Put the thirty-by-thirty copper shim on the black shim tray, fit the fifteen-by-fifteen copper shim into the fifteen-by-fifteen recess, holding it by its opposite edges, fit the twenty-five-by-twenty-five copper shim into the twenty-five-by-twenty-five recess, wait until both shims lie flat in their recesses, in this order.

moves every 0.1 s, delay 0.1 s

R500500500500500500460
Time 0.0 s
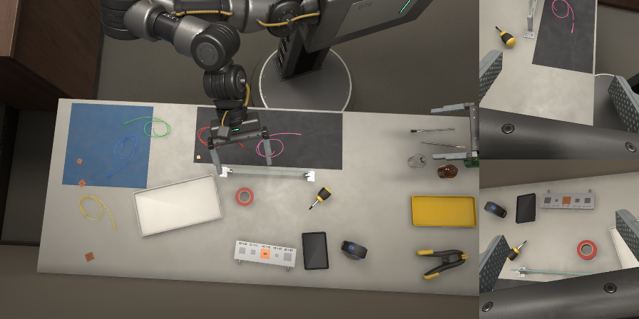C582 R502713276519564426402508482110e436677357 L623726300421561503507505600110e714698349

R499502497500501499460
R497505492500502497460
R494510484500504494460e496517492
R491515477500505492460e495521492
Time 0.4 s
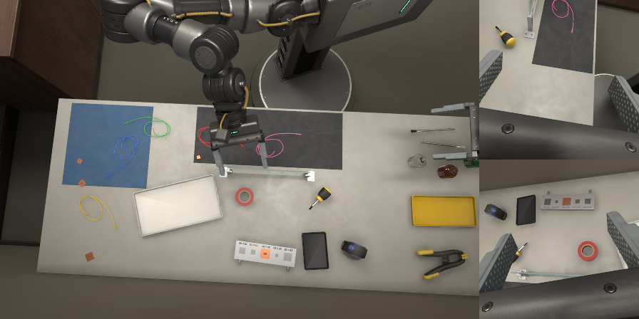C582 R501714274519564425402511484086e436678356 L623726300421561503507505600110e714698349

R490523470500507490467e496528486
R490531465501508490500e497535479
R493537463501508491500e500541473
R497541463502508493500e504548467
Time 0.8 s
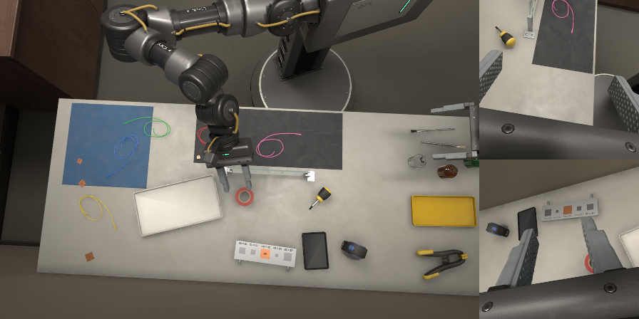C582 R497724261520562424403524494046e434689350 L623726300421561502507505600110e714698349

R502542465503507495500e509558460
R505544468504506496500
R510545470504505498500
R513546472503504501500e522544466
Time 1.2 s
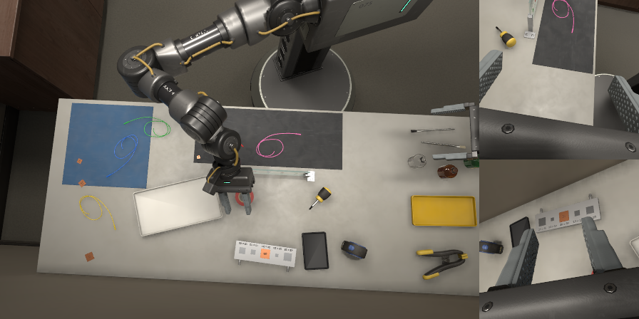C582 R498741248519564426405531503046e438711336 L623726299421561503507505600110e714698349

R517545473503504503500e523532467
R519544475503503505500e524523469
R523542477503502507500e528524468
R525542478503501508500e531522468
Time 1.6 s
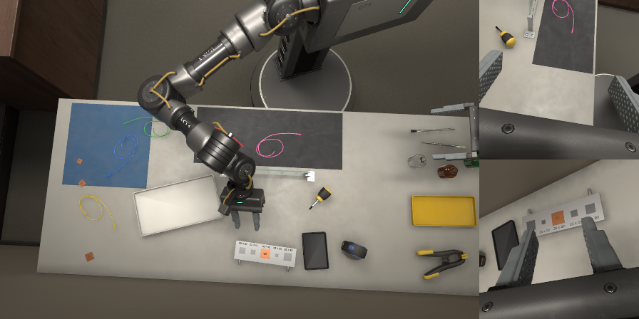C582 R505759237512568428404527509046e447725323 L623726299421561503507505600110e714699349

R527541478502500510500e533524469
R528539478501499512500
R526534481501498513500
R522528485500498513500
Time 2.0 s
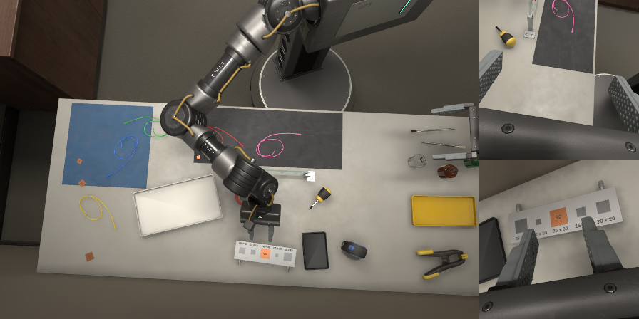C582 R516776228503571430401512509046e460735311 L623726299421561503507505600110e714699349

R515521490499499510500
R509515494499499506500
R504509498499500503500
hold
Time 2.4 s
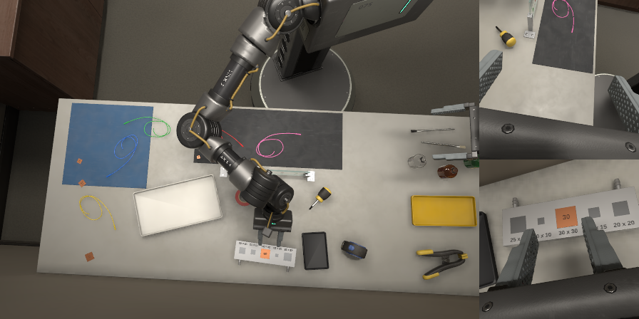C582 R521784224495571430400500507046e470741305 L623726299421561503507505600110e714698349

R501501500
hold
hold
R499505496
R499510490
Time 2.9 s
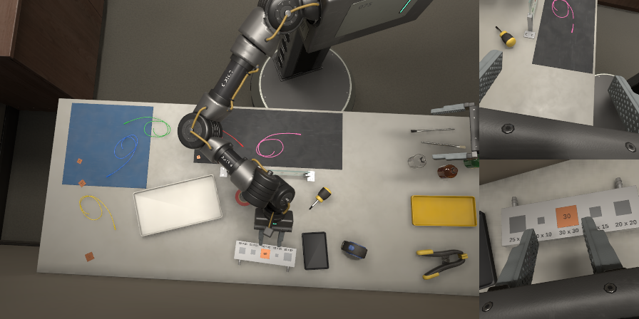C582 R522784224495571429400500507046e471742305 L623726300421561503507505600110e714698349

R498517484501500500500
R497521481
R497521481501500500500
R498518484501500500500
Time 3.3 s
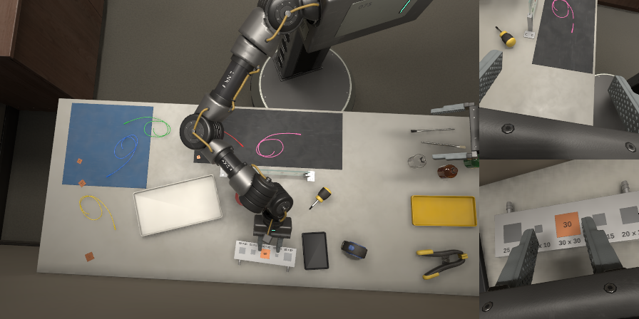C582 R521790219495571430400500508046e472744305 L623726300421561503507505600110e714698349

R499512489
R499508493
R499505497
R500505499
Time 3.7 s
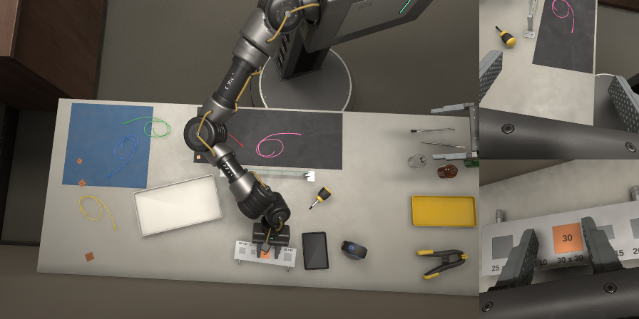C582 R520796214495572431400500508046e474745304 L623726299421561503507505600110e714698349

R500505500
R500505500
hold
hold
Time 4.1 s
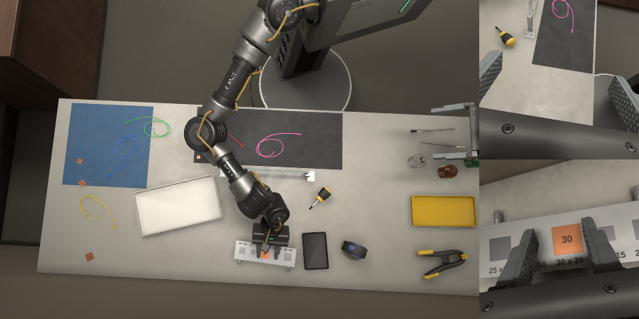C582 R520797213495572430400500508046e474746304 L623726300421561502507505600110e714698349

hold
R500505500501500500460
R500505500501500500460
R500505500501500501460
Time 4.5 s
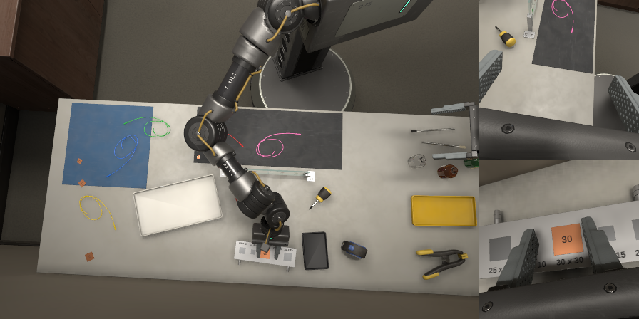C582 R520797213495571430400500508046e474746304 L623726300421561503507505600110e714699349

R500505500501500501460
hold
hold
hold
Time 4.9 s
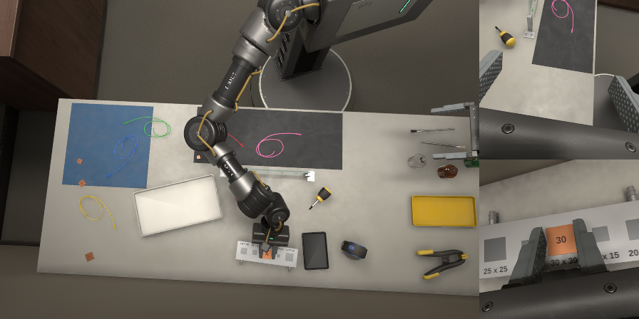C582 R520797213494571430400500508029e474746304 L623726300421561503507505600110e714699349

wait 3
R501505500502500502500
R501505500502500504500
R499505501
R496505501
R493505502501500499500
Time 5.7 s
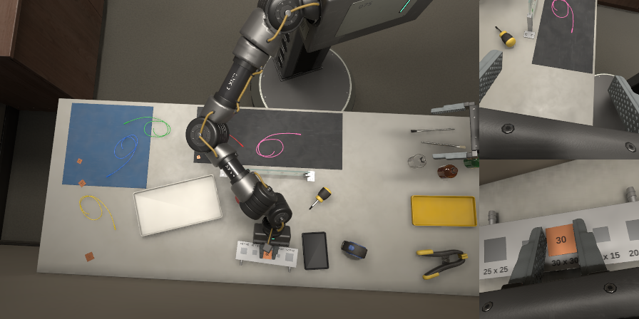C582 R520797213492572431400497508029e475746304 L623726300421561502507505600110e714698349

R492505501501500497500
R493505501
R494504501
R496502501
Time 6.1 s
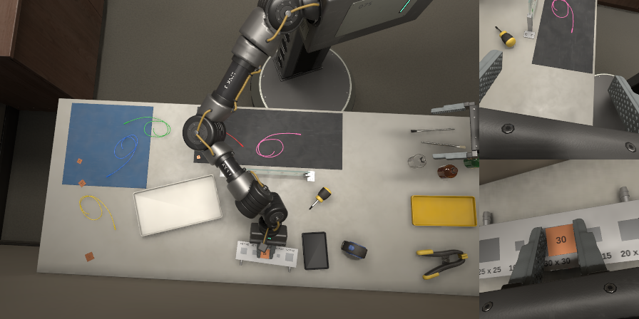C582 R518797214494572431400499508029e473745305 L623726300421561502507505600110e714698349

R498500500
R499497500
R500495500
R500495500
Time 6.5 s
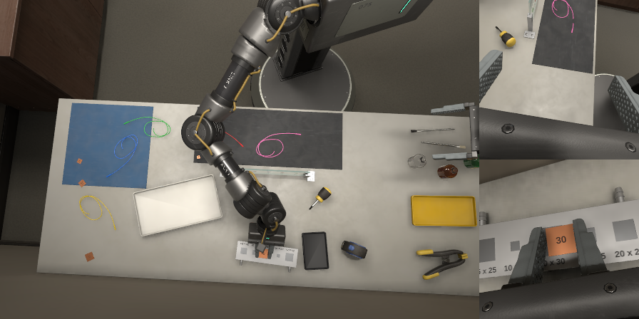C582 R517797214494572431400499508029e473745305 L623726300421561503507505600110e714698349

hold
hold
hold
R505495501499499500500
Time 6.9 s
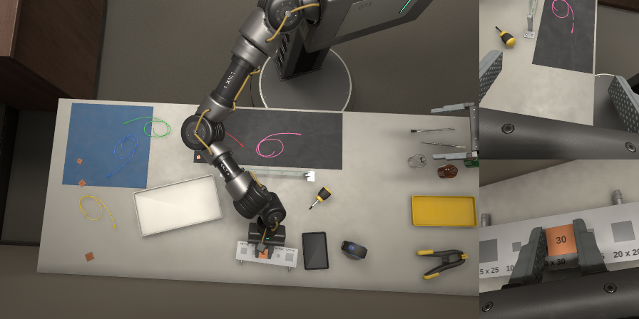C582 R517796214494572431400499508029e472744305 L623726300421561503507505600110e714698349

R510489502499497500500
R516483503500493500500
R521481505500489499500
R530481507500486499500
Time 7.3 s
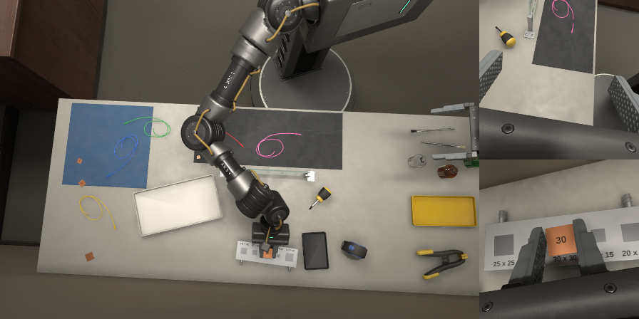C582 R521791215498572430400499502029e473743304 L623726300421561503507505600110e714698349

R537482508499483499500
R543488509499482500500
R545495509500481500500
R545500509500482499500
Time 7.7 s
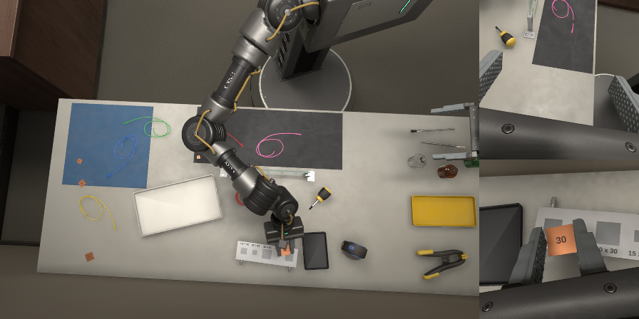C582 R536785218515571431402500479029e474742303 L623726300421561503507505600110e714698349

R543502509500482499500
R537506509499485499500
R529506507499488499500
R521506505500492500500
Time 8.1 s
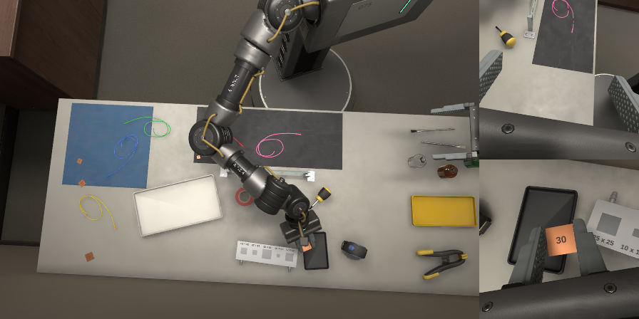C582 R552787222530571436409500458029e478744301 L623726300421561503507505600110e714698349

R514504503500496500500
R508502502
hold
hold
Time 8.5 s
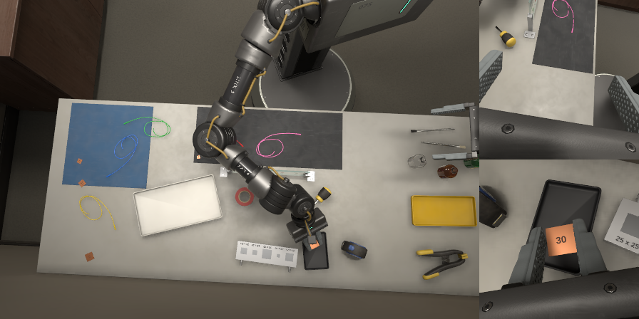C582 R557788223534571438412500453029e481745300 L623726299421561503507505600110e714698349

hold
R501504496
R503509491
R506515487
R506518486
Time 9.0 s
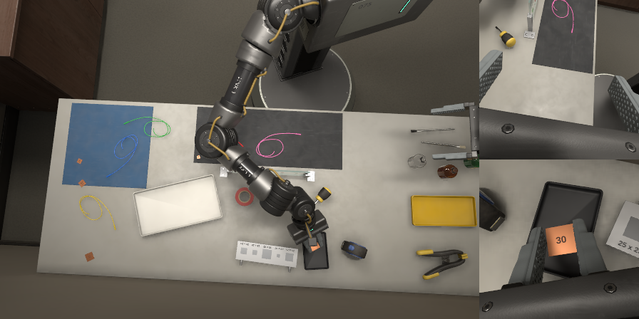C582 R558790221534571438412501453029e482746300 L623726300421561503507505600110e714698349

R506518488
R504516491
R502511496
R501507499
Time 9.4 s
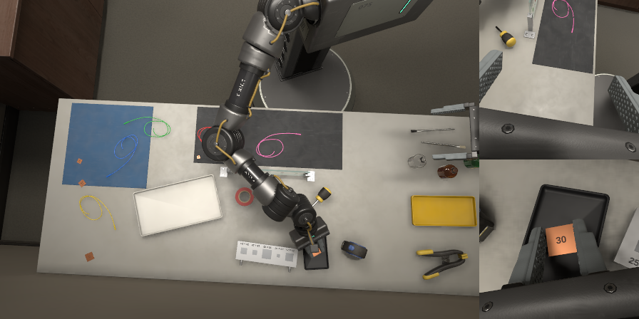C582 R561797216534571438412500453029e487749299 L623726299421561503507505600110e714698349

R500503500
hold
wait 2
R500500500500500500510
R500500500500500500509
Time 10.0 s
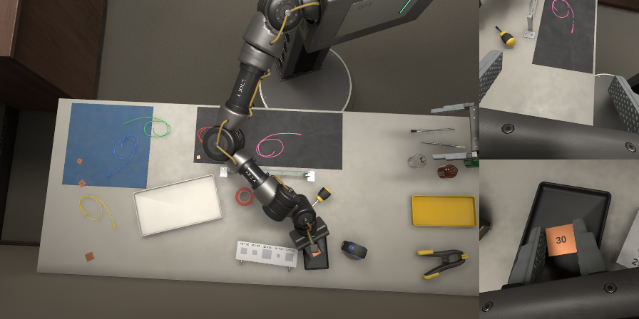C582 R561799216534571438412500453029e487750299 L623726300421561503507505600110e714698349

hold
hold
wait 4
R496494502500500500489
R490487504
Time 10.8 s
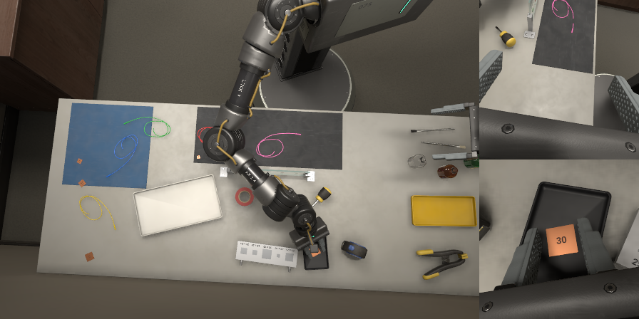C582 R561799216534571438412500453038e487750299 L623726300421561503507505600110e714698349

R481479507500501500500
R473477509500503500500
R459476511499506500500
R449479513499509501500
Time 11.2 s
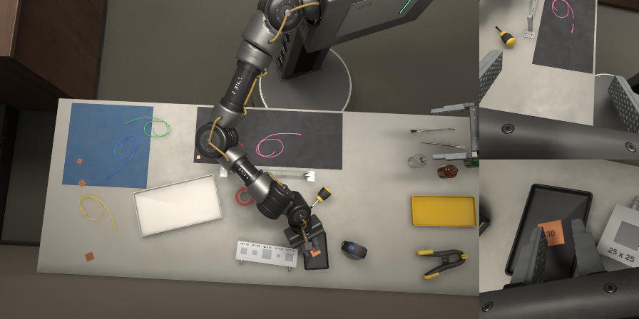C582 R554792218533570437411500454027e481746300 L623726299421561503507505600110e714698349

R443485514500510500500
R441490513500510500500
R440496513500510500500
R441498512499510500500
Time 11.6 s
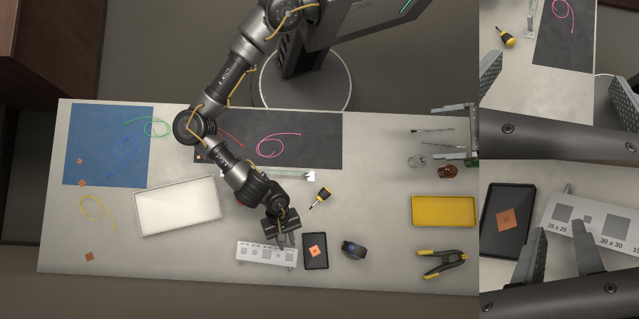C582 R532785223524570433406500466027e465740309 L623726300420561503507505600110e714699349

R440500513499510500500
R439500513499510500500
R439500513500511501500
R440500512499511501500
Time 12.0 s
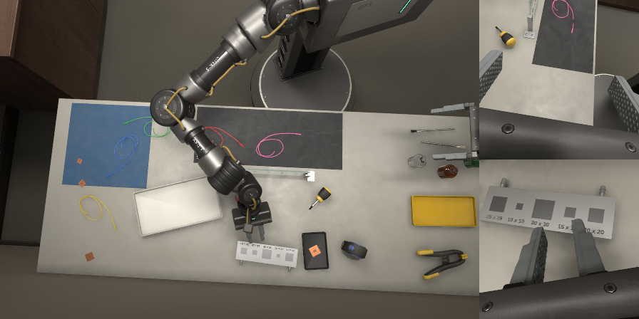C582 R508785228514569429402500480027e451733320 L623726299421561503507505600110e714699349

R440500513499510500500
R439500514499510500500
R441499516499510500500
R442500518499511500500
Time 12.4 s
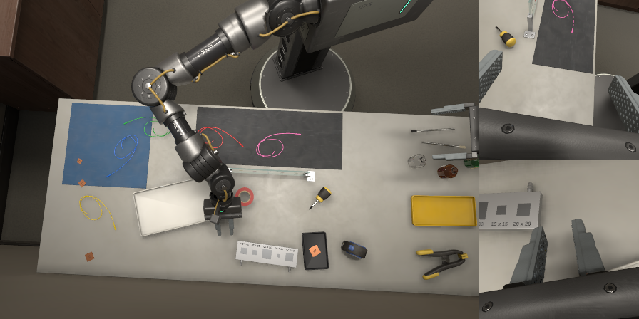C582 R484785233504568427400499494027e441723331 L623726299421561503507505600110e714699349

R442500521500511500500
R442500523500510501500
R444500526499510501500
R445500528499510500500
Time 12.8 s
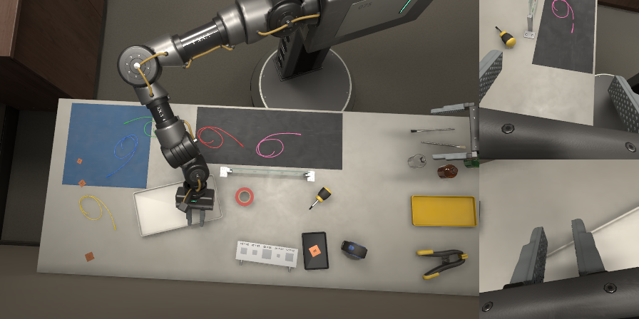C582 R460785241493568427400499509027e436709341 L623726300421561503507505600110e714698349

R446499531499511500500
R447499532499511500500
R449500534499510500500
R449500534499510500500e500479513
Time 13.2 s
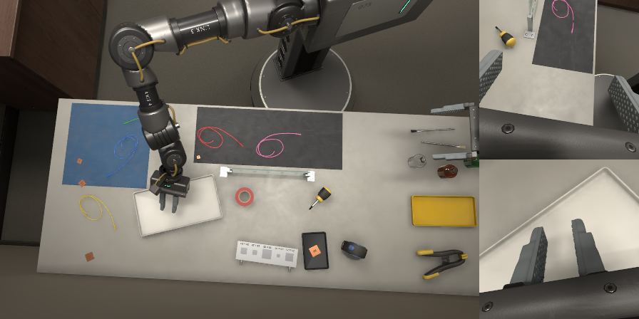C582 R438785252482567428403499523027e434695347 L623726300421561503507505600110e714699349

R449500535500510501500e500482513
R448500535500511501500
R449500534499511500500
R449500534499511500500
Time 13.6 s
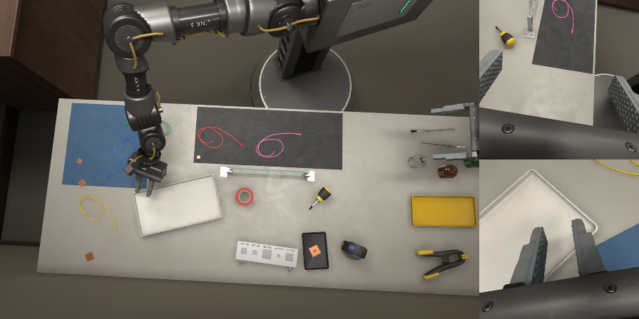C582 R418785266472566431407499536027e434687352 L623726300421561503507505600110e714698349

R449500534499510500500
R448500535499510501500
R448501535499510501500
R449502534500511501500
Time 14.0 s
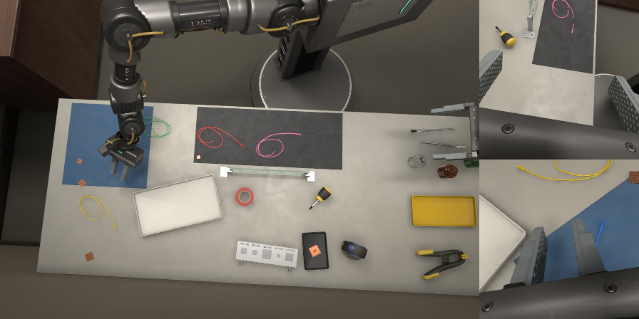C582 R397785279462565434413500549027e435684354 L623726300421561503507505600110e714698349

R449503533500511500500
R451504531499510500500
R458506526499506500500
R467507520500503501500
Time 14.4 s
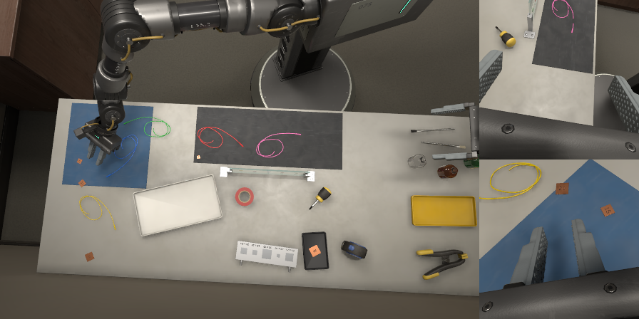C582 R376786292453565440421500561027e434687355 L623726300421561503507505600110e714698349

R476507514
R484505509
R492502504
hold
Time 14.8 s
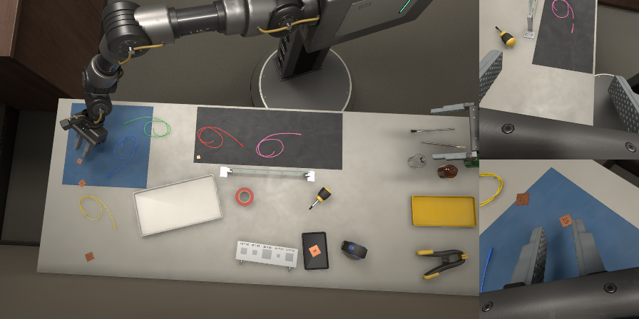C582 R365789298451564441423500563027e433693354 L623726300421561503507505600110e714698349

R500500500
hold
hold
R497503496
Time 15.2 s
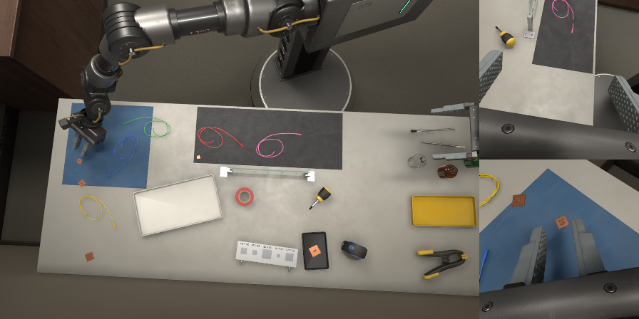C582 R365789298451564441423499563027e433693354 L623726300421561503507505600110e714698349

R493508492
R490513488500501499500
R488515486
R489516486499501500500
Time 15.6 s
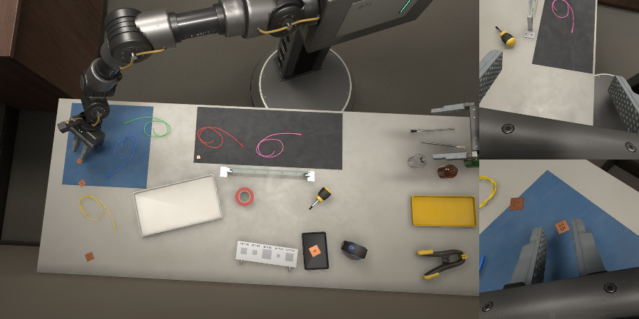C582 R362792296451565441423500564027e433698352 L623726300421561503507505600110e714698349

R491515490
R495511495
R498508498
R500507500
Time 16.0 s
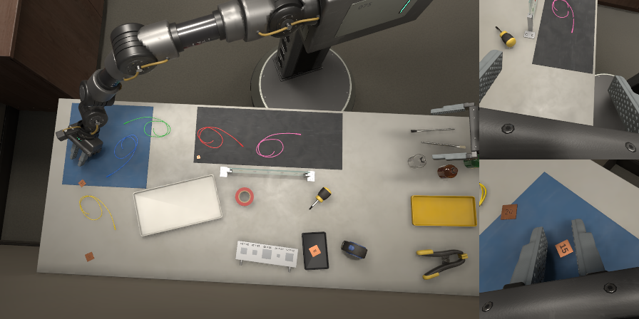C582 R359798291451564441423500564027e433707349 L623726299421561503507505600110e714698349

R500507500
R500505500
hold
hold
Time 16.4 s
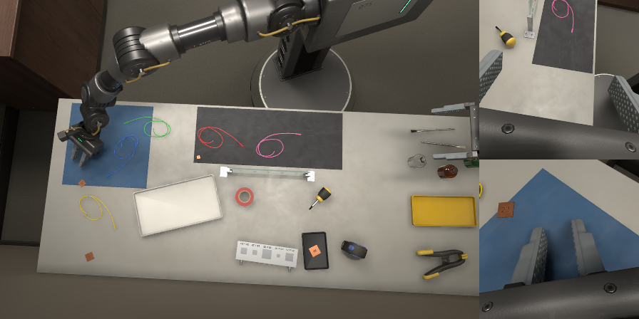C582 R359799291451564441423500564027e433710348 L624726300420561503507505600110e714698349

R501500501
R503495503
R506489507501500499500
R508484511
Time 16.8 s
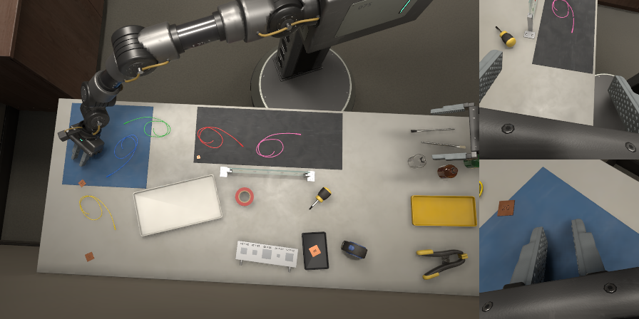C582 R359799292451564441423500564027e433708348 L623726299421561503507505600110e714699349

R510485512
R509490510
R505494506
R503497504
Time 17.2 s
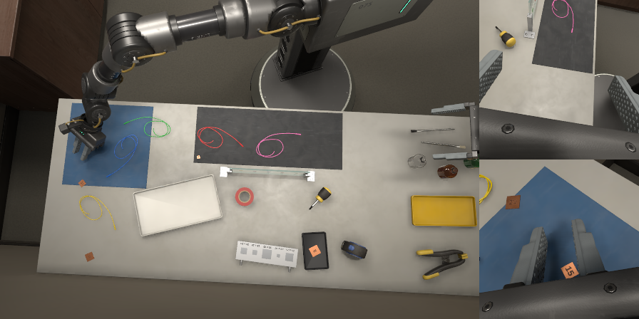C582 R363793296451564441423500564027e433700351 L623726300421561503507505600110e714698349

hold
hold
hold
hold
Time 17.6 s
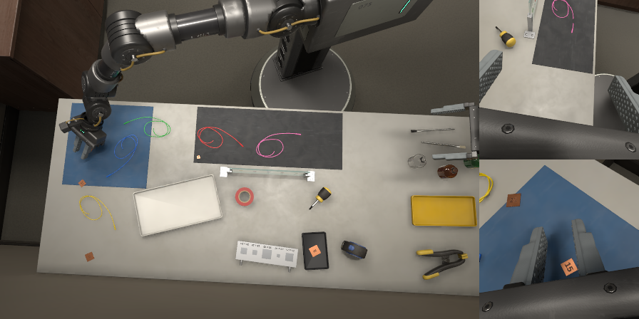C582 R363793297451565441423500564027e433698352 L623726300421561503507505600110e714698349

hold
R503503505500498500500
R507506509500497500500
R510510512500497500500
R510512511500497500500
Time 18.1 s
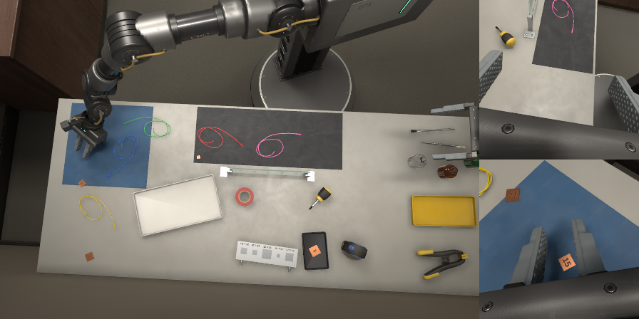C582 R364794299452565441422500563027e433698352 L623726299421561503507505600110e714698349

R507511508500497500500
R503509504
R501507501500499500500
R500507500
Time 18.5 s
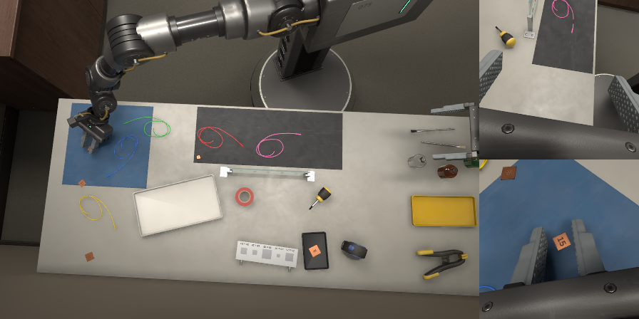C582 R367798302454565439420500560027e433701351 L623726300421561503507505600110e714698349

R500505500
hold
hold
R500504500500500499497
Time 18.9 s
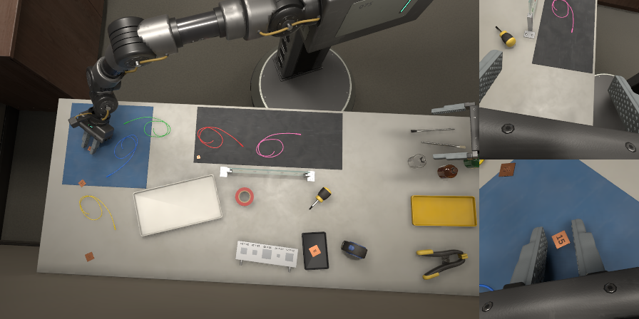C582 R367799302454564438420500560027e433703351 L623726300420561503507505600110e714698349

hold
hold
R501504499501500499497
hold
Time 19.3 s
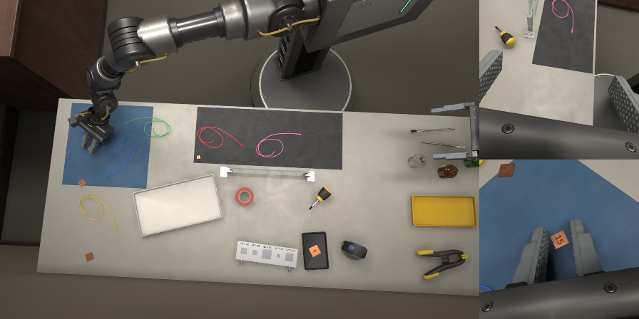C582 R367799302454564438420500560023e433703351 L623726300420561503507505600110e714698349

R501504499500500499497
hold
R501504500501500500497
R501504499
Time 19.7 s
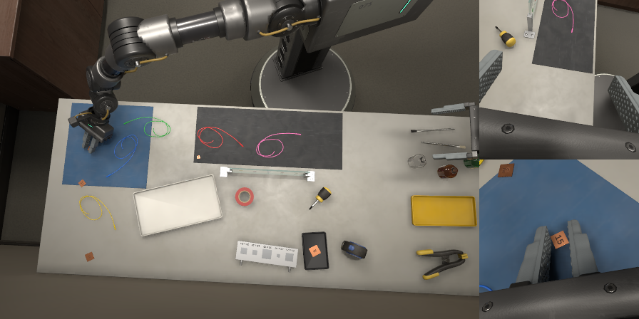C582 R367799302454564438420500560017e433703351 L623726300420561503507505600110e714698349

R501504499501500499497
hold
R501504499500500499497
hold
hold
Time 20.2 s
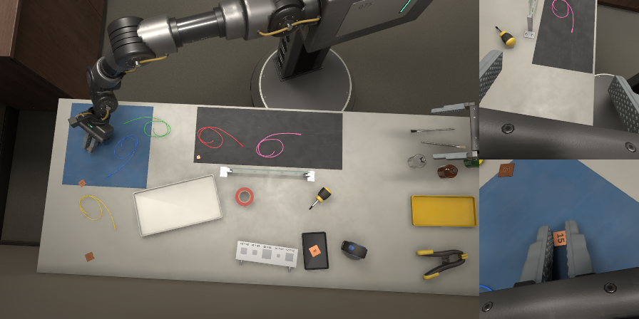C582 R367799302454564439420500560014e433702351 L623726300421561503507505600110e714698349

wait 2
R501502500501500499493
R501499500501500499493
R500495500500500499493
R500492499
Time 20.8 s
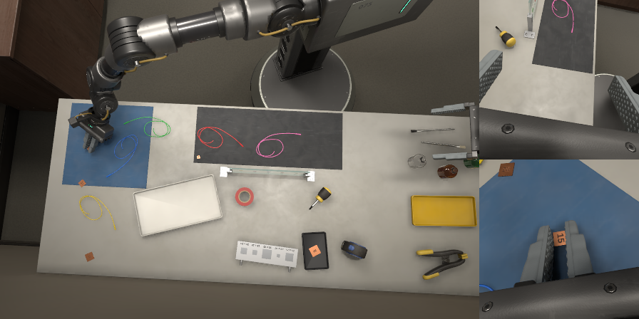C582 R367799302454565439420500560014e433702351 L623726300421561503507505600110e714698349

R500493500
hold
hold
hold
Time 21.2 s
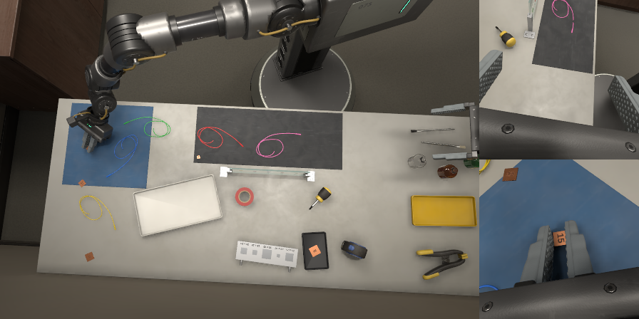C582 R367797302455565439420501560014e433700351 L623726300421561503507505600110e714698349

R504494498
R509488495
R517481489500499500500e501476509
R524479484500497500500e502473510
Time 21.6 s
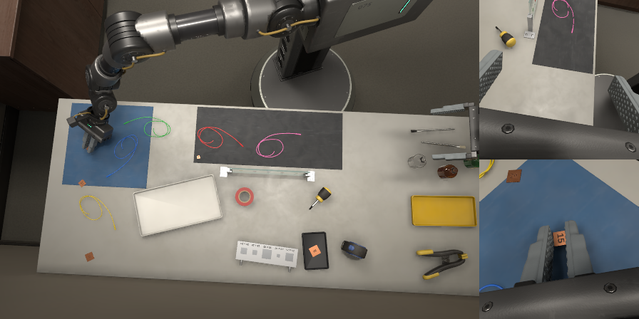C582 R369795301454565439420500560014e433697352 L623726299421561503507505600110e714698349

R532479475500496500500
R538482470500495500500
R543487465500495500500
R545491463500494500500
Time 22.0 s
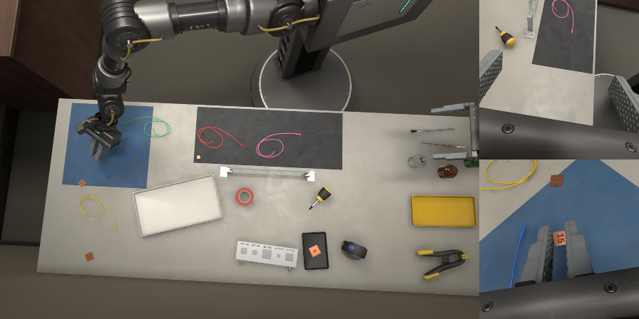C582 R380787293457564437417500556014e434687355 L623726300421561503507505600110e714698349

R544495462500494500500
R543498462500494500500
R544500461500495499500
R544500461500495499500
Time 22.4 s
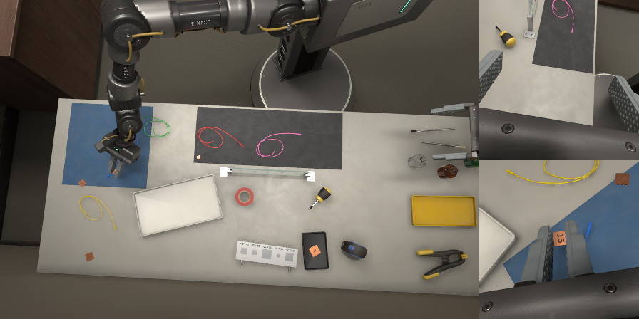C582 R398785278462564434413500550014e434685354 L623726300421561503507505600110e714698349

R543500462500494500500
R544500462500494500500
R545500463500495500500
R545500465500495500500
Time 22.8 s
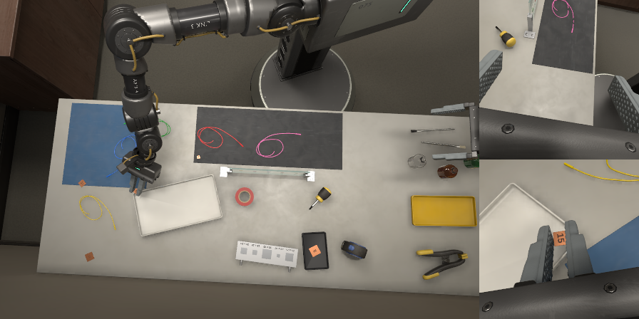C582 R416785262467565431410500543014e434690350 L623726300421561503507505600110e714698349

R547500467500494500500
R549499468500494500500
R551499472500495500500
R552500474500495500500
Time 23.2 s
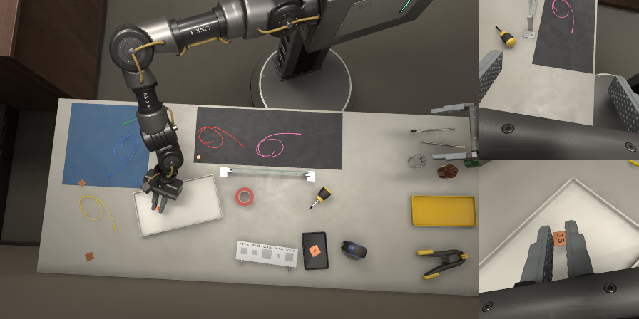C582 R435785249472565429407500536014e434699345 L623726300421561503507505600110e714698349

R553500477499495500500
R554500480499495500500
R556500483500495500500
R556499484500494500500
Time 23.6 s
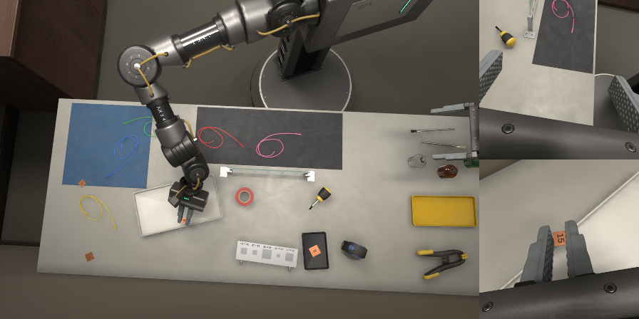C582 R456785240477564427404500529014e437712339 L623726299421561503507505600110e714698349

R556500486500494500500
R557500486500495500500
R556502487500495500500
R556504486500495500500e526528470
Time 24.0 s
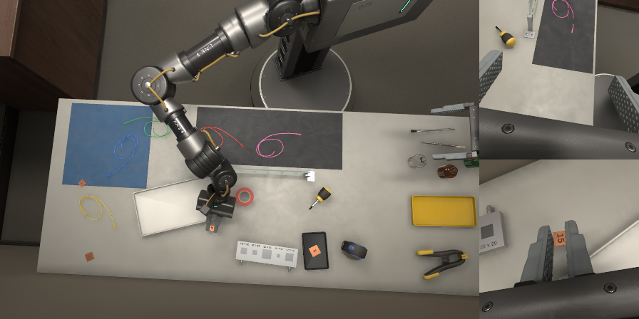C582 R479785235483564425402500522014e443726330 L623726300421561503507505600110e714698349

R555508485500495500500
R552509484500495500500
R543512487500496500500
R533513489
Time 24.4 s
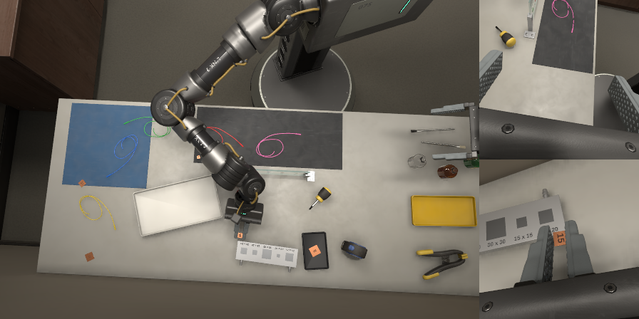C582 R500787229488564424401500515014e454737318 L623726299421561503507505600110e714699349

R522512492
R513510494500499500500
R506506497
hold
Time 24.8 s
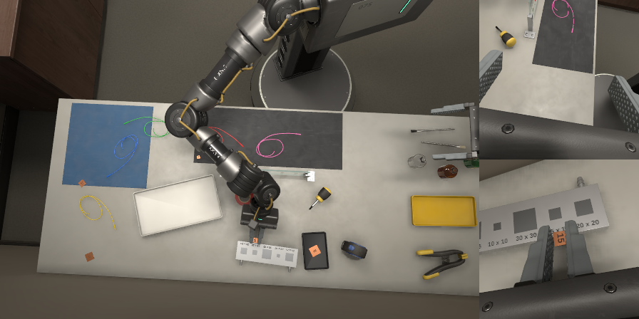C582 R511792225490564424401499513014e461743314 L623726299421561503507505600110e714698349

hold
R500500496500500500505
R499501490
R498503484500499500500
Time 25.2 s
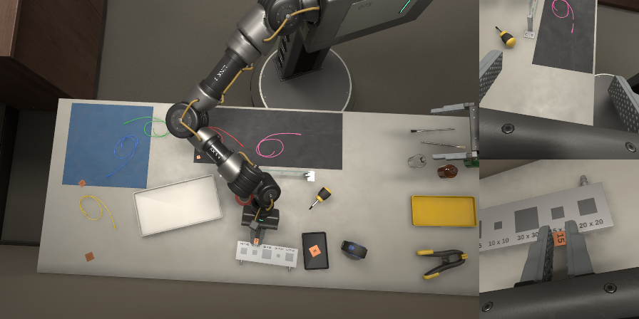C582 R511793224490564424401499513014e462743313 L623726300421561503507505600110e714699349

R497504481500498500500
R497504482
R498503487499499499500
R499504493
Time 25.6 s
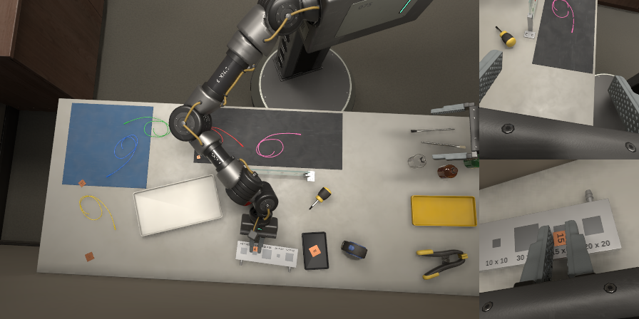C582 R510794217491565424401499511014e464744311 L623726299421561503507505600110e714699349

R500504497500499500500
hold
hold
hold
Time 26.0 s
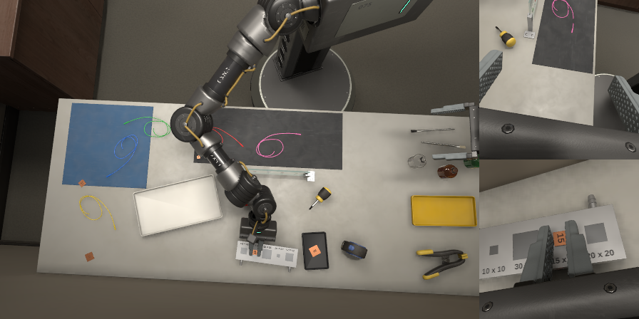C582 R510796215492564424400500510014e465744311 L623726299421561503507505600110e714699349

R500501500
R499502500
hold
hold
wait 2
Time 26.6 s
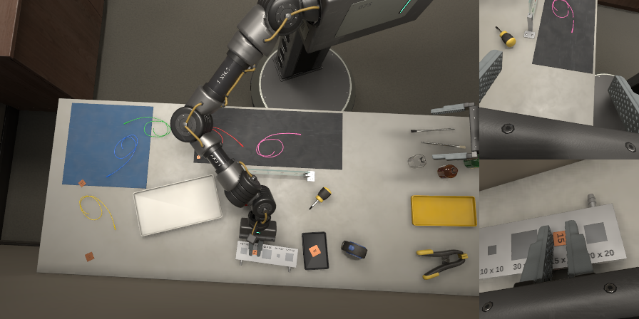C582 R510796215492564424400500510014e465744311 L623726300421561503507505600110e714699349

R500499500
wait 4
R501501500
hold
hold
hold
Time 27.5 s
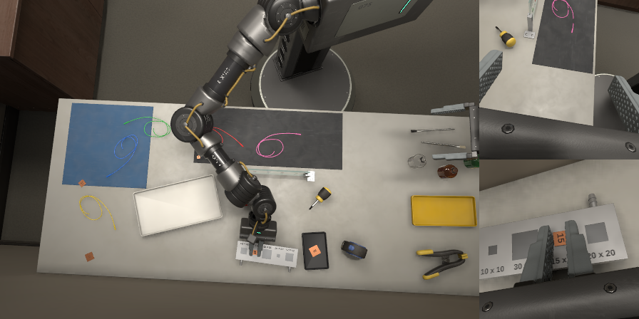C582 R510797215492564424400500510014e465744311 L623726300421561503507505600110e714699349

R500499501500500500510
R500499501500500500505
hold
R500500500
hold
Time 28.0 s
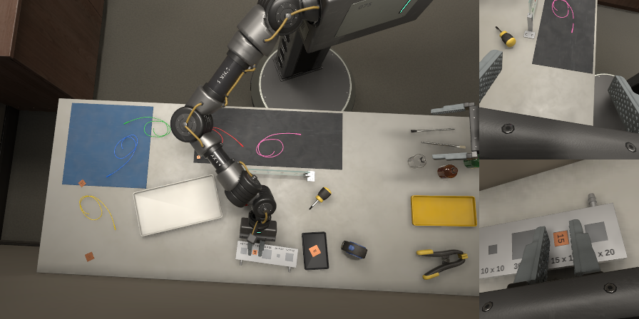C582 R510796215492564424400500510019e465744311 L623726300421561503507505600110e714699349

hold
R500500499
R500501498
hold
hold
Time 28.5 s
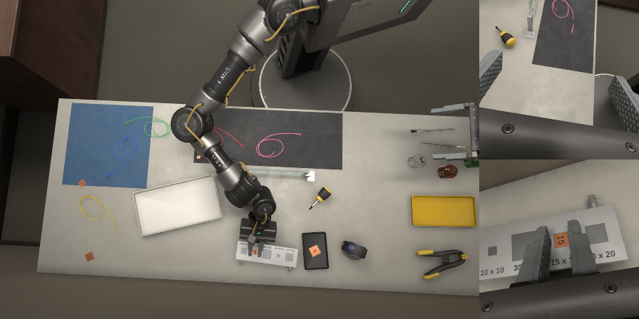C582 R510797215492564424400500510019e465744311 L623726300421561503507505600110e714699349

hold
R499500501
hold
R499500501
R499500500
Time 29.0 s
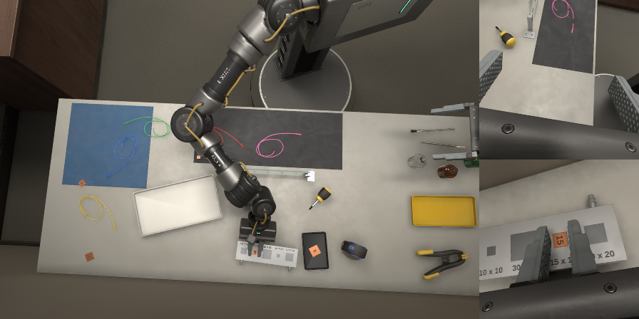C582 R510797215492564424400500510019e465744311 L623726300421561503507505600110e714699349

R498500500
hold
hold
hold
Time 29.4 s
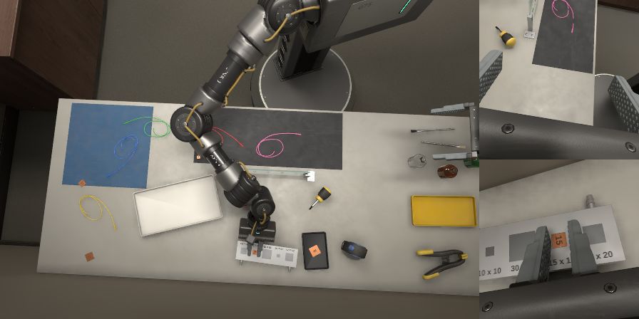C582 R509797215492564424400500510019e464744311 L623726300421561503507505600110e714699349

R499498500
R499496500
R499495500
hold
hold
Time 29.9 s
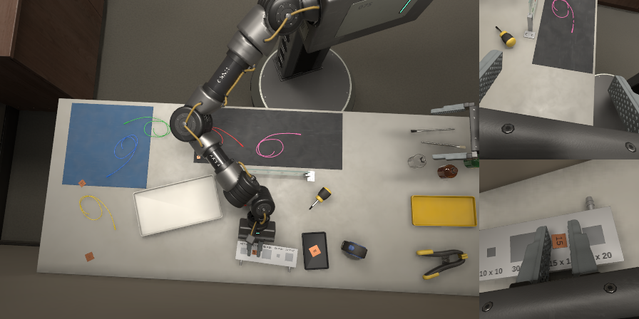C582 R509796215492564424400500510019e464744311 L623726300421561503507505600110e714699349

hold
R502501504500502500495
R504501507500503500500
R504501508
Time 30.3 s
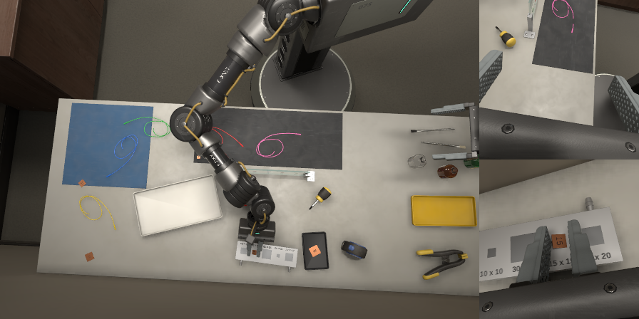C582 R509796215492564424401500511019e464744311 L623726299421561503507505600110e714699349

R503500505501502500496
R501501503
R501501501500500500497
R500502500
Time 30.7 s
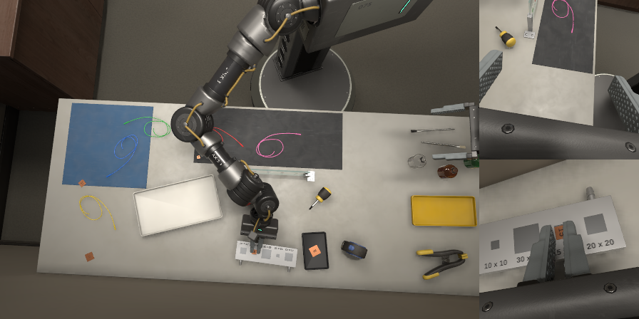C582 R510796218490565425401500514010e465745311 L623726300421561503507505600110e714699349

R500502500500500500500
hold
R500501500
hold
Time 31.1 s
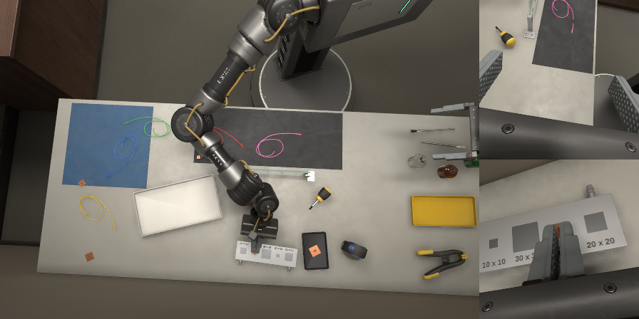C582 R510797218490565425401500514005e465745311 L623726300421561503507505600110e714699349

R500500499
R500500498
hold
R500500498
hold
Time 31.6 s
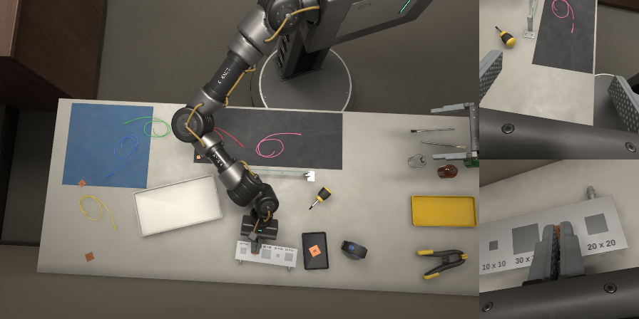C582 R510797217490565425401500514005e465745311 L623726300421561503507505600110e714699349

R499500498
hold
hold
hold
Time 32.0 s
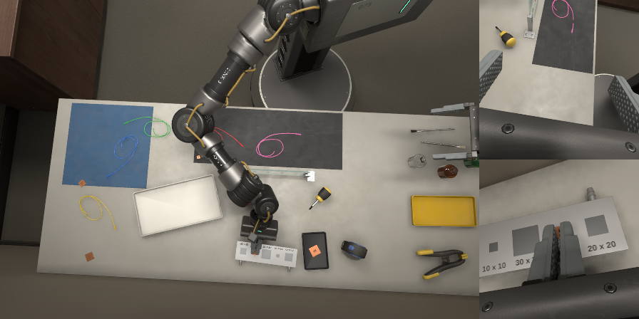C582 R510797217490565425401500513005e465745311 L623726300421561503507505600110e714699349

R500497500500500500528
R500493502
R501489509
R502489516
R503491520
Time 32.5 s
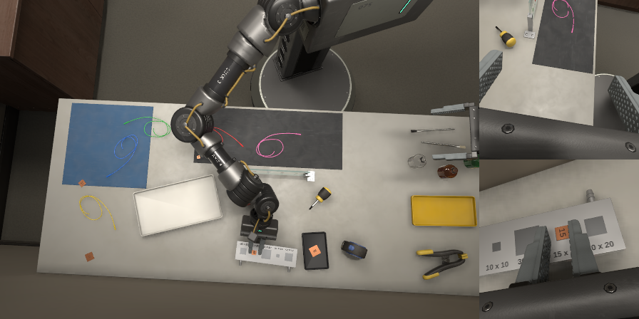C582 R510795218490565425401500513027e465744311 L623726299421561503507505600110e714699349

R503494518
R502497511
hold
hold
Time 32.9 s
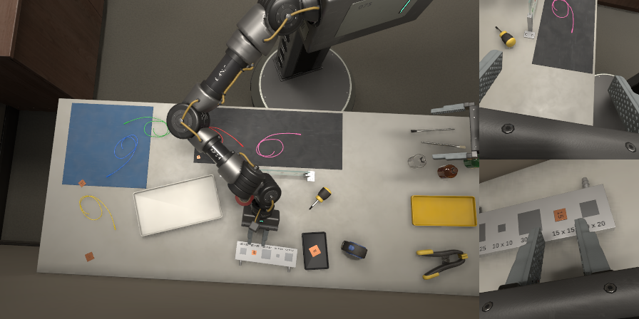C582 R511792225490565424401500513033e462743313 L623726300421561503507505600110e714699349

hold
hold
R500493501
R500485501
R500474500
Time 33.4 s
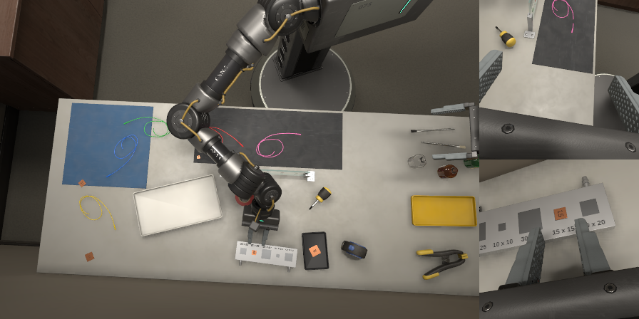C582 R511791225490565425401500513033e462743313 L623726300421561503507505600110e714699349

R500467500
R500465500
R500468499
R500480499
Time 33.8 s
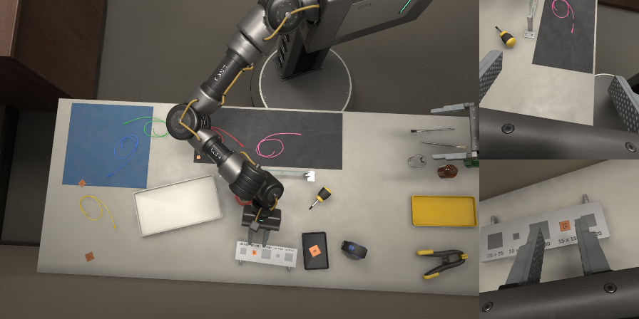C582 R511779225490565424401500513033e463739310 L623726300421561503507505600110e714699349

hold
hold
hold
B500500498
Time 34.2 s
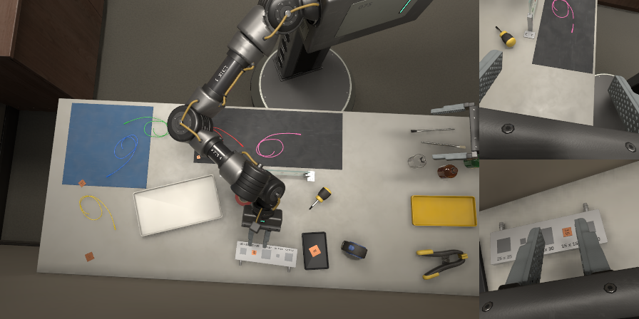C582 R511774225490565425401500513033e464738308 L623726300421561503507505600110e714699349

B500500490
B500500479
R498500501 B500500467
B500500456
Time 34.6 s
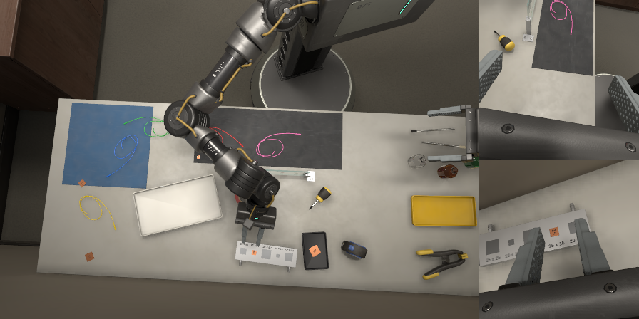C582 R504774227487565425402500517033e462738311 L619726298421561506511505599110e712699345

R498500501 L498500500 B500500446
B500500438
R499500501 B500500432
R499500501 L499499500 B500500426
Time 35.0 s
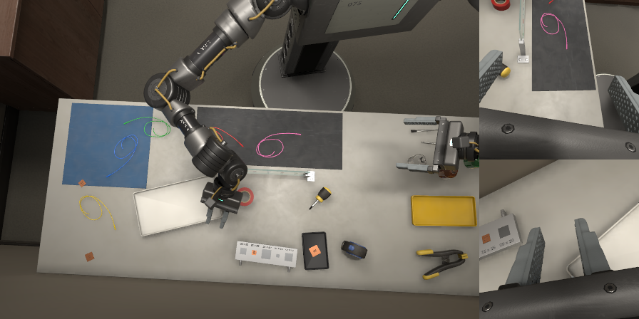C582 R475774242475565428406500533033e448737330 L600726293423561518527505596110e701699327

B500500421
R499500501 B500500419
B500500418
L500500501 B500500419
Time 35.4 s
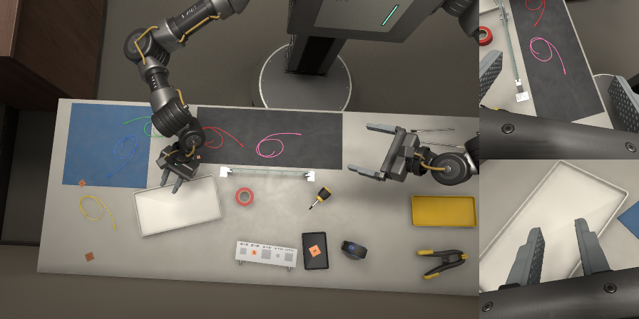C582 R438775271459565436416500554033e432737362 L571726292429561536548505588110e678698302

B500500421
B500500426
B500500433
B500500439
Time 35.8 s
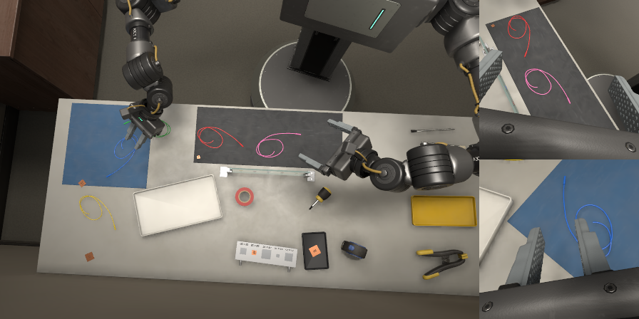C582 R410775307446565447430500571033e425737398 L544726297439561551566505575110e650698282

R501499499 L502500500 B500500447
B500500457
R501499499 L502500499 B500500468
R501499499 B500500478
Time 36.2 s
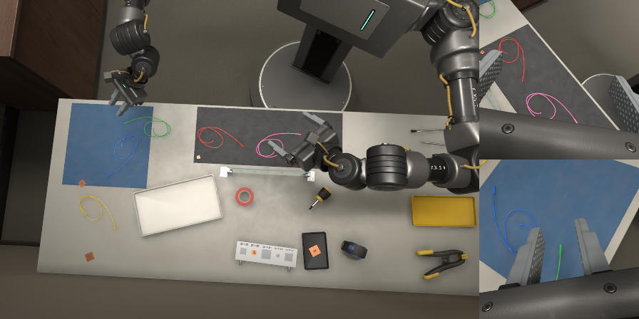C582 R397775333439565455441500581033e424737422 L528726304447561559577505564110e629699273

R501499498 B500500490
R501500498 B507500497
B520500501
B536500501
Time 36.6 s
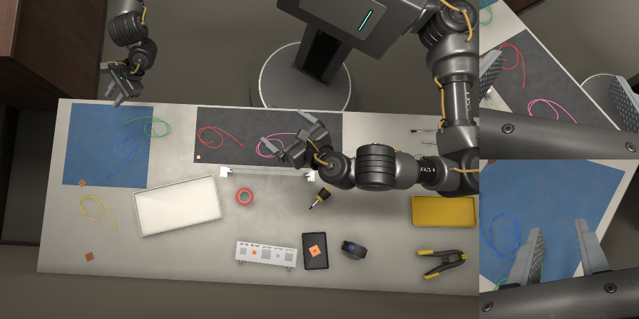C582 R394774337437565457443500582033e425738428 L525725304448561560578505562110e623699270

B548500501
R498503496 B554500501
L499501498 B552500502
B545500501
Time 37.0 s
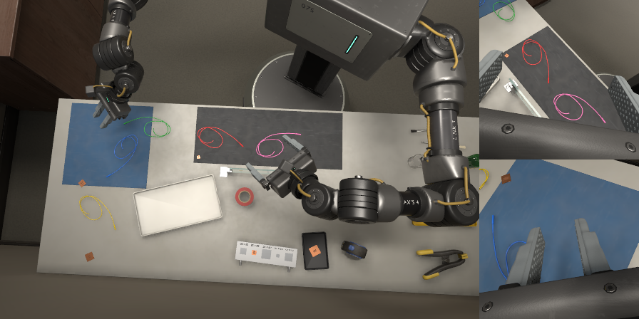C582 R384775318437565457443500582033e416738412 L514726285448561561578505562110e614699255

B530500500
B514500501
B503500507
B499500517
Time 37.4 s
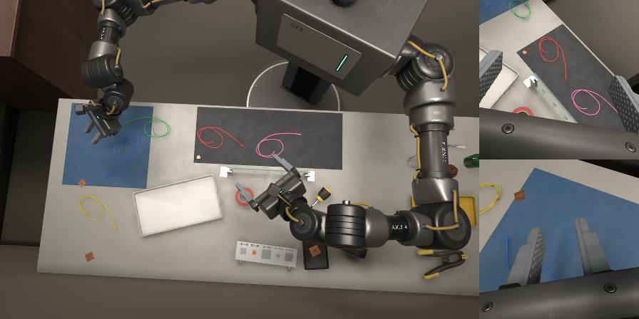C582 R379775307438565457443500582033e409738399 L509726276448561561578504562110e608699243

B499500531
R501500497 L502501497 B500500544
R501501496 B500500555
L502500498 B500500564
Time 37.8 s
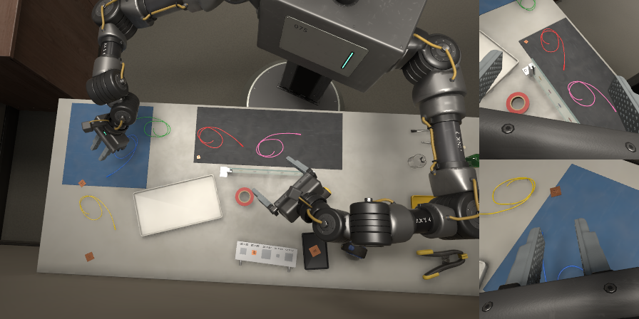C582 R388775290442565451435500576033e408738387 L521726272443561555572505570110e619699247

B500500571
R501498500 B500500577
L501500500 B500500578
R501500499 B500500578
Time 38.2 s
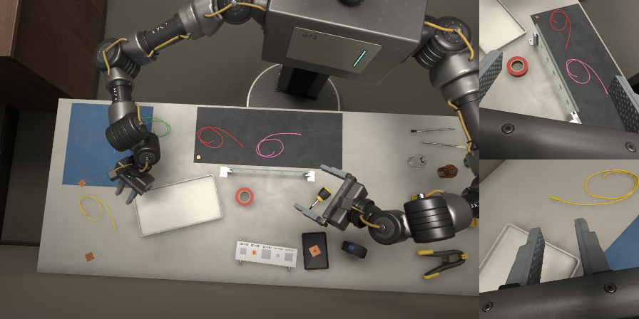C582 R412774255454565440421500561033e411738355 L546726265432561542555505583110e646698261

B500500578
B500500573
B500500566
B500500559
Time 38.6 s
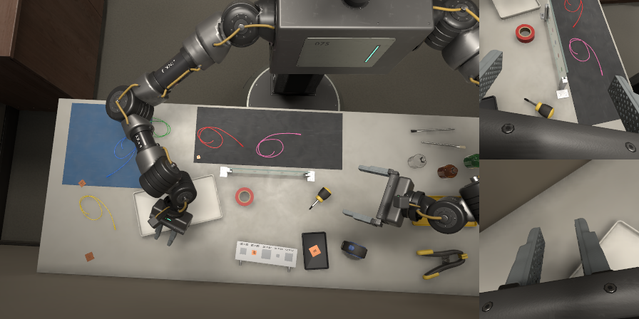C582 R444774225468565431409500542033e422738321 L573726264425561526536505593110e672699282

R499500501 B500500549
B500500537
R498500501 B500500523
L498500500 B500500511
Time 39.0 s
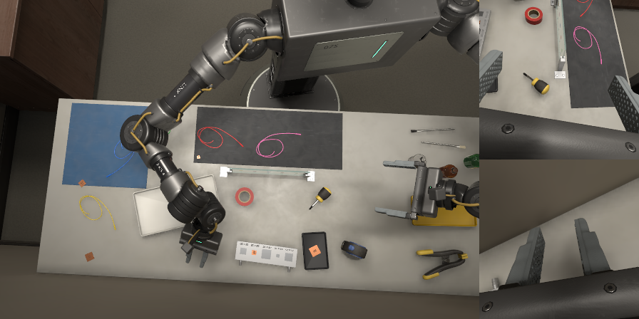C582 R466774210477565427405500530033e433738301 L589726266422561516523505597110e685699299

R497500501 L497500500
hold
hold
hold
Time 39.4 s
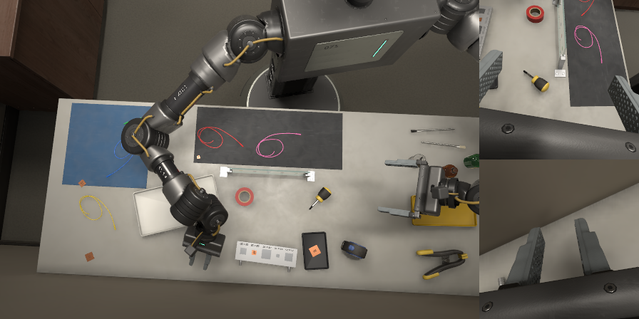C582 R467774209478565427404500529033e434738299 L589726266422561515522505597110e687699301

hold
R493501501500500500507
R485502502
R473503503500503500500
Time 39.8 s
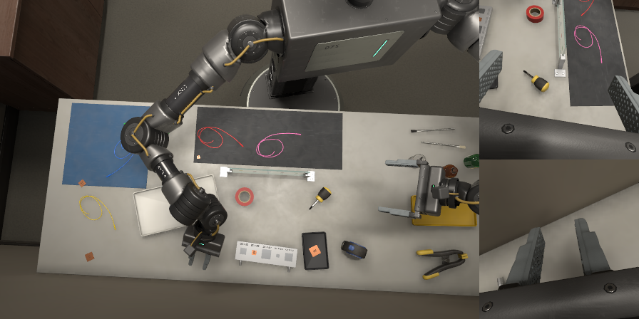C582 R466775210478565427404500529033e433737300 L589726266422561515522505597110e687699301

R466504504500506500500
R456505504500510500500
R450507505500511500500
R445507506499512500500
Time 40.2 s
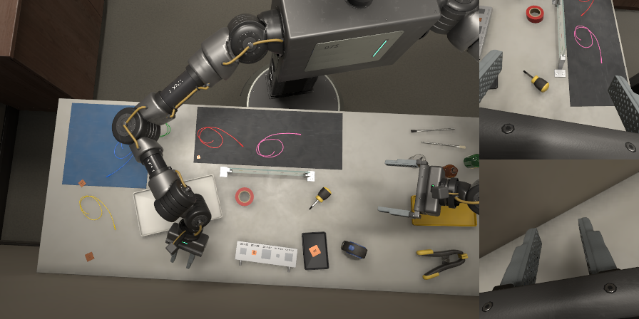C582 R451776211471565430407500538040e428735305 L589726266422561515522505597110e687699301

R444507507499512500500
R445507506500512500500
R444507506500512501500
R445507506500511501500
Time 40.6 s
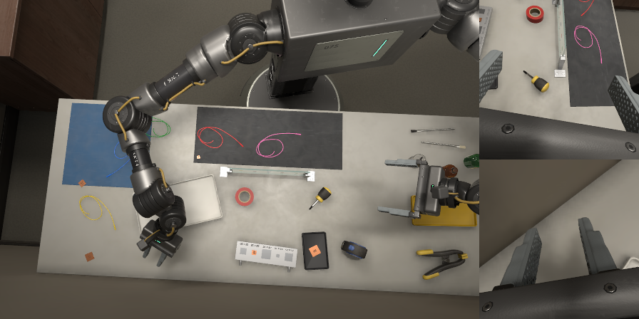C582 R428779213460565435415500552040e423732312 L589726266422561515522505597110e687699301

R444508506500511500500
R445508506499512500500
R445508506499512500500
R447509506500512501500
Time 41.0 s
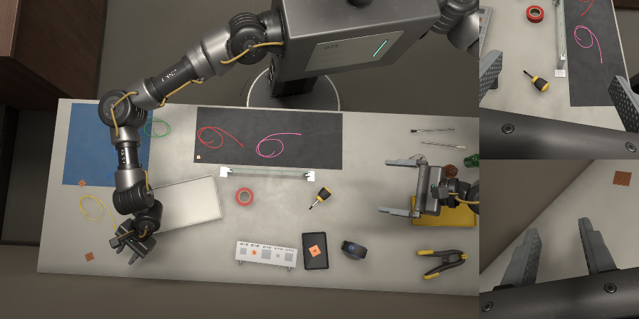C582 R406783215450565442424500565040e420730316 L589726266422561515522505597110e687699301

R450510506500511500500
R457510505500509500500
R466509504500507500500
R476507503500504501500
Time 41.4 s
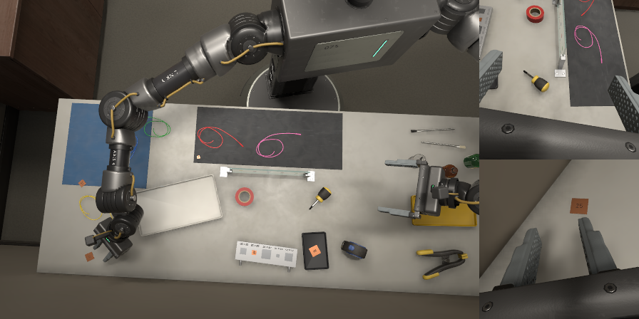C582 R387787216443565450434500575040e420730316 L589726266422561515522505597110e687699301

R485506502
R493503501
hold
hold
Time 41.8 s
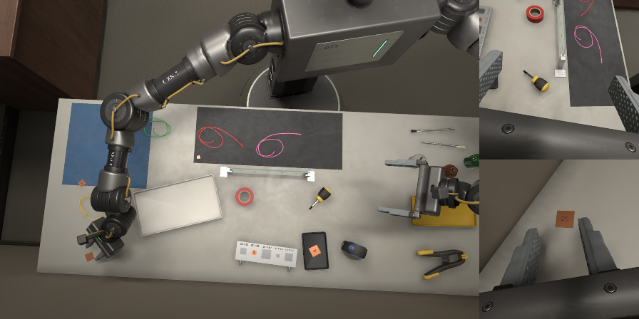C582 R381789217441564451436500577040e421731315 L589726266422561515522505597110e687699301

hold
hold
R501500500
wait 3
R496503497
R491508494
R485513490
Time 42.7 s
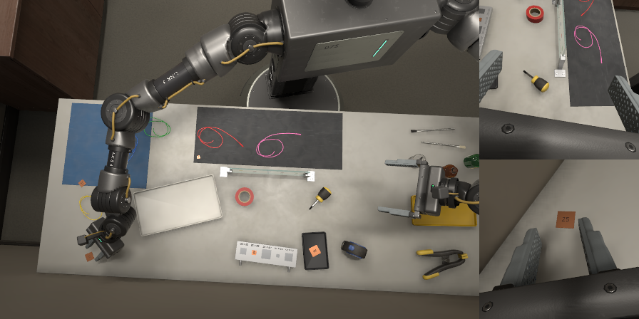C582 R380790216441564451436500577040e421732315 L589726266422561515522505597110e687699301

R481516489
R482516490
R487514493499500500500
R493511496
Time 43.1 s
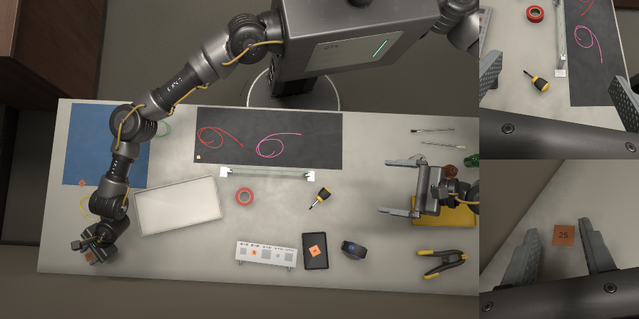C582 R374796212441565451436500577040e426735309 L589726266422561515522505597110e687699301

R496508498
R498507499
R500507499
R501506500
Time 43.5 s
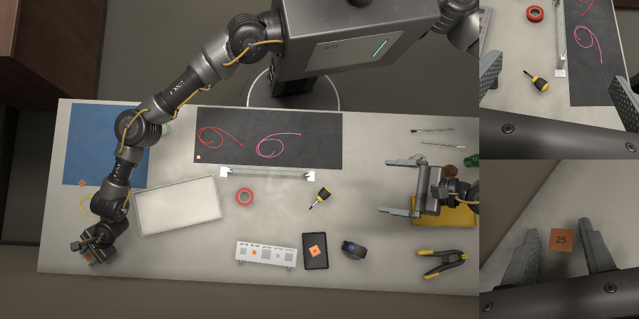C582 R372799211441564451436500577040e429738306 L589726266422561515522505597110e687699301

hold
hold
hold
R500502500501500499460
hold
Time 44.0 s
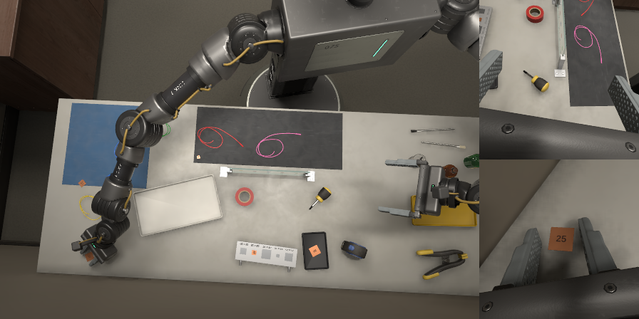C582 R372800211441564451436500577040e429738306 L589726266422561515522505597110e687699301

hold
R500502500
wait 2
R500500500
R500497500
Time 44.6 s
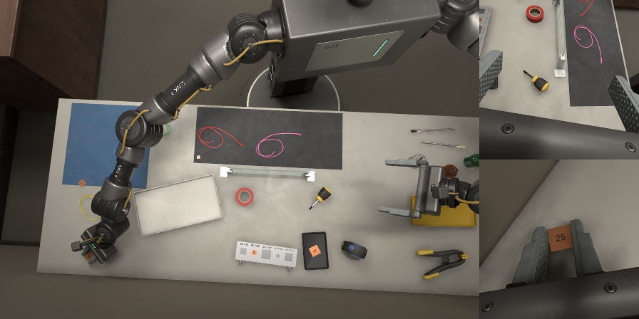C582 R372800211441564451436500577024e429738305 L589726266422561515522505597110e687699301

R500494500
R500491500
R500493500
R500496501
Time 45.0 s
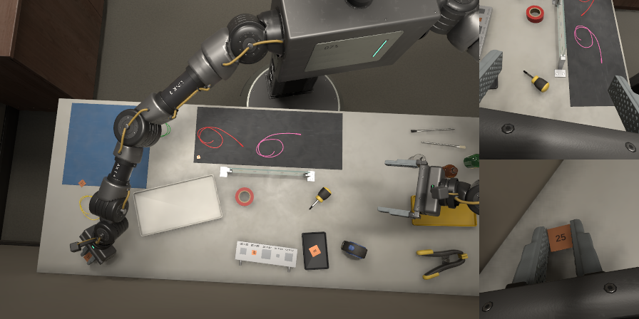C582 R372798211441565451436500577024e428737306 L589726266422561515522505597110e687699301

hold
hold
R500500500
R503497500
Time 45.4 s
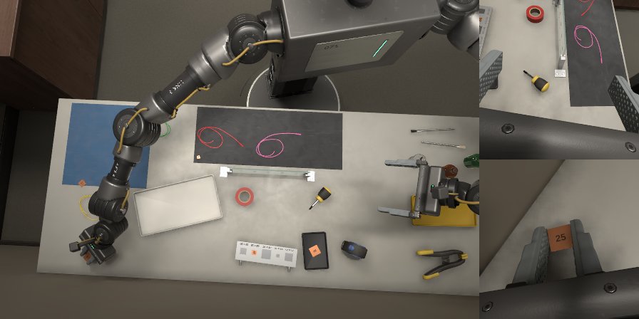C582 R372797211441565451436500577024e428737306 L589726266422561515522505597110e687699301

R507491500
R515485502
R523479504500499500500
R535478506500496500500
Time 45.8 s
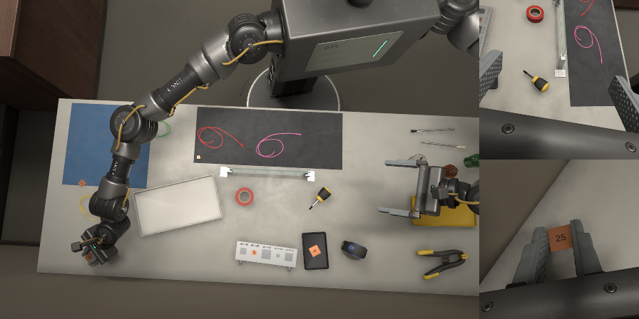C582 R376793212441564451436500577024e426735308 L589726266422561515522505597110e687699301

R544480509500494500500
R553484511500492500500
R557489512500492499500
R557494513500492499500
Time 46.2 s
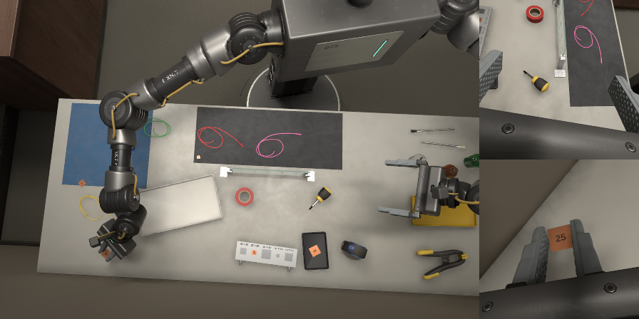C582 R394786216445564446430500571024e420731316 L589726266422561515522505597110e687699301

R558498513500492500500
R558499514500492500500
R558501514501492499500
R558500514501492499500
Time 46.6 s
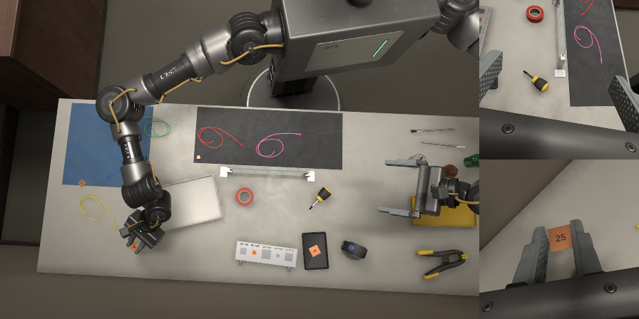C582 R417785221451564440422500563024e418729319 L589726266422561515522505597110e687699301

R559501513501492500500
R559501512500492500500
R559501510500492500500
R553500507500493500500e519514474
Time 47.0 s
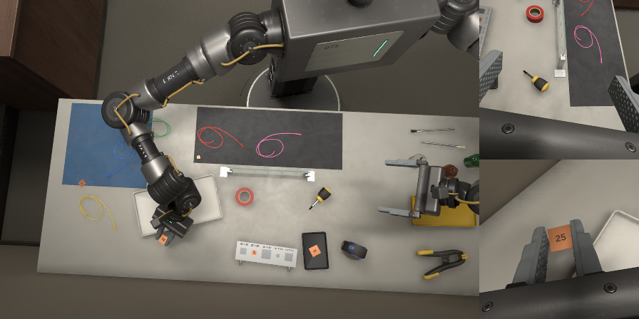C582 R440785227459564435416500554024e421733317 L589726266422561515522505597110e687699301

R542500503500495500500e519509473
R533500501500496500500e514497474
R530501501501496500500e512481471
R529500501501496500500e512466467
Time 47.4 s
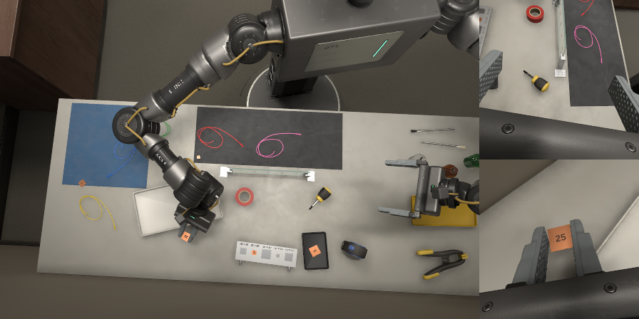C582 R456785229464564432412501548024e427737307 L589726266422561515522505597110e687699301

R530500500501496500500e516460464
R532500500500496500500e520461463
R532500500501496500500e526463463
R538501499501495500500e536463459
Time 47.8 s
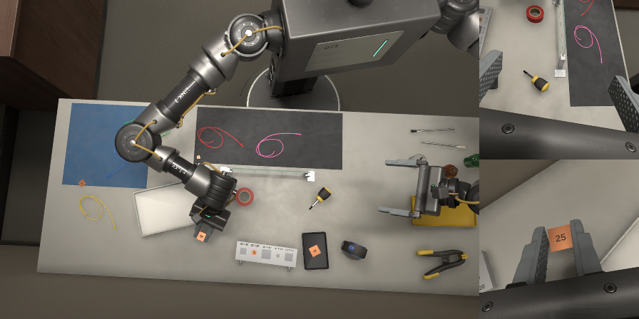C582 R469785229468564430409501542024e434723294 L589726266422561515522505597110e687698301

R548501496501494500500e550464454
R555500493500493501500e558468455
R559499492501492501500e563472460 Le499499500
R559500493501492500500e564474466
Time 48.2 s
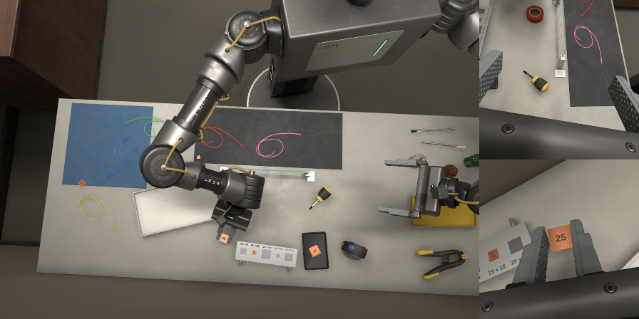C582 R488785227474564427406500534024e452709277 L589725266422561515522505597110e687698301

R558502493501492500500e567475472
R559500491500492500500e565476479
R558502493500492500500e561483485
R558505494500492500500e555494489
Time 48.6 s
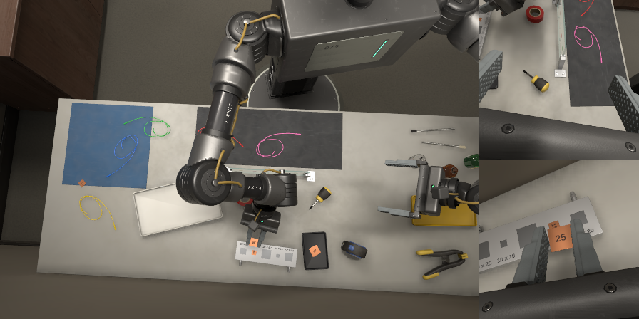C582 R512785224482564425403500524024e478699266 L589726266422561515522505597110e687699301

R556509494500492500500e547505492
R550512495500494499500
R540514498500496499500
R529513500
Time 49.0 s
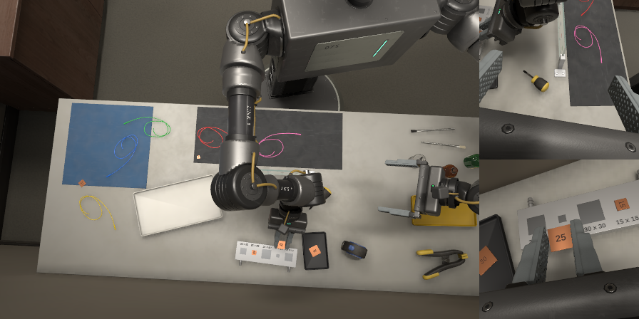C582 R533789222489564424401500515024e498699262 L589726266422561515522505597110e687699301

R520511501500499500500
R510507501500499500500
hold
R500501500
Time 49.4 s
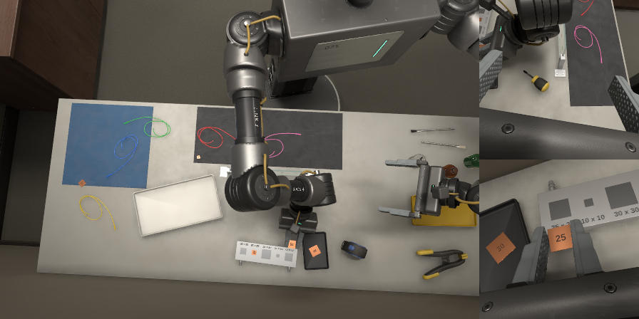C582 R540793222490564424401500513024e506704262 L589726266422561515522505597110e687699301

hold
hold
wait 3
R499499501
hold
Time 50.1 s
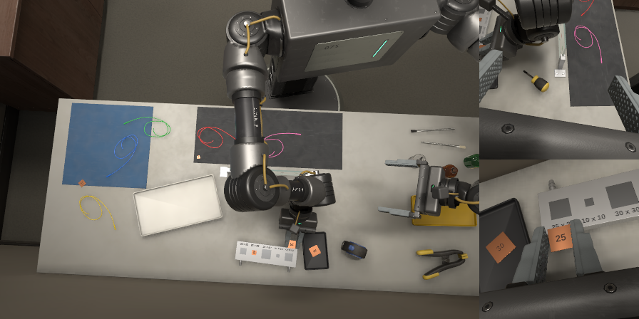C582 R540793222490564424401500513024e506704262 L589726266422561515522505597110e687699301

hold
hold
R499501494500501500505
R497502488
R496503481500502501500
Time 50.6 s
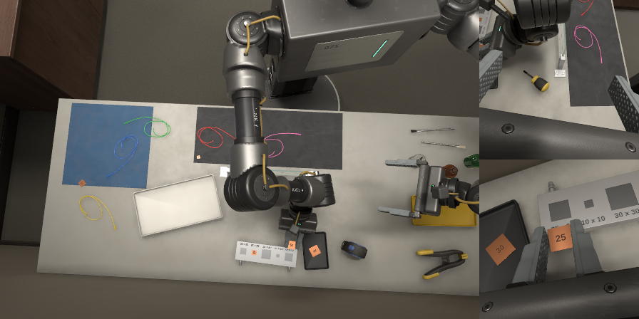C582 R540793221490564424401500514024e505704262 L589726266422561515522505597110e687699301

R496504478500502500500
R497504480500502500500e490510499
R497505485e489511499
R498505492501501500500e494508501
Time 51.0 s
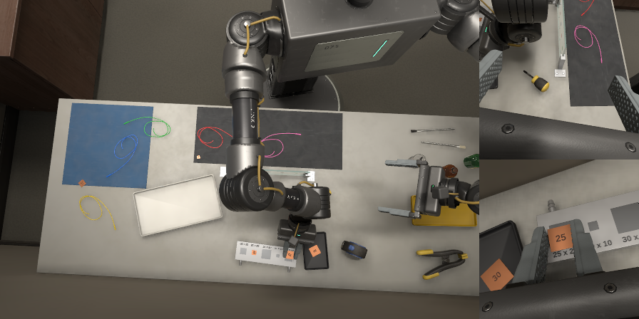C582 R538795213487564424401499516024e502706262 L589726266422561515522505597110e687699301

R499504496
hold
hold
hold
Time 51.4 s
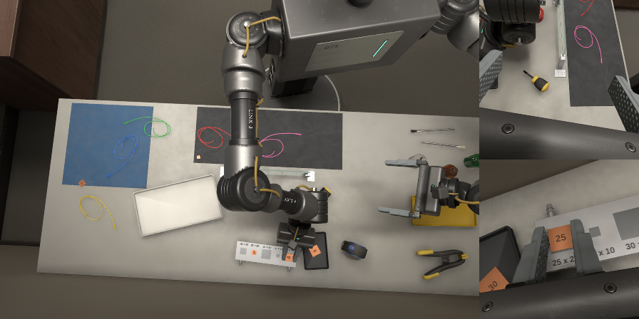C582 R538796211487565425401499517024e501708262 L589726266422561515522505597110e687699301

hold
R500501500
R500502501
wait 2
R500500500
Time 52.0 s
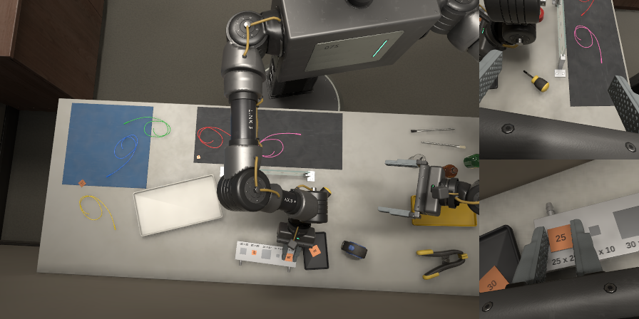C582 R538797212487565425401499517024e501709262 L589726266422561515522505597110e687699301

hold
hold
hold
R500499500
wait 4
R500501500
hold
hold
hold
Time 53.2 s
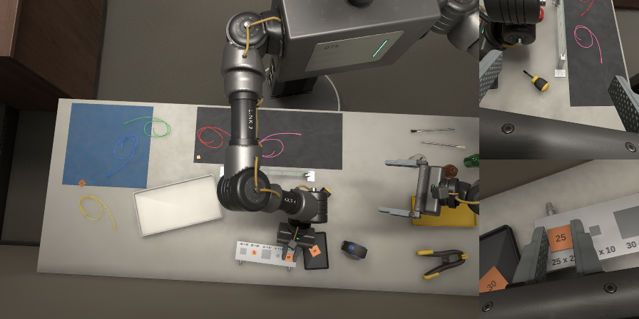C582 R538797211487565425401499517024e501709262 L589726266422561515522505597110e687699301

R501499501
hold
hold
R500499500
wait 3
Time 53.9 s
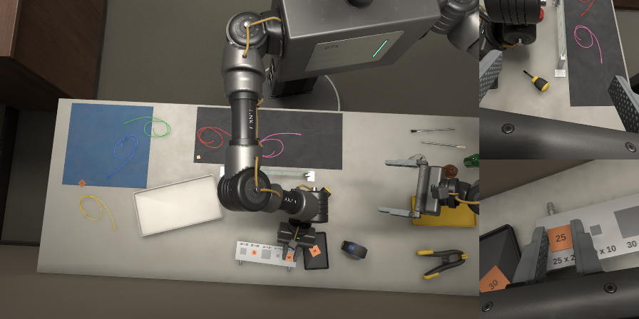C582 R538796212487565425401499517024e501709262 L589726266422561515522505597110e687699301

R499500500
R499501500
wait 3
R500500500500500500510
R500500500500500500505
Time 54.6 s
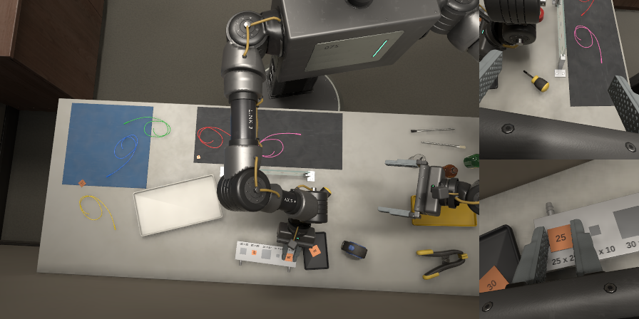C582 R538797212487565425401499517024e501709262 L589726266422561515522505597110e687699301

hold
hold
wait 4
R500496500500500500531
R500491501
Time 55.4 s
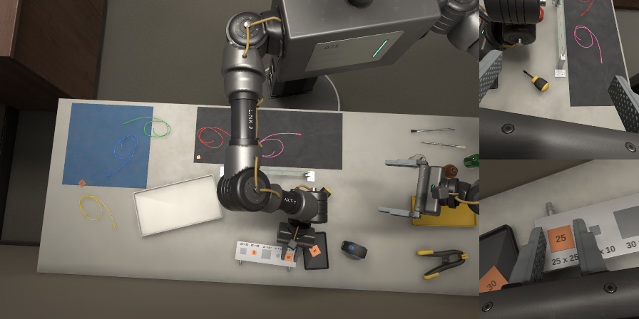C582 R538797212487565425401499517029e501709262 L589726266422561515522505597110e687699301

R501482504
R502475509
R505469521e511473501
R507469531e527462503
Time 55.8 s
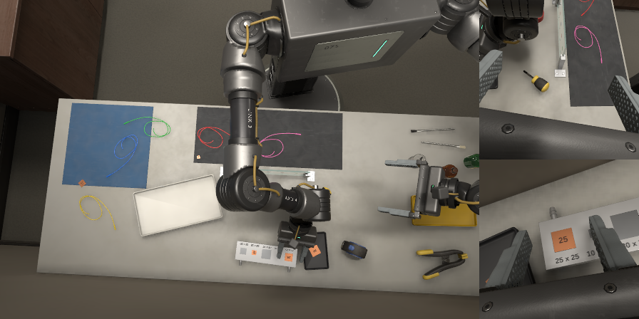C582 R538791213487565425401500517060e500705262 L589726266422561515522505597110e687699301

R507472535e537457506
R505477531e538460509
R503484523e531469509
R502490515e522481507
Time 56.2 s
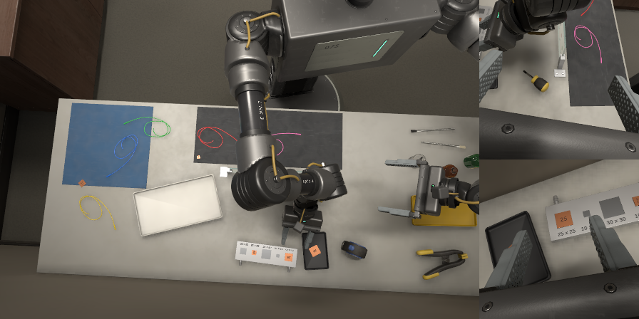C582 R541780226487565425401500516060e512689264 L589726266422561515522505597110e687699301

R500495508e512491504
Re506496502
hold
hold
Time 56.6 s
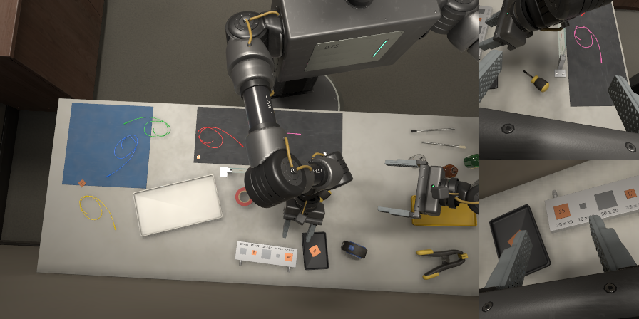C582 R541777230487565425401500517060e517684266 L589726266422561515522505597110e687698301

hold
hold
hold
hold
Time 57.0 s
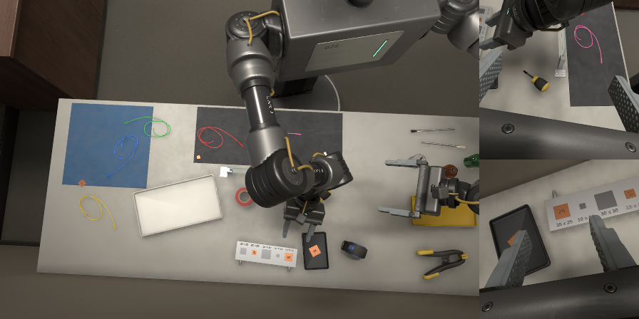C582 R541777230487565425401499517060e518684266 L589726266422561515522505597110e687698301

hold
hold
hold
hold
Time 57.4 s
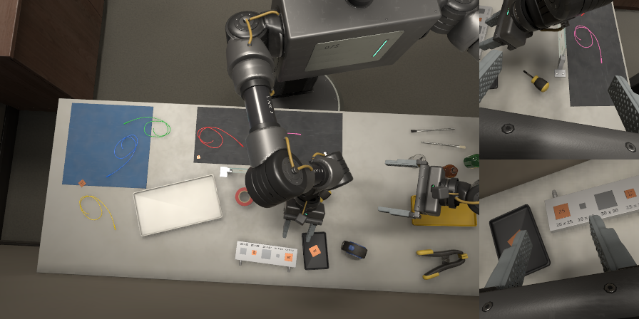C582 R541777230487565425401499517060e518684266 L589726266422561515522505597110e687698301

hold
hold
hold
hold
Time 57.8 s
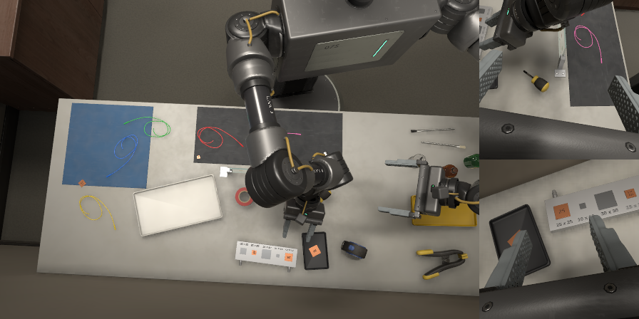C582 R541777230487565425401499517060e518684266 L589726266422561515522505597110e687698301

hold
hold
hold
hold
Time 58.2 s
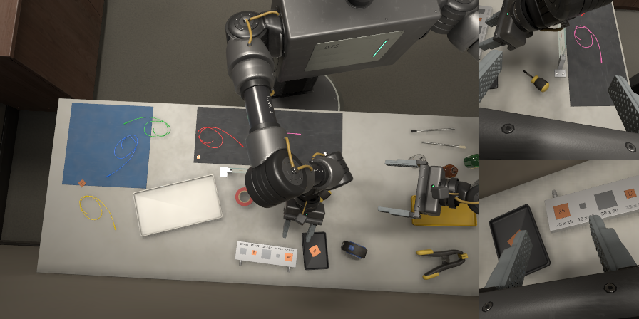C582 R541777230487565425401499517060e518684266 L589726266422561515522505597110e687698301

hold
hold
hold
hold
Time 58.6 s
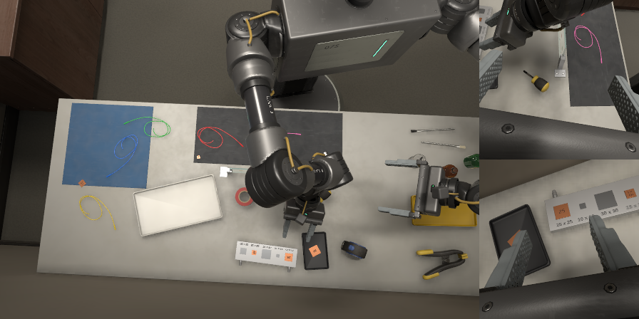C582 R541777230487565425401499517060e518684266 L589726266422561515522505597110e687698301

hold
hold
hold
hold
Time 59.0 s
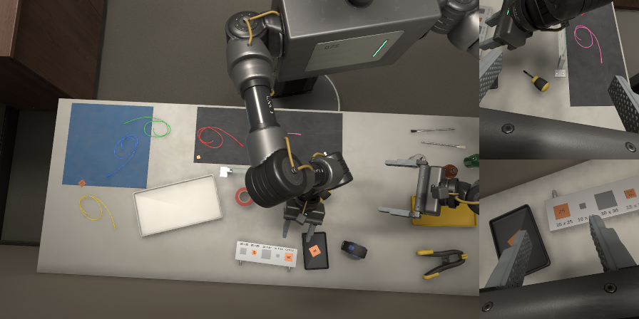C582 R541777230487565425401499517060e518684266 L589726266422561515522505597110e687698301

done
